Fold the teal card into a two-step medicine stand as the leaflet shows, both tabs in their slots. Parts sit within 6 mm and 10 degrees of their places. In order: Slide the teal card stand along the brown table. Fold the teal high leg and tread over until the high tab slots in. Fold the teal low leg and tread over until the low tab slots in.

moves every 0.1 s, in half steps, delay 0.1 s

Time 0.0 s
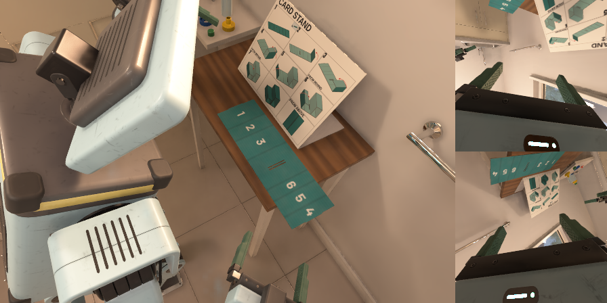C558 R523640282532530590413472541110e473693219 L485619405586531460547478585110e423673452

hold
B495501502
B484502509
B468504517
B455505523
B447506527
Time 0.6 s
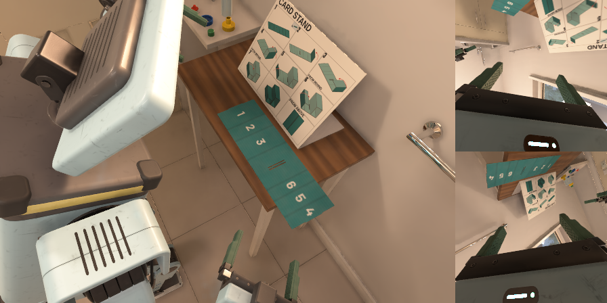C558 R516640283529531591412472538110e470693219 L474620404588531463545478587110e414673450

B446506528
B449505526
B459504521
B473503514
hold
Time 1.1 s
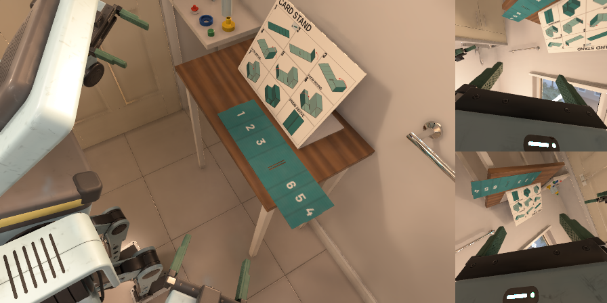C558 R493639282521530593408473529110e453693213 L439619398591531472536477591110e373673438

hold
hold
hold
hold
hold
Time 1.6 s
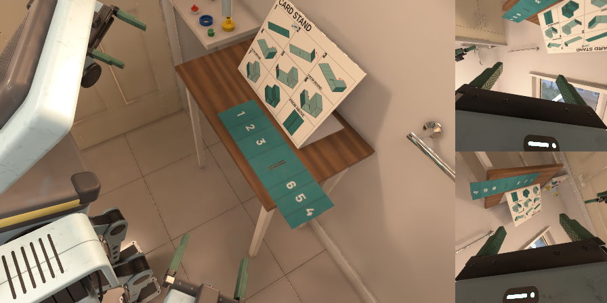C558 R494640282520530593408472529110e453693214 L440619399591531472536478591110e373673438

hold
hold
hold
R505504510496498500460 L507506505508500501478
R512508523492496499460 L515514512518500502500
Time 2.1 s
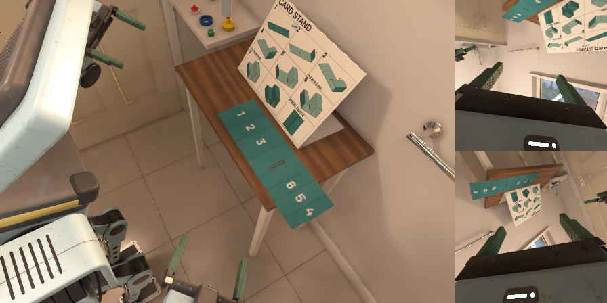C558 R494640283520531593408473529103e454692213 L441620399591532472536476590109e373673438

R526516541486492497460 L529526525537502504500
R538522558481490496460 L542538536553504507500
R546528576477486494460 L551552545566508511500
R549534583475484495460 L555560549572510513500
R546536580477484494460 L551560545568514513500
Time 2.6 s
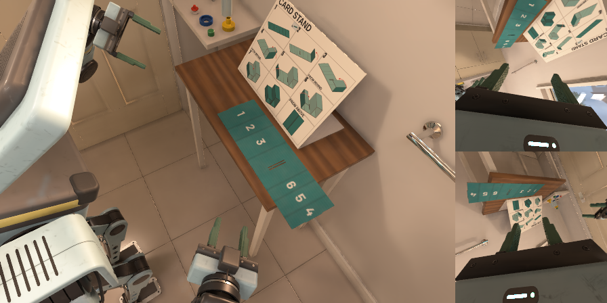C558 R504646300511547587405481523031e468678209 L452631409586549487544439565088e371668441

R544534574479486494469 L546558539564516514500
R539530562483488496500e557398490 L540550532554516513500
R531524549488492497500 L533542525543514512500
R526522540490492497500e537444510 L526536521535514512500
R526520538492492497500e538492534 L524534520533514511500
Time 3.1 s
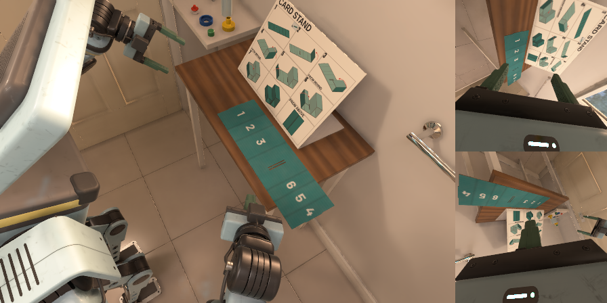C558 R513653315504559580402486515000e481657207 L462643416580561500558423527088e371665442

R529524545491492495500e545530566 L528540521535516510500
R535534563487488495500e552554591 L537556526548522515500
R542544576485484493500 L545570531559530522500
R545554582483484494500 L547584531563536526500
R546560580485484491500 L545586529561540526500
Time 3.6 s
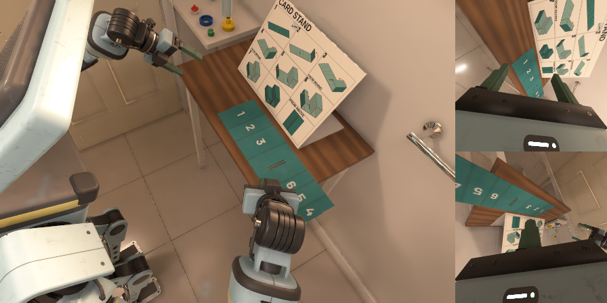C558 R524664332497569572400492504000e496665232 L473661424570571514571435474088e375662443

R544568576487484491500 L541592526559544528500
R541574566489484493500 L538592522557546526500
R534578555491486493500 L534592517553544525500
R526576541493488493500 L525584511545542524500
R517568524495490494500 L517568506536534520500
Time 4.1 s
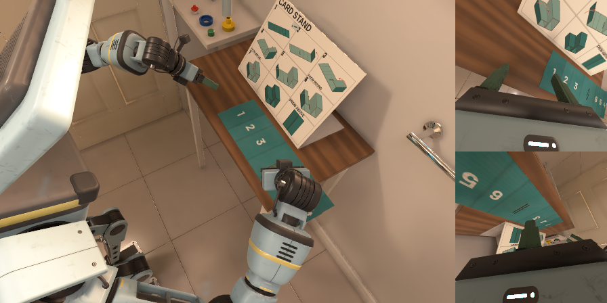C558 R534681348492576565400497491000e500669251 L482683429560576524562474426088e378662441

R509556513496494496500 L510554503528528515500
R505540506498496496500 L504538500517518510500
R502524502 L500524498509510505500
L500510498504506502500
hold
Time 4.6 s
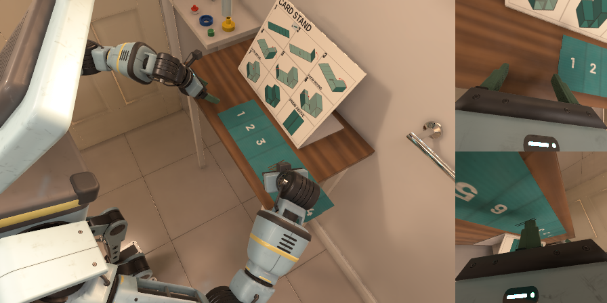C558 R536693351491578562401500486000e499672255 L484694430557578527547496412088e380663440

R500500500
hold
R500504500
R504512498
R506522497498500500500
R504522500
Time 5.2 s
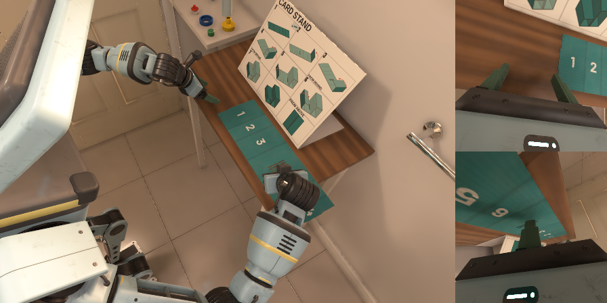C558 R536695350491578562401500486000e499673255 L484694430557577527547496412088e380663440

R500518502
R500514502
R498514504
R495514509
R490514517
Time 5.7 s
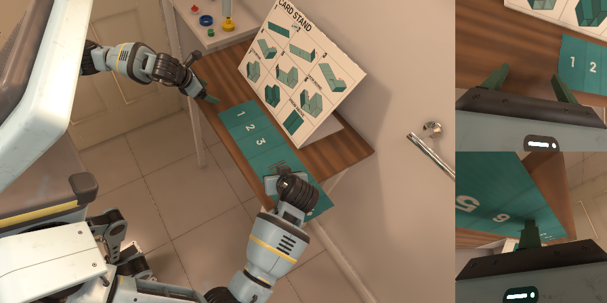C558 R537697351492578562401500486000e499674256 L483694430557577527547496412088e380663440

R479514530 L500502502
R470514543
R463514554
R460514558
R456514563
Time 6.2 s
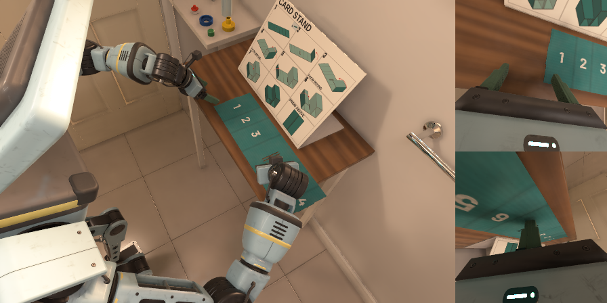C558 R531697360492578562401500487000e499675261 L483694430557577527547496412088e380663440

R458514563
R462514556
R467514548
R475514535
R484514520
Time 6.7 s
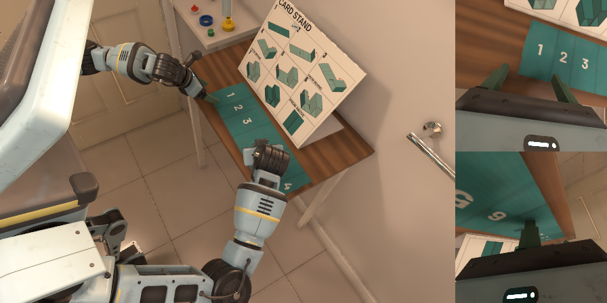C558 R522697374492578562401500487000e498676271 L483694430557577527547496412088e380663440

R491514513
hold
hold
R496516502 L504502504
R496526502 L515506510500502502500
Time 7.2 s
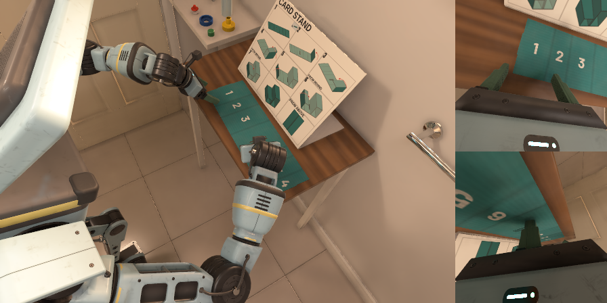C558 R521697375492578562401500487000e498676273 L483694430557577527547496412088e380663440

R496534502 L526512517500506502500
R496536502498498502500 L524522518498508500500
L515530512498506500500
L507528505
L504520502
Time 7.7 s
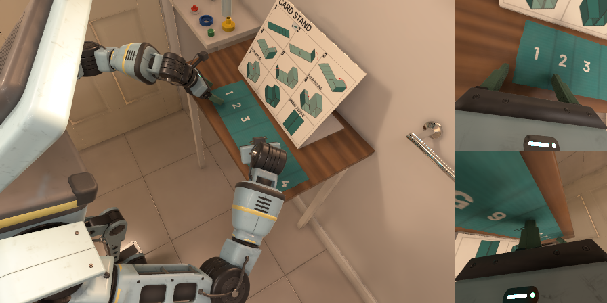C558 R521697375492576564401501486000e497677272 L487700433558578524543496410088e382664439

L504514502
L504516504
hold
hold
L507510489e505512493
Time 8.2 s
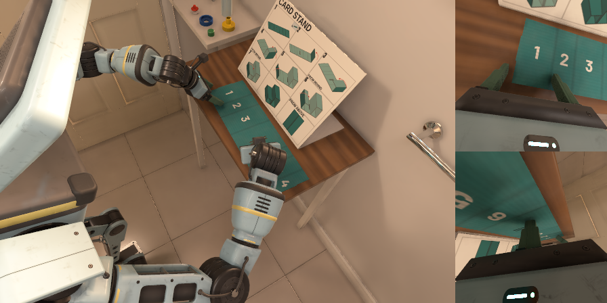C558 R521697375492576564401501486000e497677272 L488700433558578525543497410088e382664439

L510504477
L510504477
hold
hold
L505500493502502502500
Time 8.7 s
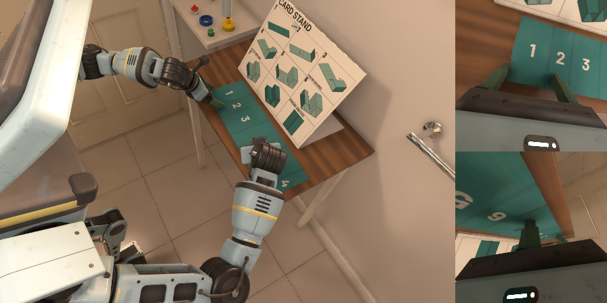C558 R521697375492576564401501486000e497677272 L488700430557578525543497410089e384665438

L507498493506502503500
L507492491513502507500
L509488489519502510500
L509486487525500511500
L510486485528502513500
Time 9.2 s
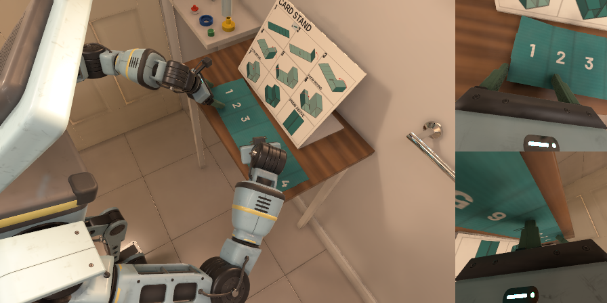C558 R521697375492576564401501486000e497677272 L488697430551577538543515411089e389662437

L510488483528502515500
L512486481523502512500
L514482478504502502500
L509478487483502494500
L493490525471500487500
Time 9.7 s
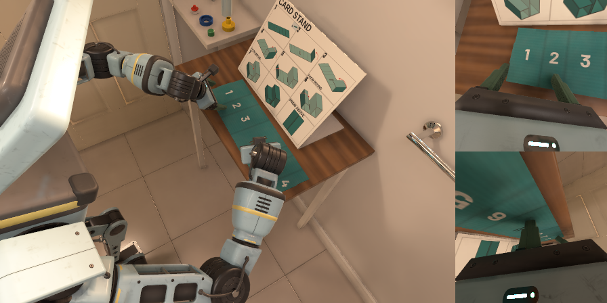C558 R521697375491576564401501486000e497677272 L490692426548575546541527413088e395659434

L481512548466500483500
L486538536466500483500
L497550512468502485500
L504538502481502492500
L504514502494500497500
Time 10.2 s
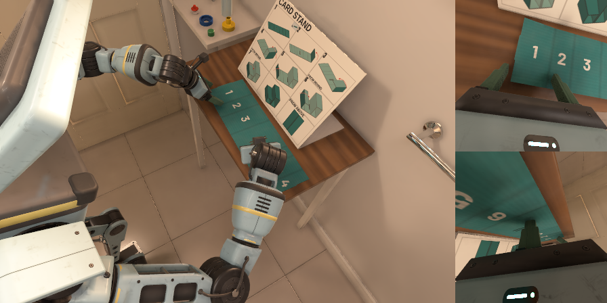C558 R521697375492576564401501486000e497677272 L487699432557578525542497409088e382664439

hold
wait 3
L504504504
L507506505
hold
hold
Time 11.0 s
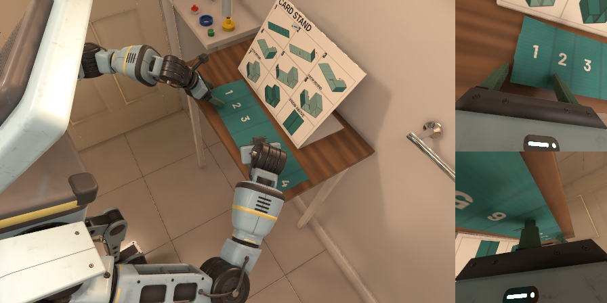C558 R521697375492576564401501486000e497677272 L488699432558578525543497410088e383664439

L507506491498500500500
L512506483
L510506485
hold
hold
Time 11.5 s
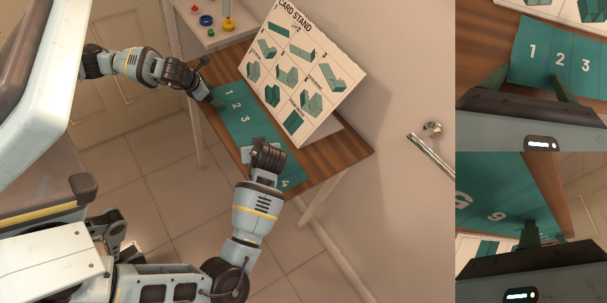C558 R521697375492576564401501486000e497677272 L489700430557578525543497410089e384665438

L505504493500502502500
L505500493506502503500
L507494493513502507500
L507492491519502510500
L509490489523502512500
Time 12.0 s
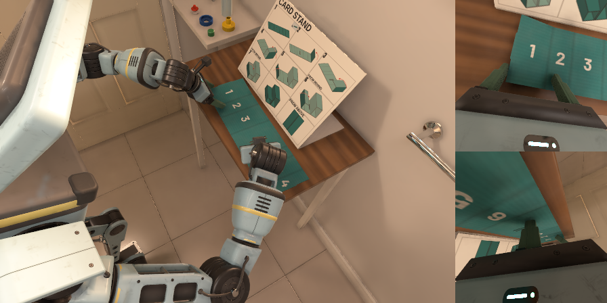C558 R521697375492576564401501486000e497677272 L489698430553578533543509410089e388663437

L511488487528502513500
L510488483530502515500e542490480
L512488481526502513500
L512484481504502504500
L510480485481502492500
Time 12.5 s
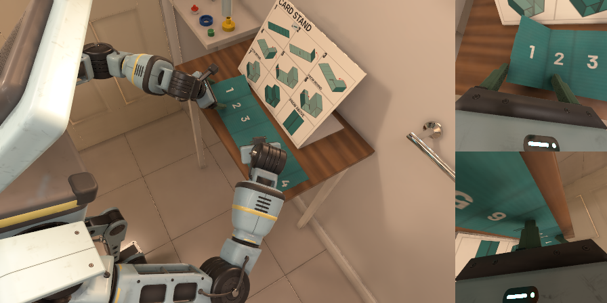C558 R521697375492576564401501486000e497677272 L490694428545573551541534415090e396660434

L495496515468502485500
L484516542466502483500
L488538535464502484500
L499550512468502485500
L504538500481500492500
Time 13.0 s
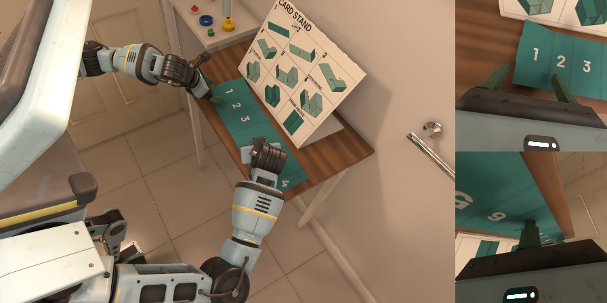C558 R521697375492576564401501486000e497677272 L488697432556578528542503409088e386662438

hold
L502502502
hold
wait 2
L507504491
L512502483
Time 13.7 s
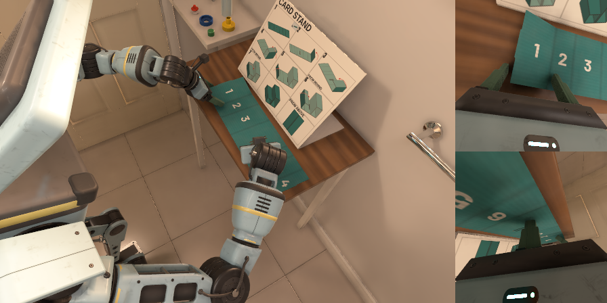C558 R521697375492576564401501486000e497677272 L488700432558578525543497410088e383665438

L512492483509500505500
L511480489517500508500
L512468483517502508500
L516458476511502505500
L520450464502502502500
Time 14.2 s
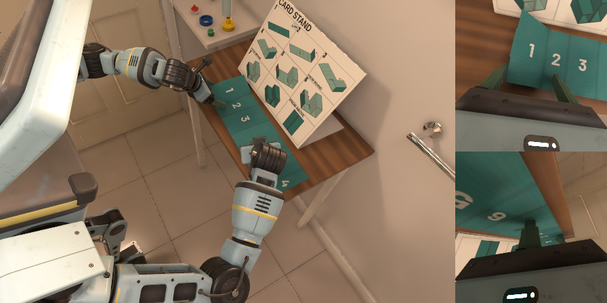C558 R521697375492576564401501486000e497677272 L490695428554578533543508410089e389662437

L527450451494502499500
L534462438487502495500e542494476
L539476430487500495500e543502469
L540500423490500497500e546508463
L539524428494500497500e542516459
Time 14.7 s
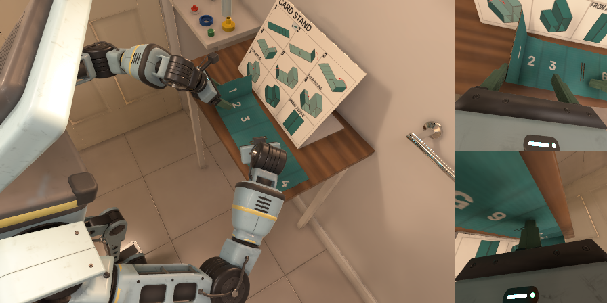C558 R521697375492576564401501486000e497677272 L496683414555578529543503410088e399659432

L532548440
L525562453
L517566470498502500500
L511560487496502498500
L506536499
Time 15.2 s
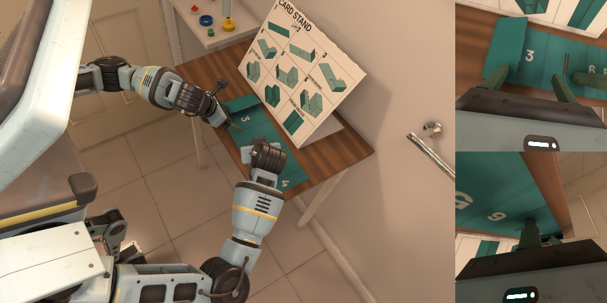C558 R521697375492576564401501486000e497677272 L503695399557578527543500410088e407664423

L502510504
L497486514500500502500
L491456527500500504460
L482430544500500502460
L478424557500500500460e476468537
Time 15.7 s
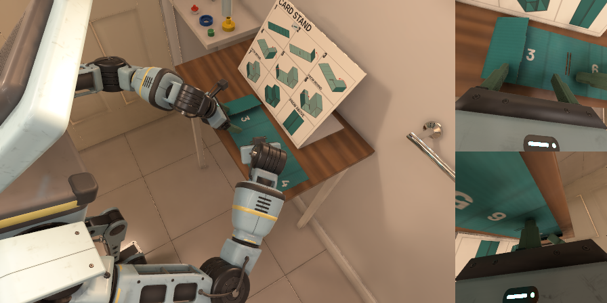C558 R521697375492576564401501486000e497677272 L503693401557578527542500409086e406663424

L469436574498500500460e462476542
L464456584498500500460
L459478593500500500460
L463496586500500500472
L478504557
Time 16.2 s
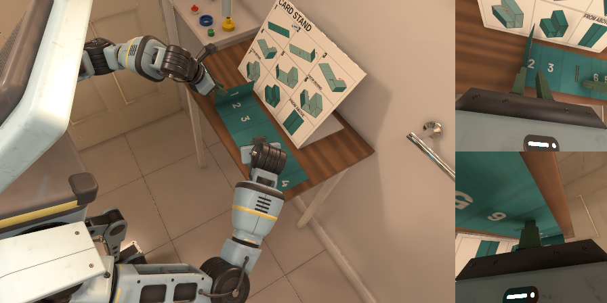C558 R521697375492576564401501486000e497677272 L493678420557578526542500409013e394657436

hold
hold
hold
L502504504
L503516506
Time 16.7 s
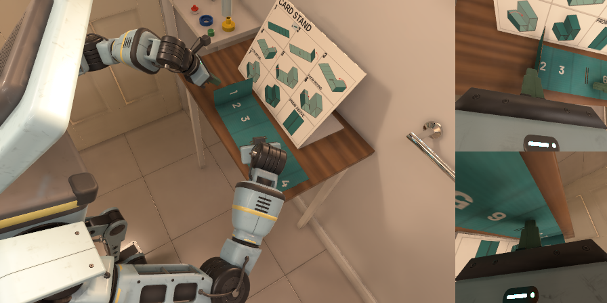C558 R521697375492576564401501486000e497677272 L490678427557578526542500409000e390656438

L501542510
L499566510500502502500
L499580506
L502578502500500500500
L506564497
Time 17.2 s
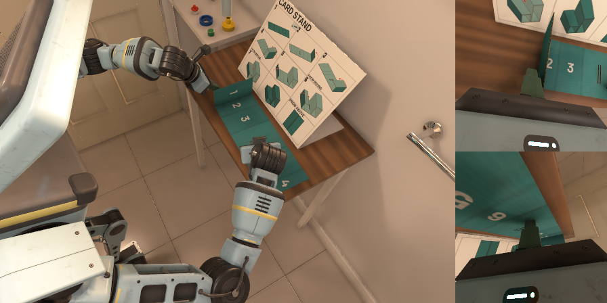C558 R521697375492576564401501486000e497677272 L489692428557578526542500409000e386663438

L506542495
L506526495
L507514493
L509506489
L509502487
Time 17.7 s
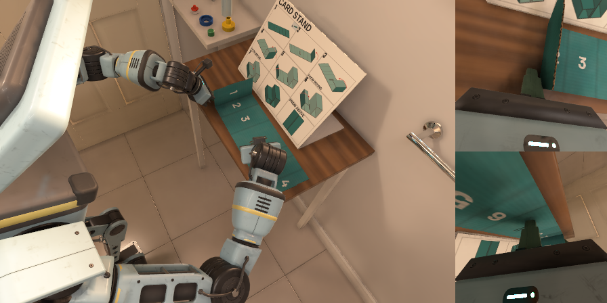C558 R521697375492576564401501486000e497677272 L490700427557578526542500409000e387666436

L509496491
L506486497
L506478497e506496497
L505474493
L509474489
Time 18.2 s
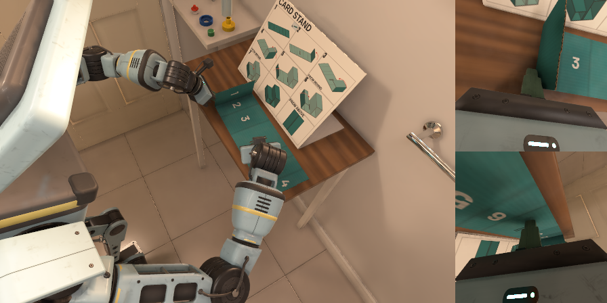C558 R521697375492576564401501486000e497677272 L491697425557578526542500409000e388665436

L510474485
L514476478
L515484474
L517496470
L517508472
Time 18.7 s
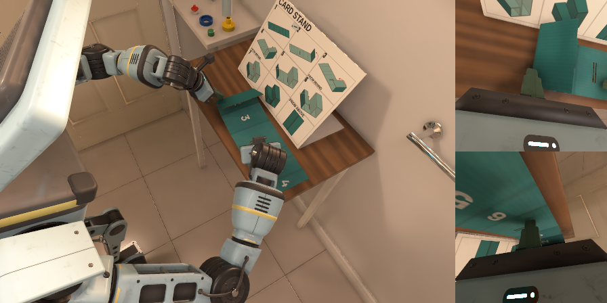C558 R521697375492576564401501486000e497676272 L493690421557578527542500409000e392662435

L517516474
L516514476
L512500481
L510482485
L512468483
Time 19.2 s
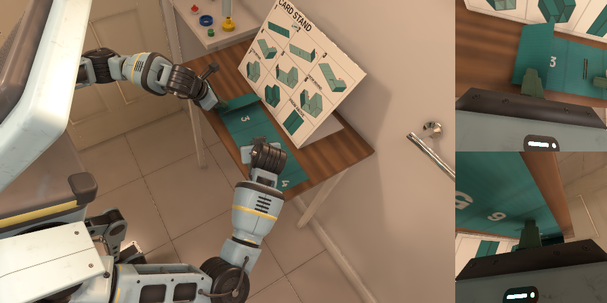C558 R521697375492576564401501486000e497677272 L497690413557578526542500409000e398662431

L515462474
L521462466
L524466459
L526474455e537490472
L525482451
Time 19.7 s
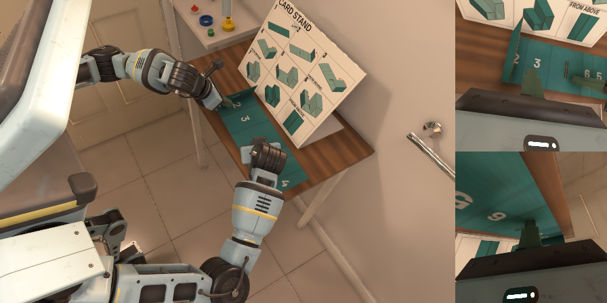C558 R521697375492576564401501486000e497677272 L501680404557578526542500409000e407657426

L525490451
L526496455
L522504462
L517508472
L512508481
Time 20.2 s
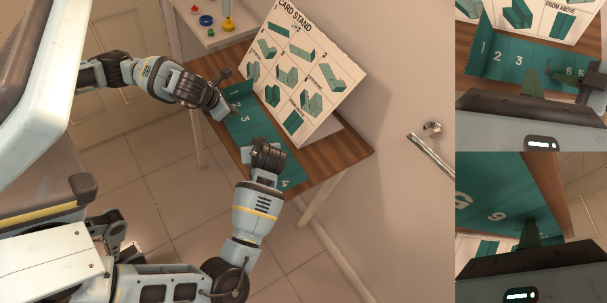C558 R521697375492576564401501486000e497677272 L506678393557578526542500409000e414656419

L509506489
hold
hold
hold
hold
hold
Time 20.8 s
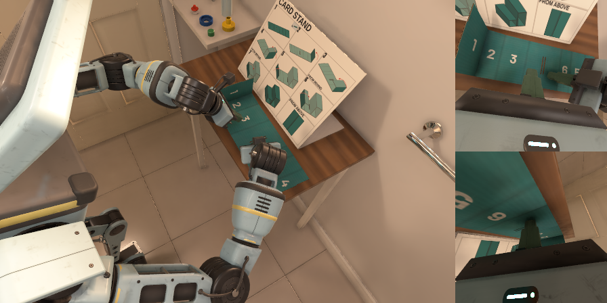C558 R521697375492576564401501486000e497677272 L508678389557578526542500409000e415656417

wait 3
L499502512
L494502519
L496502517
hold
L504504504
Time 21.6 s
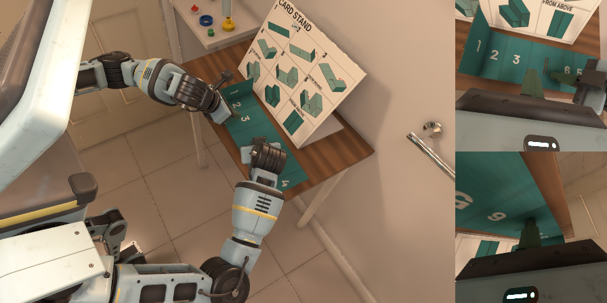C558 R521697375492576564401501486000e497677272 L506678392557578526542500409000e414656419

L504506502
L502510502
L502512502
hold
hold
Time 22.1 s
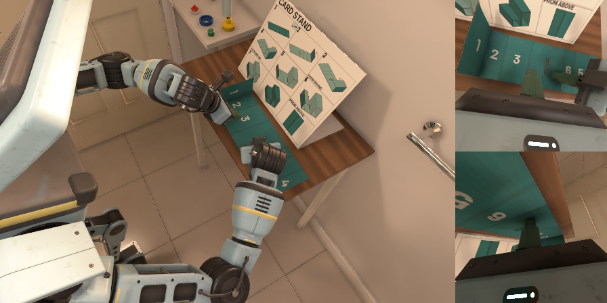C558 R521697375492576564401501486000e497677272 L506680392557578526542500409000e414656419

hold
L502494504
L501488506
L499492510
L499500512
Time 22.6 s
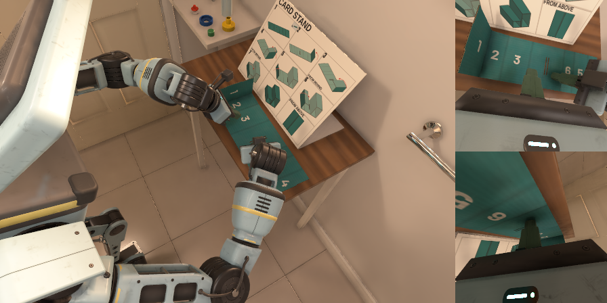C558 R521697375492576564401501486000e497677272 L506678392557578526542500409000e414656419

L501504508
L502506504
L502508502
L502510502e498510498
L502510502e498512496
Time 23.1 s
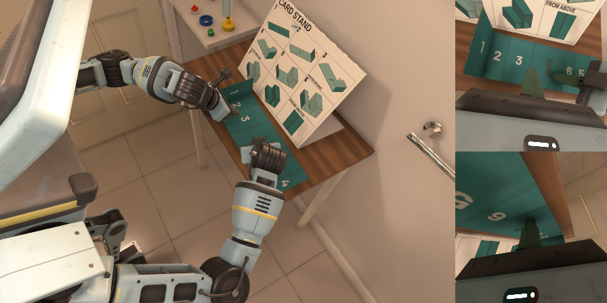C558 R521697375492576564401501486000e497677272 L506678393557578526542500409000e413656420

L504510502
hold
hold
hold
L500494504
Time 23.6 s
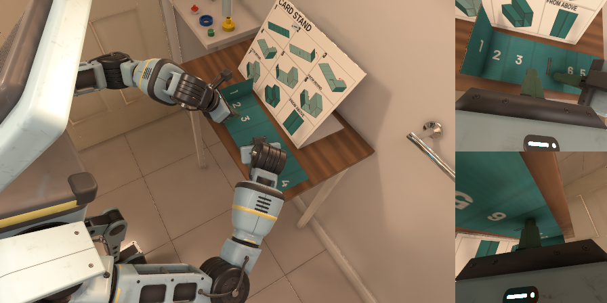C558 R521697375492576564401501486000e497677272 L506680393557578526542500409000e413657420

L499488508
L499492512
L499500512
L501504508
L502506504
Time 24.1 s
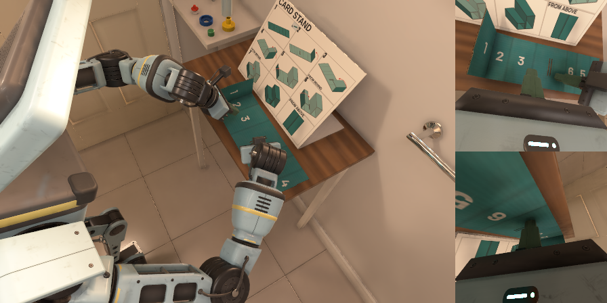C558 R521697375492576564401501486000e497677272 L505678395557578526542500409000e412656421

L502508504
L502508504
L502510502
L504510502
L504508502
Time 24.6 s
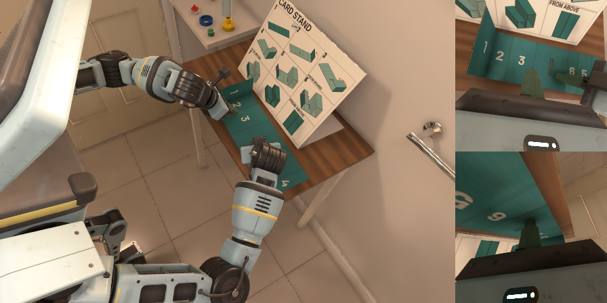C558 R521697375492576564401501486000e497677272 L505679395557578526542500409000e412657421

hold
hold
hold
L502496504
L501490506
L499492510
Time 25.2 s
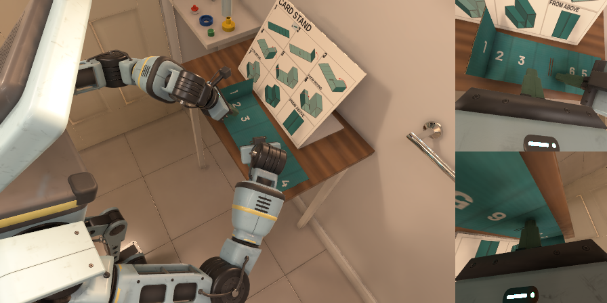C558 R521697375492576564401501486000e497677272 L505678395557578526542500409000e412657421

L497500512
L499504510
L503506506
L504508502
L504508502
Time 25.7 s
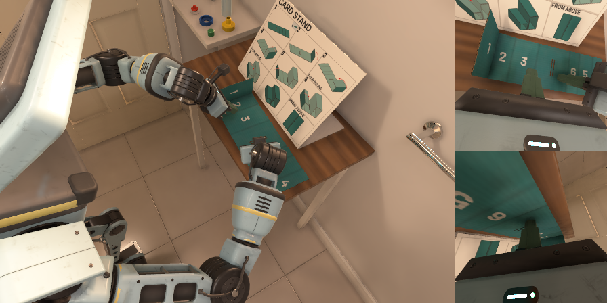C558 R521697375492576564401501486000e497677272 L504678397557578526542500409000e411657422

L502510502
L502510504
hold
hold
hold
L500494516
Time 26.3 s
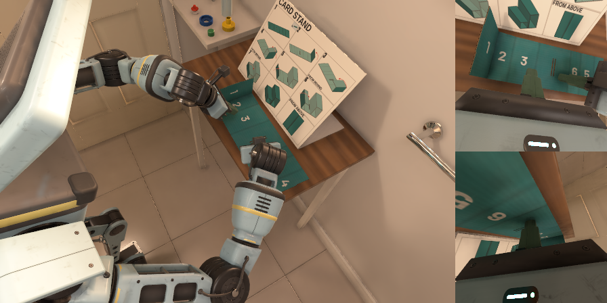C558 R521697375492576564401501486000e497677272 L504680397557578526542500409000e410657422

L496482535500498500500
L485476554
L473480567
L464486582e450500543
L463494588
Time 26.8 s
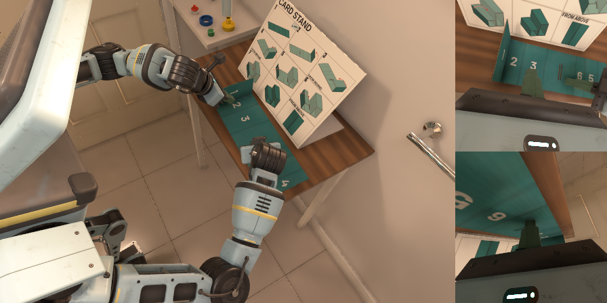C558 R521697375492576564401501486000e497677272 L500675407557578527543500410000e405655428

L464506584
L469512574
L479526550
L489538531
L497552514
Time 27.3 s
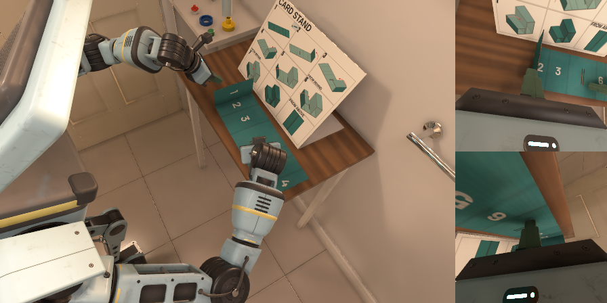C558 R521697375492576564401501486000e497677272 L491676427557578527543500410000e391656438

L503560506
L502574504
L502578502
L504570500
L506552495
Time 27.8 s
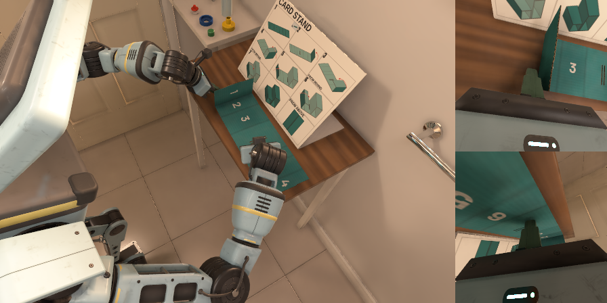C558 R521697375492576564401501486000e497677272 L490693428557578527543500410000e387663437

L506532495
L506518495
L509508491
L510504485e511510489
L511500487e511506491
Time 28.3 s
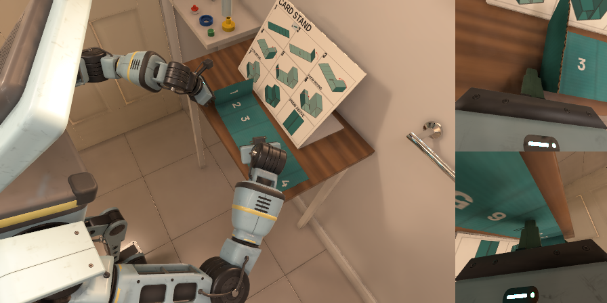C558 R521697375492576564401501486000e497677272 L491700427557578527543500410000e388666435

L507492493
L506480495
L507474493
L509472489
L512472483
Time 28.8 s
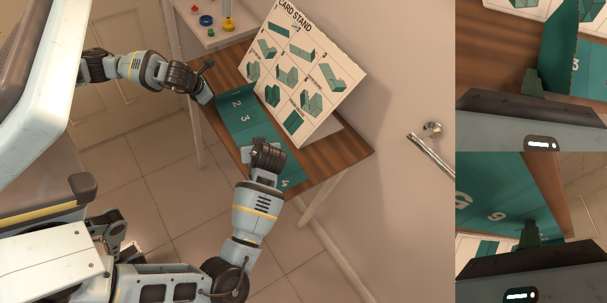C558 R521697375492576564401501486000e497677272 L492696425556578527543501410000e390666435

L514474476
L517478472
L519490470
L519502470
L519514470
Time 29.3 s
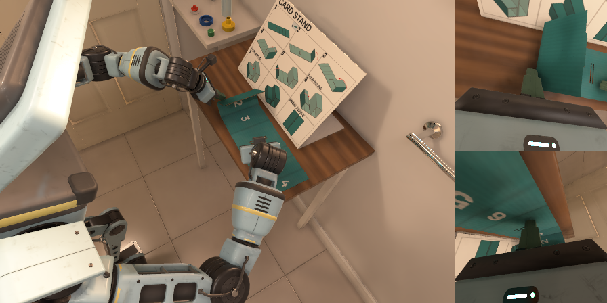C558 R521697375492576564401501486000e497677272 L494690420556578527543501410000e394663433

L517520470
L514508476
L510490485
L512474483
L514464476
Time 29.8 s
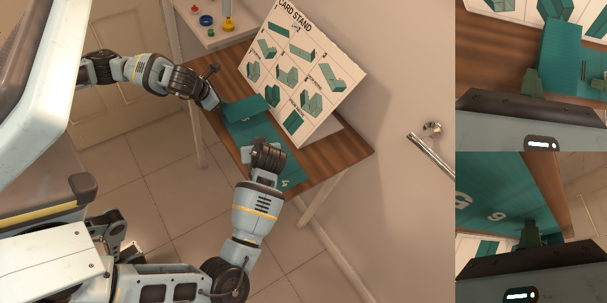C558 R521697375492576564401501486000e497677272 L498690413557578527543500410000e398663430

L519460466
L524464459
L525468453e541488470
L527476451
L529486451
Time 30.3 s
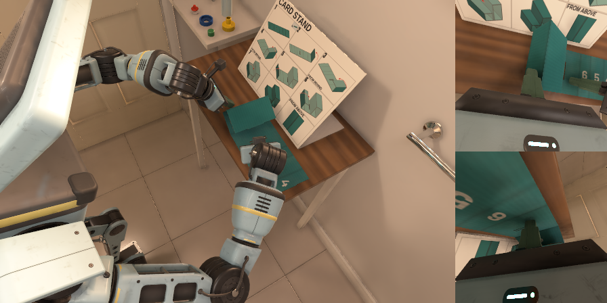C558 R521697375492576564401501486000e497677272 L503680402557578527543500410000e409658423

L527494453
L524504459
L521508468
L516508478
L511506487
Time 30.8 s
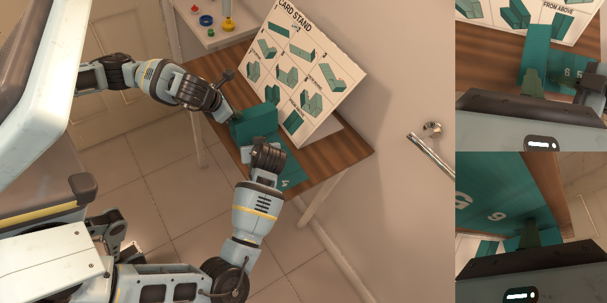C558 R521697375492576564401501486000e497677272 L508678391557578527543500410000e415656417

L508506495
hold
L504504502
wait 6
L504504500
L506506497
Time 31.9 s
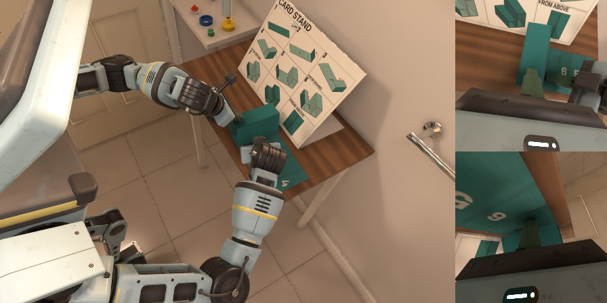C558 R521697376492576564401501486000e497677272 L509679389557578527543500410000e416656416

hold
L504508502
hold
L504510502
L504510502
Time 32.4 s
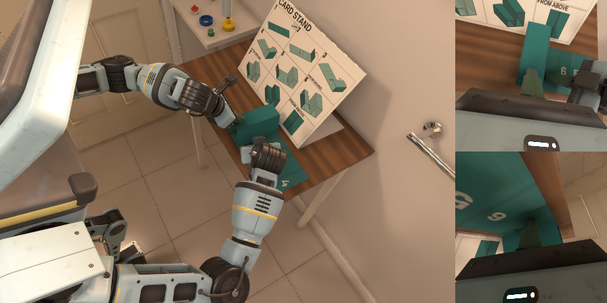C558 R521697376492576564401501486000e497677272 L509679389557578527543500410000e417657415

L504512502
hold
hold
L507512493
L511514487
L511514487
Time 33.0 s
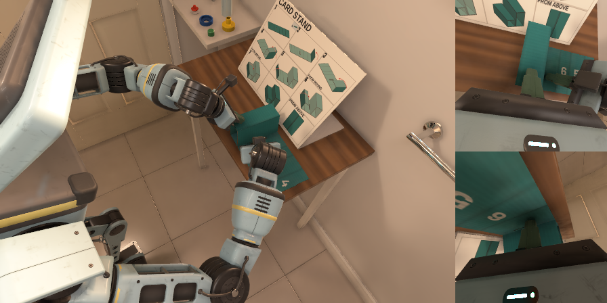C558 R521697376492576564401501486000e497677272 L510679388557577528543500410000e417657414

L507514493
hold
hold
R498514500495496494540 L506506501492496501500
R502494496497490486540 L505500506486490497500
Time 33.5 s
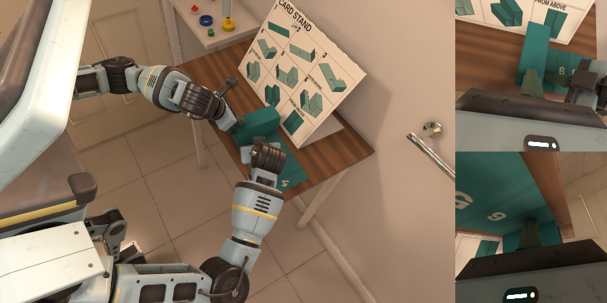C558 R521697376492576564401502486000e497677272 L510679387557577528544500410000e418656414

R505480489497482474540 L505494506473482493500e494518499
R510470481496474462533 L501490506461474492500
R513472469493468454500e512480477 L498486504451466491500
R516478460491462449500 L498486504445460492500
R518486456486460447500 L500488502443460496500
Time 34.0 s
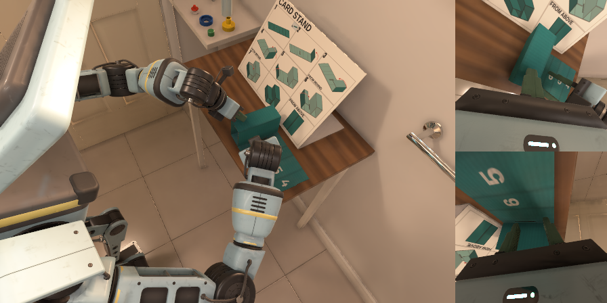C558 R523691370504580560412531464048e500673269 L511677388557581514562469428000e416660413

R517490454484460447500 L500486502443458498500
R515496454483460450500 L502488502444458500500
R517498454479460450500 L502490502442458504500e504520481
R517498454477458450500 L502490502442458506500
R516500456475458452500 L504490502445460510500
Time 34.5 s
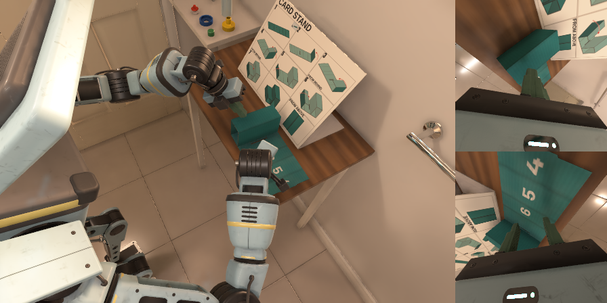C558 R528689356525583550461556427048e503665256 L511673389555583490582444489000e417666409

R516502456473460455500 L506490501445460512500
R514504456469460455500 L510494501445458516500
R514508456467458455500 L510504501448458519500
R512508459466460459500 L510508499448460519500e511504475
R510512461466464463500 L508514499452462521500
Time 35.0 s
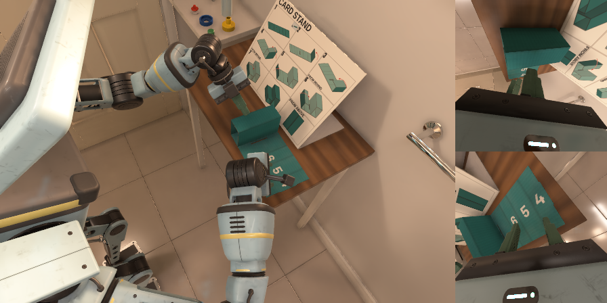C558 R532690346541582540510539409048e504660250 L513672389550581471583463541000e419666406

R509512467468466467500 L504516498456466523500
R507514473471472473500 L502514498464472520500
R506512481478480480500 L500510498473480515500
R503510490485486488500 L500506500483486510500
R500508496491492491500 L500504500489492507500
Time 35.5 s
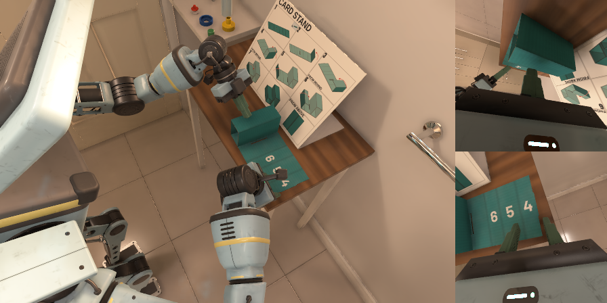C558 R534693338553579530541508409048e504657245 L514675389546577456571498570000e421667401

R500506498496496496500
L500500500498498500500
hold
hold
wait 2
L498500498
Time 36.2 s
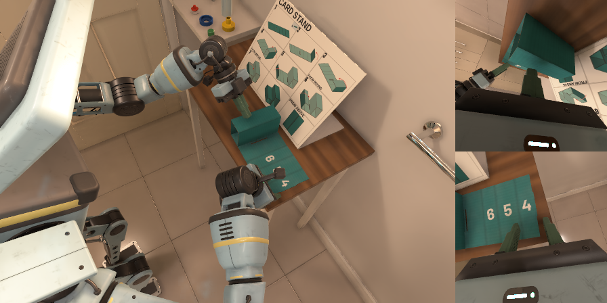C558 R534694338554579530543505410048e504657245 L514676389546576455570501572000e421667401

L498498498
L498498498
hold
hold
R496508504500502498500 L496516498502502500500
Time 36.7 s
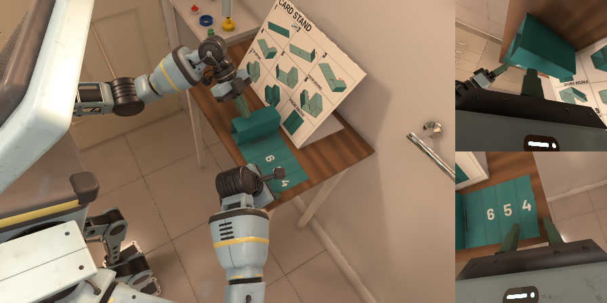C558 R534694338554579530543505410048e504657245 L513675388546576455570500571000e421667401

R493514509500504498500 L493530495
R495518507 L496534496
R500516500 L498528498
R500514498 L500530500500500502500
R502510500 L500536500e499512490
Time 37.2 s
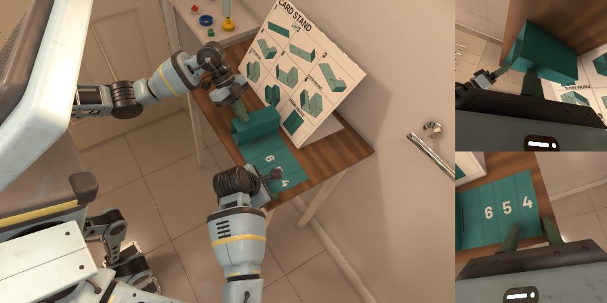C558 R533697339555578529541505409047e504659247 L512679387547576455571498571000e419671401

R502512500
hold
hold
R495508511
R492504519
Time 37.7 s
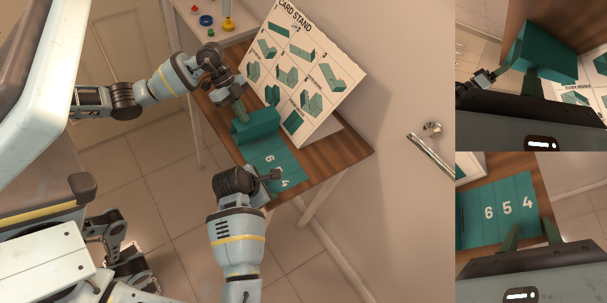C558 R533697339556578529541504409048e504659247 L512679387548575454571498571000e419671400

R492504519
hold
hold
R497500508496498500500
R497496508490498497495
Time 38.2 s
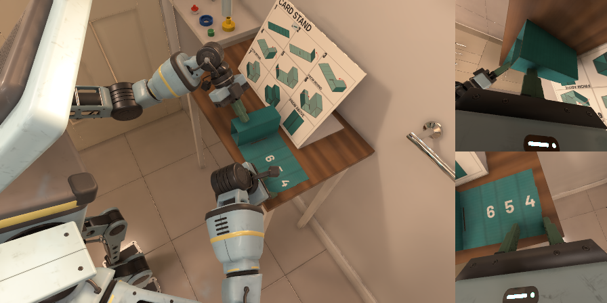C558 R532697341556578527540503409049e504659249 L512679387548575454571498571000e419671401

R499494508481498492500
R497492512475498489500
R497492514471498487500
R496492519468498485500
R494492521468498485500e509480567
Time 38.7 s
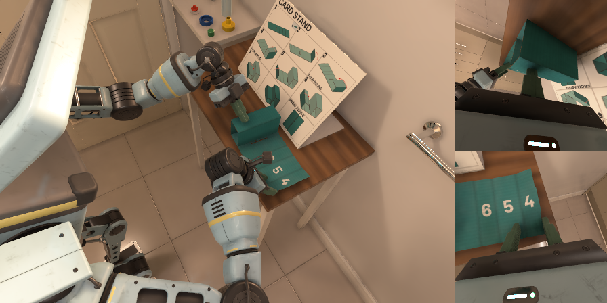C558 R532695341563577509539479411044e506658259 L512679387548575455571498571000e419671401

R497492512472500487504e510466553 L500536500
R506494495496500498500e510460501
R514498480521500510500e506472445
R514508476532500517500
R510516483534500519500
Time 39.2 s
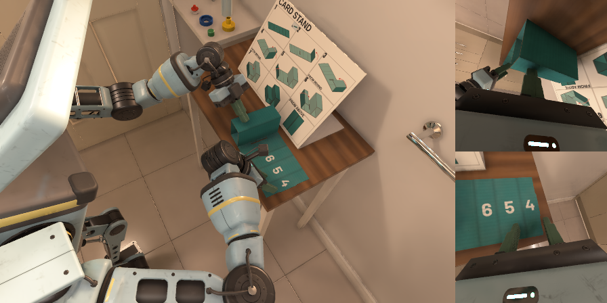C558 R532693341565576507539474412048e508651264 L512679387548575454571498571000e419671400

R505520493536500518500
R502518500534500517500
R502512502521500510500
hold
hold
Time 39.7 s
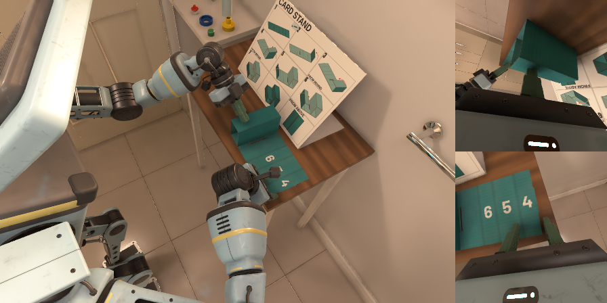C558 R533697339556579527541503409048e506653248 L512679387548575454571498571000e419671401

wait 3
R504504504
R506506503
hold
hold
R499506510502500502500
R496506519504500502500
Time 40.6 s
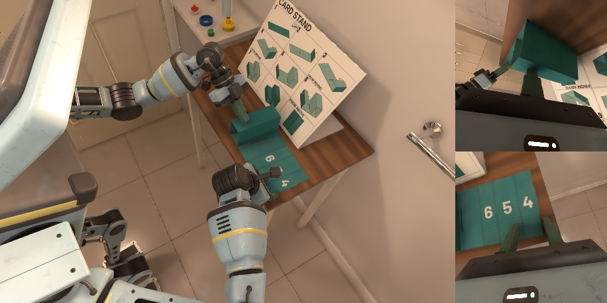C558 R533697339556579527541503409048e506653248 L512679387548575454571498571000e419671400

R496508517
hold
hold
R499504508496498500500
R499500508490498497495
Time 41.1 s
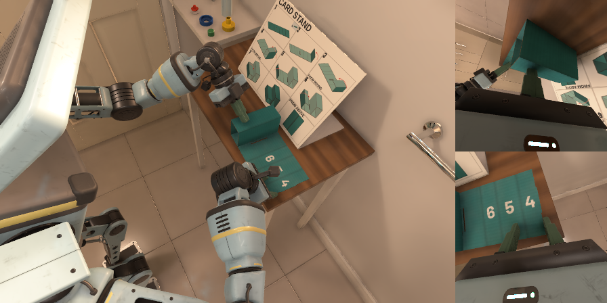C558 R532697341556578528540504408049e506654249 L512679387548575454571498571000e419671400

R499496508481498492500
R499494510473498489500
R497494514471498487500
R496494517468498485500
R498492516466498485500
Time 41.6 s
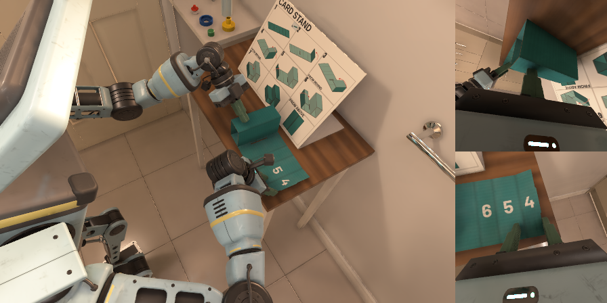C558 R532695342563577510540479411044e508652262 L512679387548575454571498571000e419671400

R499492512471500487504e504480560
R506496497496500498500e504480504
R510500483521500510500e501494448
R514508476534500517500
R510516483536500518500
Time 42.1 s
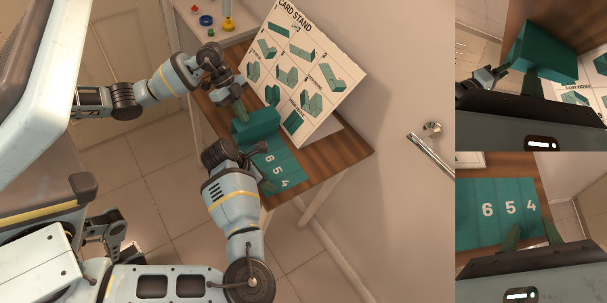C558 R532694341565576507539474412047e508649260 L512679387548575454571498571000e419671400

R505518493536500516500
R502518500534500515500
R502514502521500510500
hold
hold
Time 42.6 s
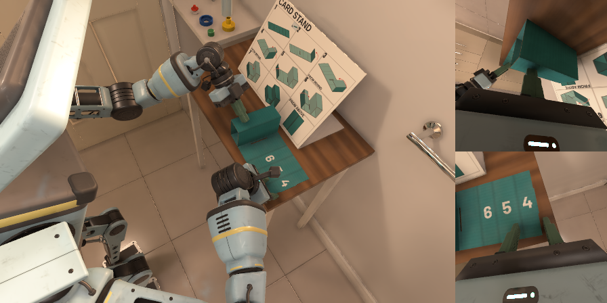C558 R533697339556578527541502409047e506652248 L512679387548575454571498571000e419671400

hold
R499506512500500502500
R496506521502500504500
R496508519
R499508510502498502500
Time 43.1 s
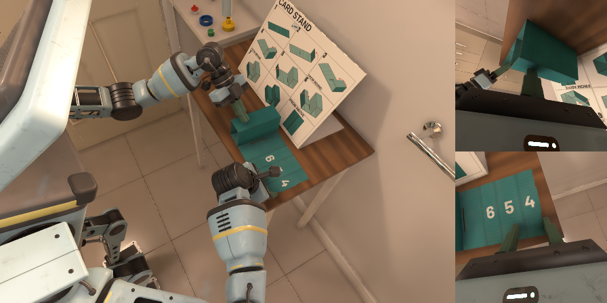C558 R532697341555579527540504408049e506652249 L512679387548575454571498571000e419671400

hold
hold
R499504510496498498500
R499500510489498495495
R499496510481498492500
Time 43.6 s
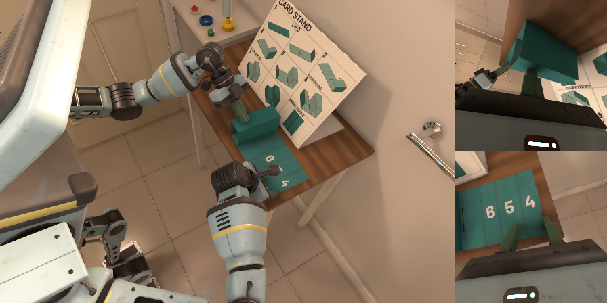C558 R532697341557578524540499408048e507652251 L512679387548575454571498571000e419671401

R499494510475498489500
R497494514471498487500
R496494519468498485500
R494494521468498485500
R499492512471500487504e504480558
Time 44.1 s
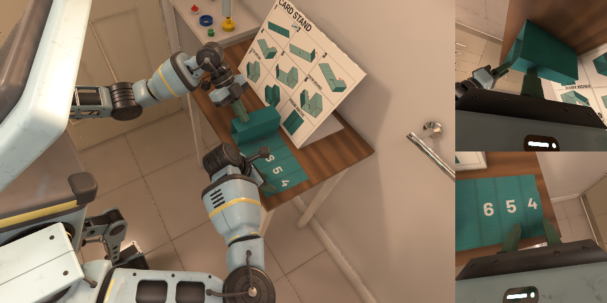C558 R531695343566575505539472412043e508650263 L512679387548575454571498571000e419671401

R506496497494500499500e505480506
R512500483521500510500
R514508476534500517500
R510514481536500518500
R507520491536500516500
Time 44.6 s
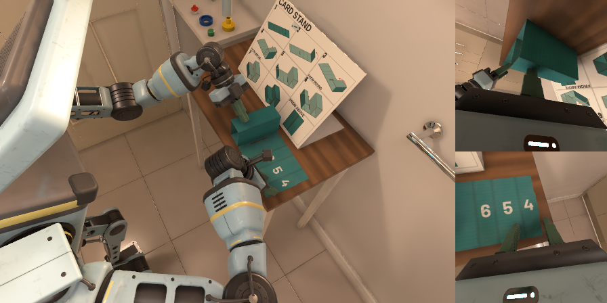C558 R533695340561578515540485410047e508648256 L512679387548575454571498571000e419672401

R502520500532500515500
R500512504521500510500
hold
hold
R502506502494498499500 L502524500
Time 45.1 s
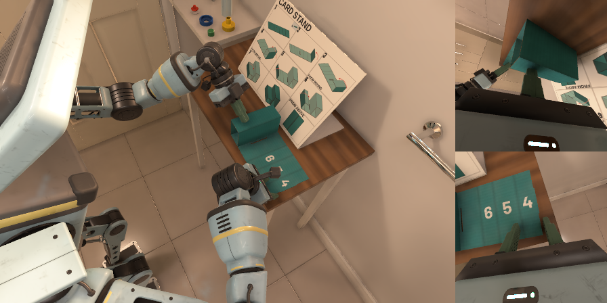C558 R533697339556578527541503409047e506650248 L512679387548575454571498571000e419672401

R502506502490500497500 L502510500
R502510502490500497500 L502500500
R504514500492500497500 L502490498
R505514493 L503488494
R509514485 L507492487
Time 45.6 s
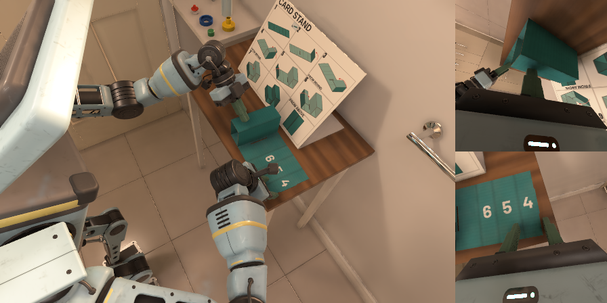C558 R533697340558578523541497409048e507650251 L512678387545577455571500571000e420669401

R515516472 L512498477
R522516458 L517500468
R523516453 L517502466
R522516456 L517502468
R515516466 L512502479e506492497
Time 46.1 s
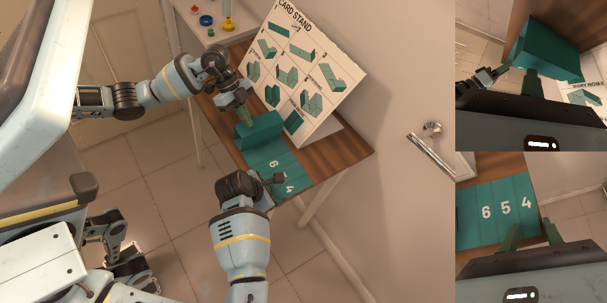C558 R536697333558578524542497409048e506649244 L515677380545577455571500571000e422668398

R512516477 L507502487e501492506
R507516485 L504502496
hold
L502502500
hold
R503514492
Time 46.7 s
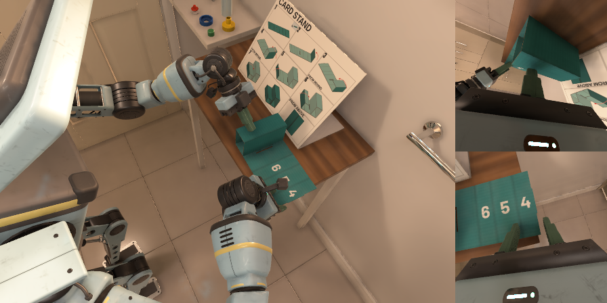C558 R538697330558578524541497409048e504648240 L517677378545577455571500571000e422667398

hold
hold
L504502500
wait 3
R506510497503500506500 L498508504
R508506503511498509500 L497518508500498500500
R507506505517498510500 L499524506
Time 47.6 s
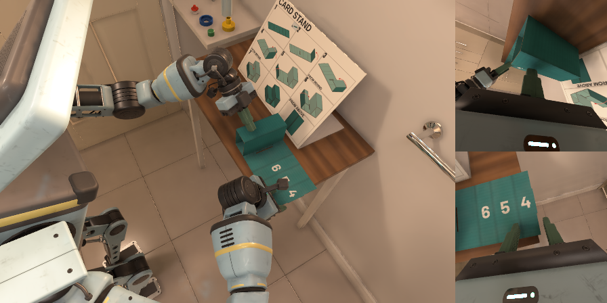C558 R538697330556578527542501409047e504648238 L517679378545577455571500571000e422668398

R503506506517500510500 L500526502500498500500
R499506506513500507500 L500532500
R499504508 L500538500
R497504512 L500540502
R496504517
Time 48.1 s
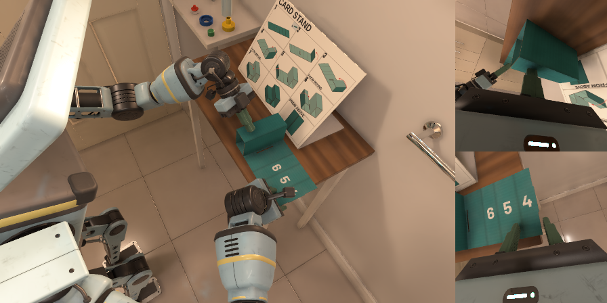C558 R538697331552578536542513410047e503649236 L517679378548575455570498572000e421669398

R497504512
hold
hold
R499502510496498498500
R499500510487498495496
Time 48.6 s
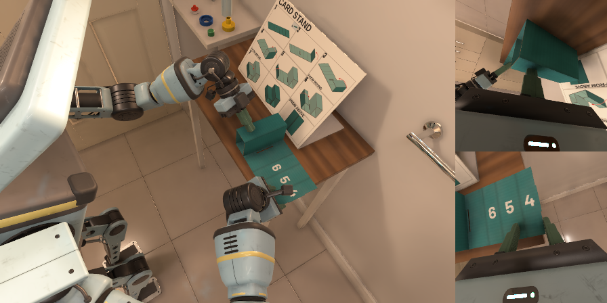C558 R537697332552578535542512410048e503649238 L517679378548575455570498572000e421670398

R499498510479498492500
R499496512475498489500
R497494514470498485500
R496494519468498485500
R494494523468498485500
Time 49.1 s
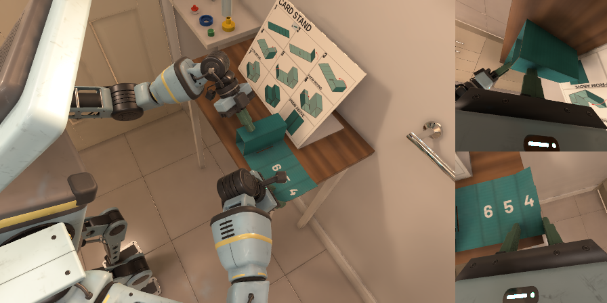C558 R537696332560578518541490409046e506648246 L517679378548575455570498572000e421670398

R494494523472496487503
R501494508487496495500
R509496491506498503500
R512504483523498512500
R512514483532500517500
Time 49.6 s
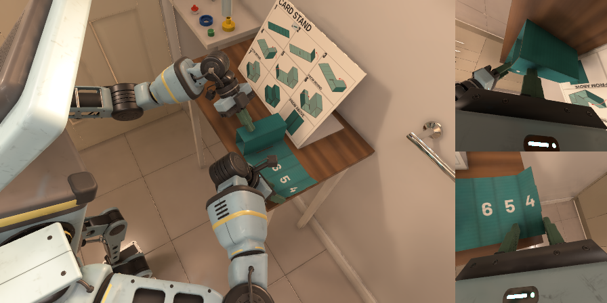C558 R537694333565575506540472413049e508647254 L517679378548575455570498572000e421670398

R507520491536500518500
R504520500534500517500
R502512504521500510500
hold
hold
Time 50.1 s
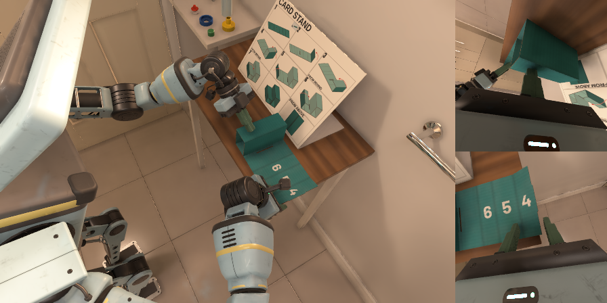C558 R538697331556578528542502409049e504649240 L517679378548575455570498572000e421670398

R499504510
R496502519
R496496519490500497500
R498488516481500492500
R494480523483498492497e514486543
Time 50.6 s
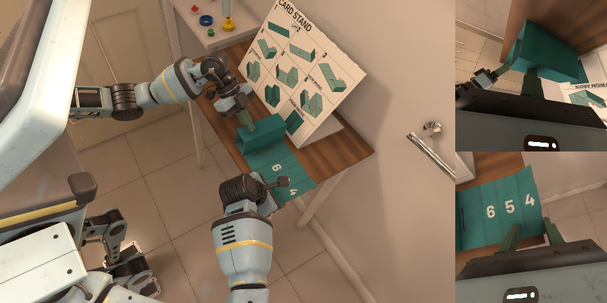C558 R537696333557579524542497409050e506649245 L517679378548575455570498572000e421670398

R491476529489498495500
R489480533502498502500
R488486535511498505500
R488494535513498507500
R488502537513500507500
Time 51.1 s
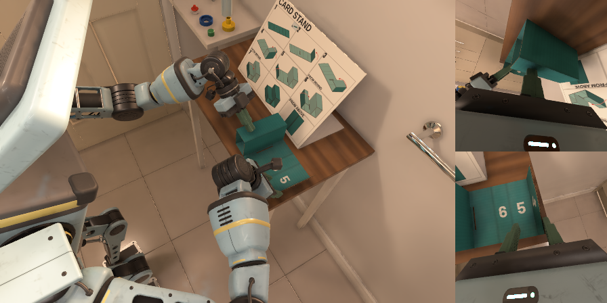C558 R534690339558578521542493410047e508647251 L517679378548575455570498572000e421670398

R489514533
R491524529
R494530521502498502500
R497530512504498502500
R501526506504500504500
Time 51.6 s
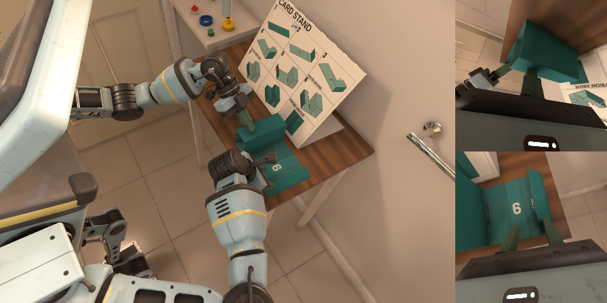C558 R531693346556579526542500409047e508649256 L517679378548575455570498572000e421670398

R502518502504500504500
hold
R506506499
R509490491496500500500
R514472482494500499460
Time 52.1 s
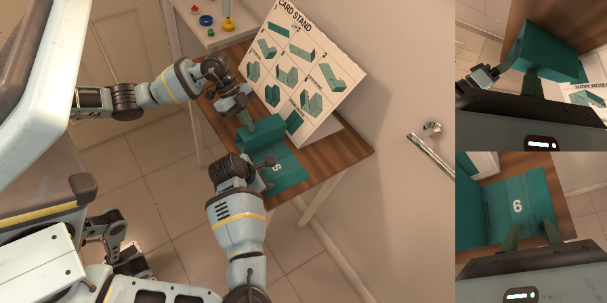C558 R530696347555578528543503410047e507650255 L517679378549575455570498572000e421670398

R523458467496500498460
R527456453498500500460
R532468440500502500467
R532486440
R522500464
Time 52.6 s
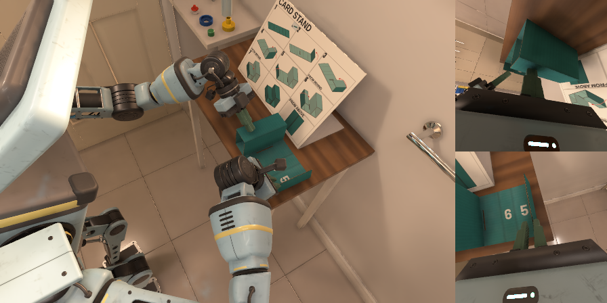C558 R536686335556578526542500409000e506645242 L517679378548575455570498572000e421670398

hold
hold
hold
hold
hold
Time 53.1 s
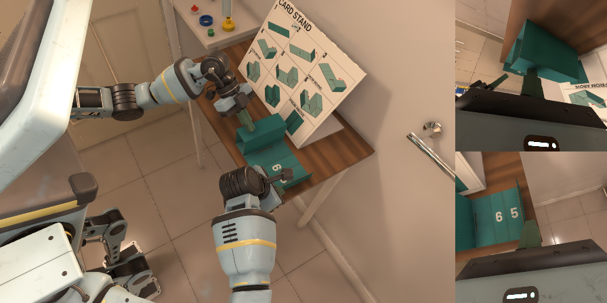C558 R538686331556578526542500409000e505644241 L517679378548575455570498572000e421670398

R504522502498498500500
R506540499
R506552499
R504550502
R501540506
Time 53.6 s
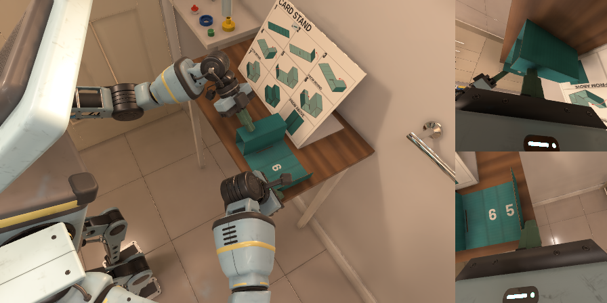C558 R538694331556579526543499410000e505647241 L517679378548575455570498572000e421670398

R499524508
R497512512
R496504517
R496498517500498502500
R499492510
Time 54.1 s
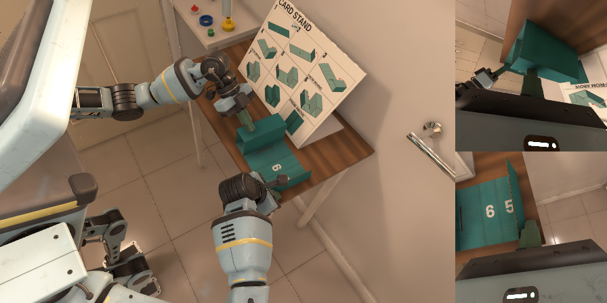C558 R537697333556579526543499410000e505650243 L517679378548575455570498572000e421670398

R499480510
R497474512
R496472519e505484512
R492472523
R491474529
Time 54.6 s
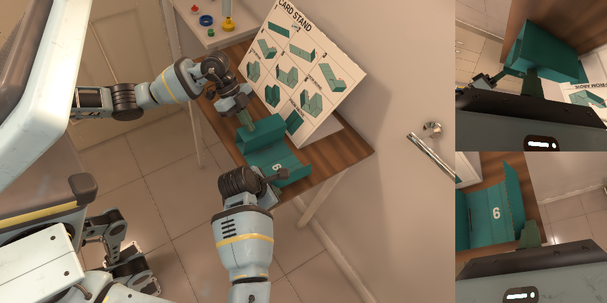C558 R537691334556579525543498410000e506647244 L517679378548575455570498572000e421670398

R487480533
R486492538
R488504535
R488518535
R487522533
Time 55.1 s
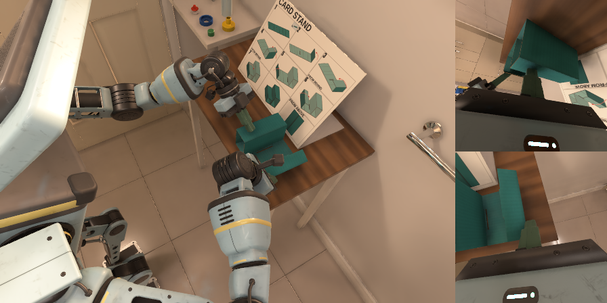C558 R533687342556579526543499410000e508646250 L517679378549575455570498572000e421670398

R491512527
R494498519
R492488521
R489482529
R486484538
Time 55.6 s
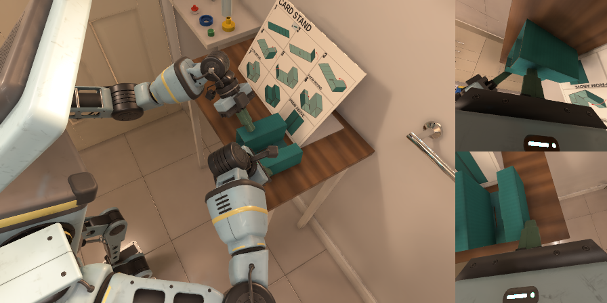C558 R530687348556579526543499410000e508647257 L517679378548575455570498572000e421670398

R484486540
R484494542
R486502540
R488508535
R491510529
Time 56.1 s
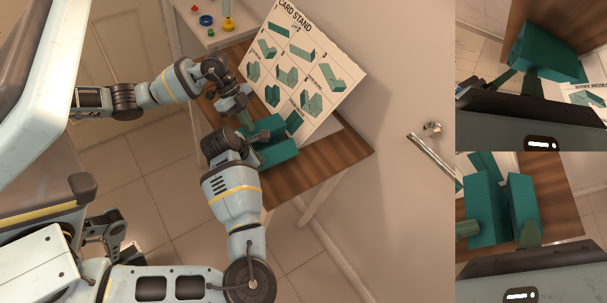C558 R525684357556579526543499410000e509646267 L517679378548575455570498572000e421670398

R494512521
R497510512
R501508508
R502506504500500500500
hold
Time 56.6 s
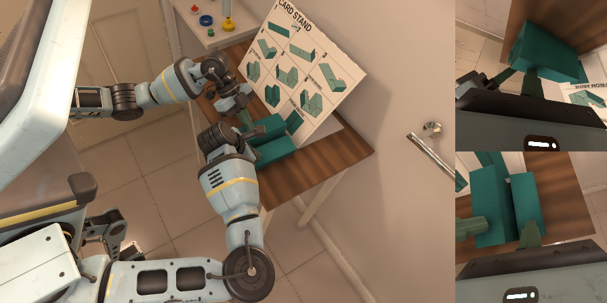C558 R524686361556579526543499410000e508648272 L517679378548575455570498572000e421670398

hold
hold
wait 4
R503506506
R501506508
R501506508
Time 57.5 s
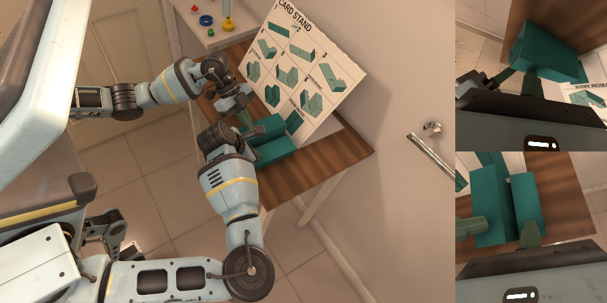C558 R523686362556579526543499410000e508648272 L517679378548575455570498572000e421670398

R502508504
hold
R504508502
R504510502
R504512502
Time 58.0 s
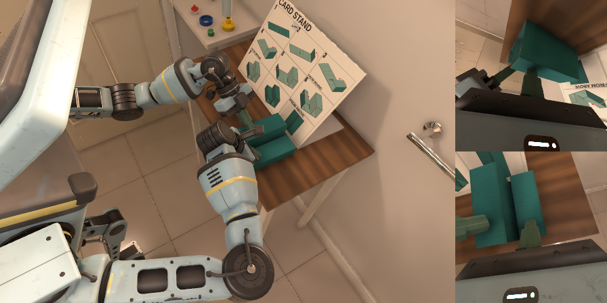C558 R523687362556579526543499410000e508648273 L517679378548575455570498572000e421670398

R504512502
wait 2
R502520504
R503528506
R499530510
R497530512
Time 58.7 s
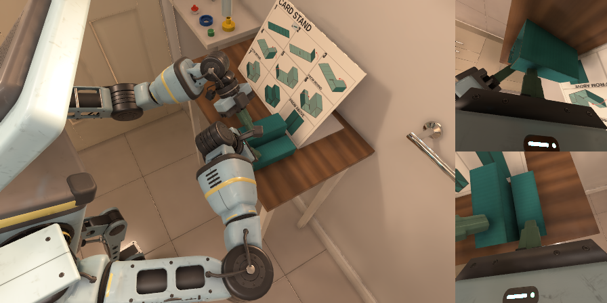C558 R523687362557578527543500410000e508649273 L517679378549575455570498572000e421670398

hold
hold
R499530510
hold
hold
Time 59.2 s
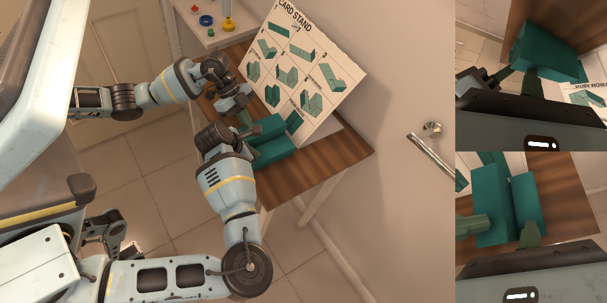C558 R523687363558577526542499409000e508649274 L517679378549575455570498572000e421670398

hold
R500506504500500502500 L500510500501500506500
R500482498500500500540 L498482502500500502540
R489454493500500500540 L489452511500500500540
R472434487500500500540 L476430521502500498540e502480516
R456434478500500500540 L461434530502500500540e496486523
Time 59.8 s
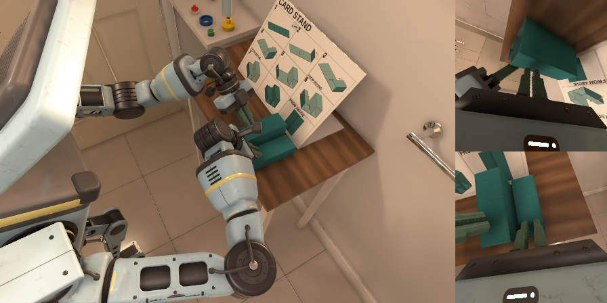C558 R522683363558577526542498409019e508646274 L516675380549575455569498572013e421668400

R447446475500500500527 L456448539500500500532e489494529
R452458479 L460460538
R460470482 L467470530
R472480487 L478480520
R483490492 L487490511500502502500
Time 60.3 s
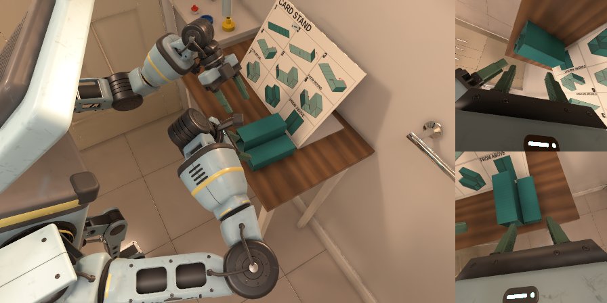C558 R510669357558577526542499409060e509640274 L506661389549575456569497572060e418666407

L495496507
L498500502
R500502500
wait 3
R498500500
hold
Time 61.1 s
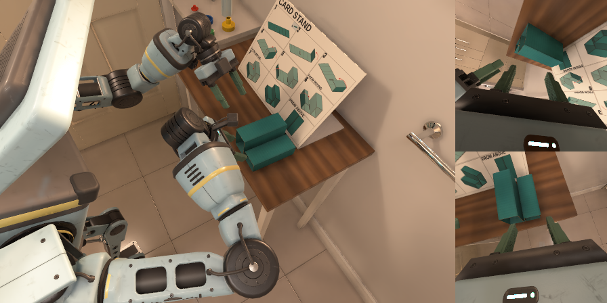C558 R507667356558577526542499409060e509640274 L504660390548575455570498572060e418666408

R498498500 L498502500
hold
hold
hold
hold
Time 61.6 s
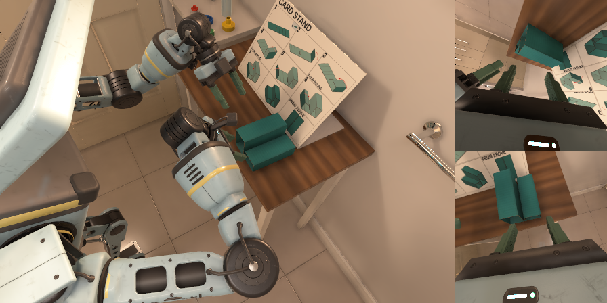C558 R507667356558577526542499409060e509639274 L504660390548575455570498571060e418666408

hold
hold
hold
hold
hold
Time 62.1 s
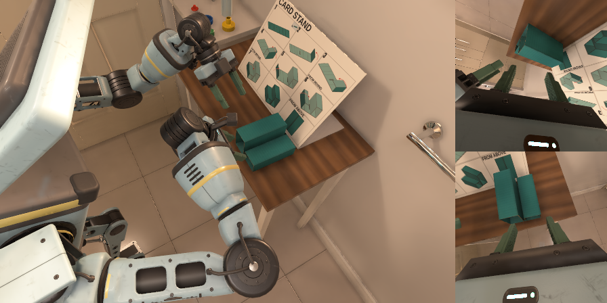C558 R507667356558577526542499409060e509639274 L504660390548575455570498571060e418666408

done
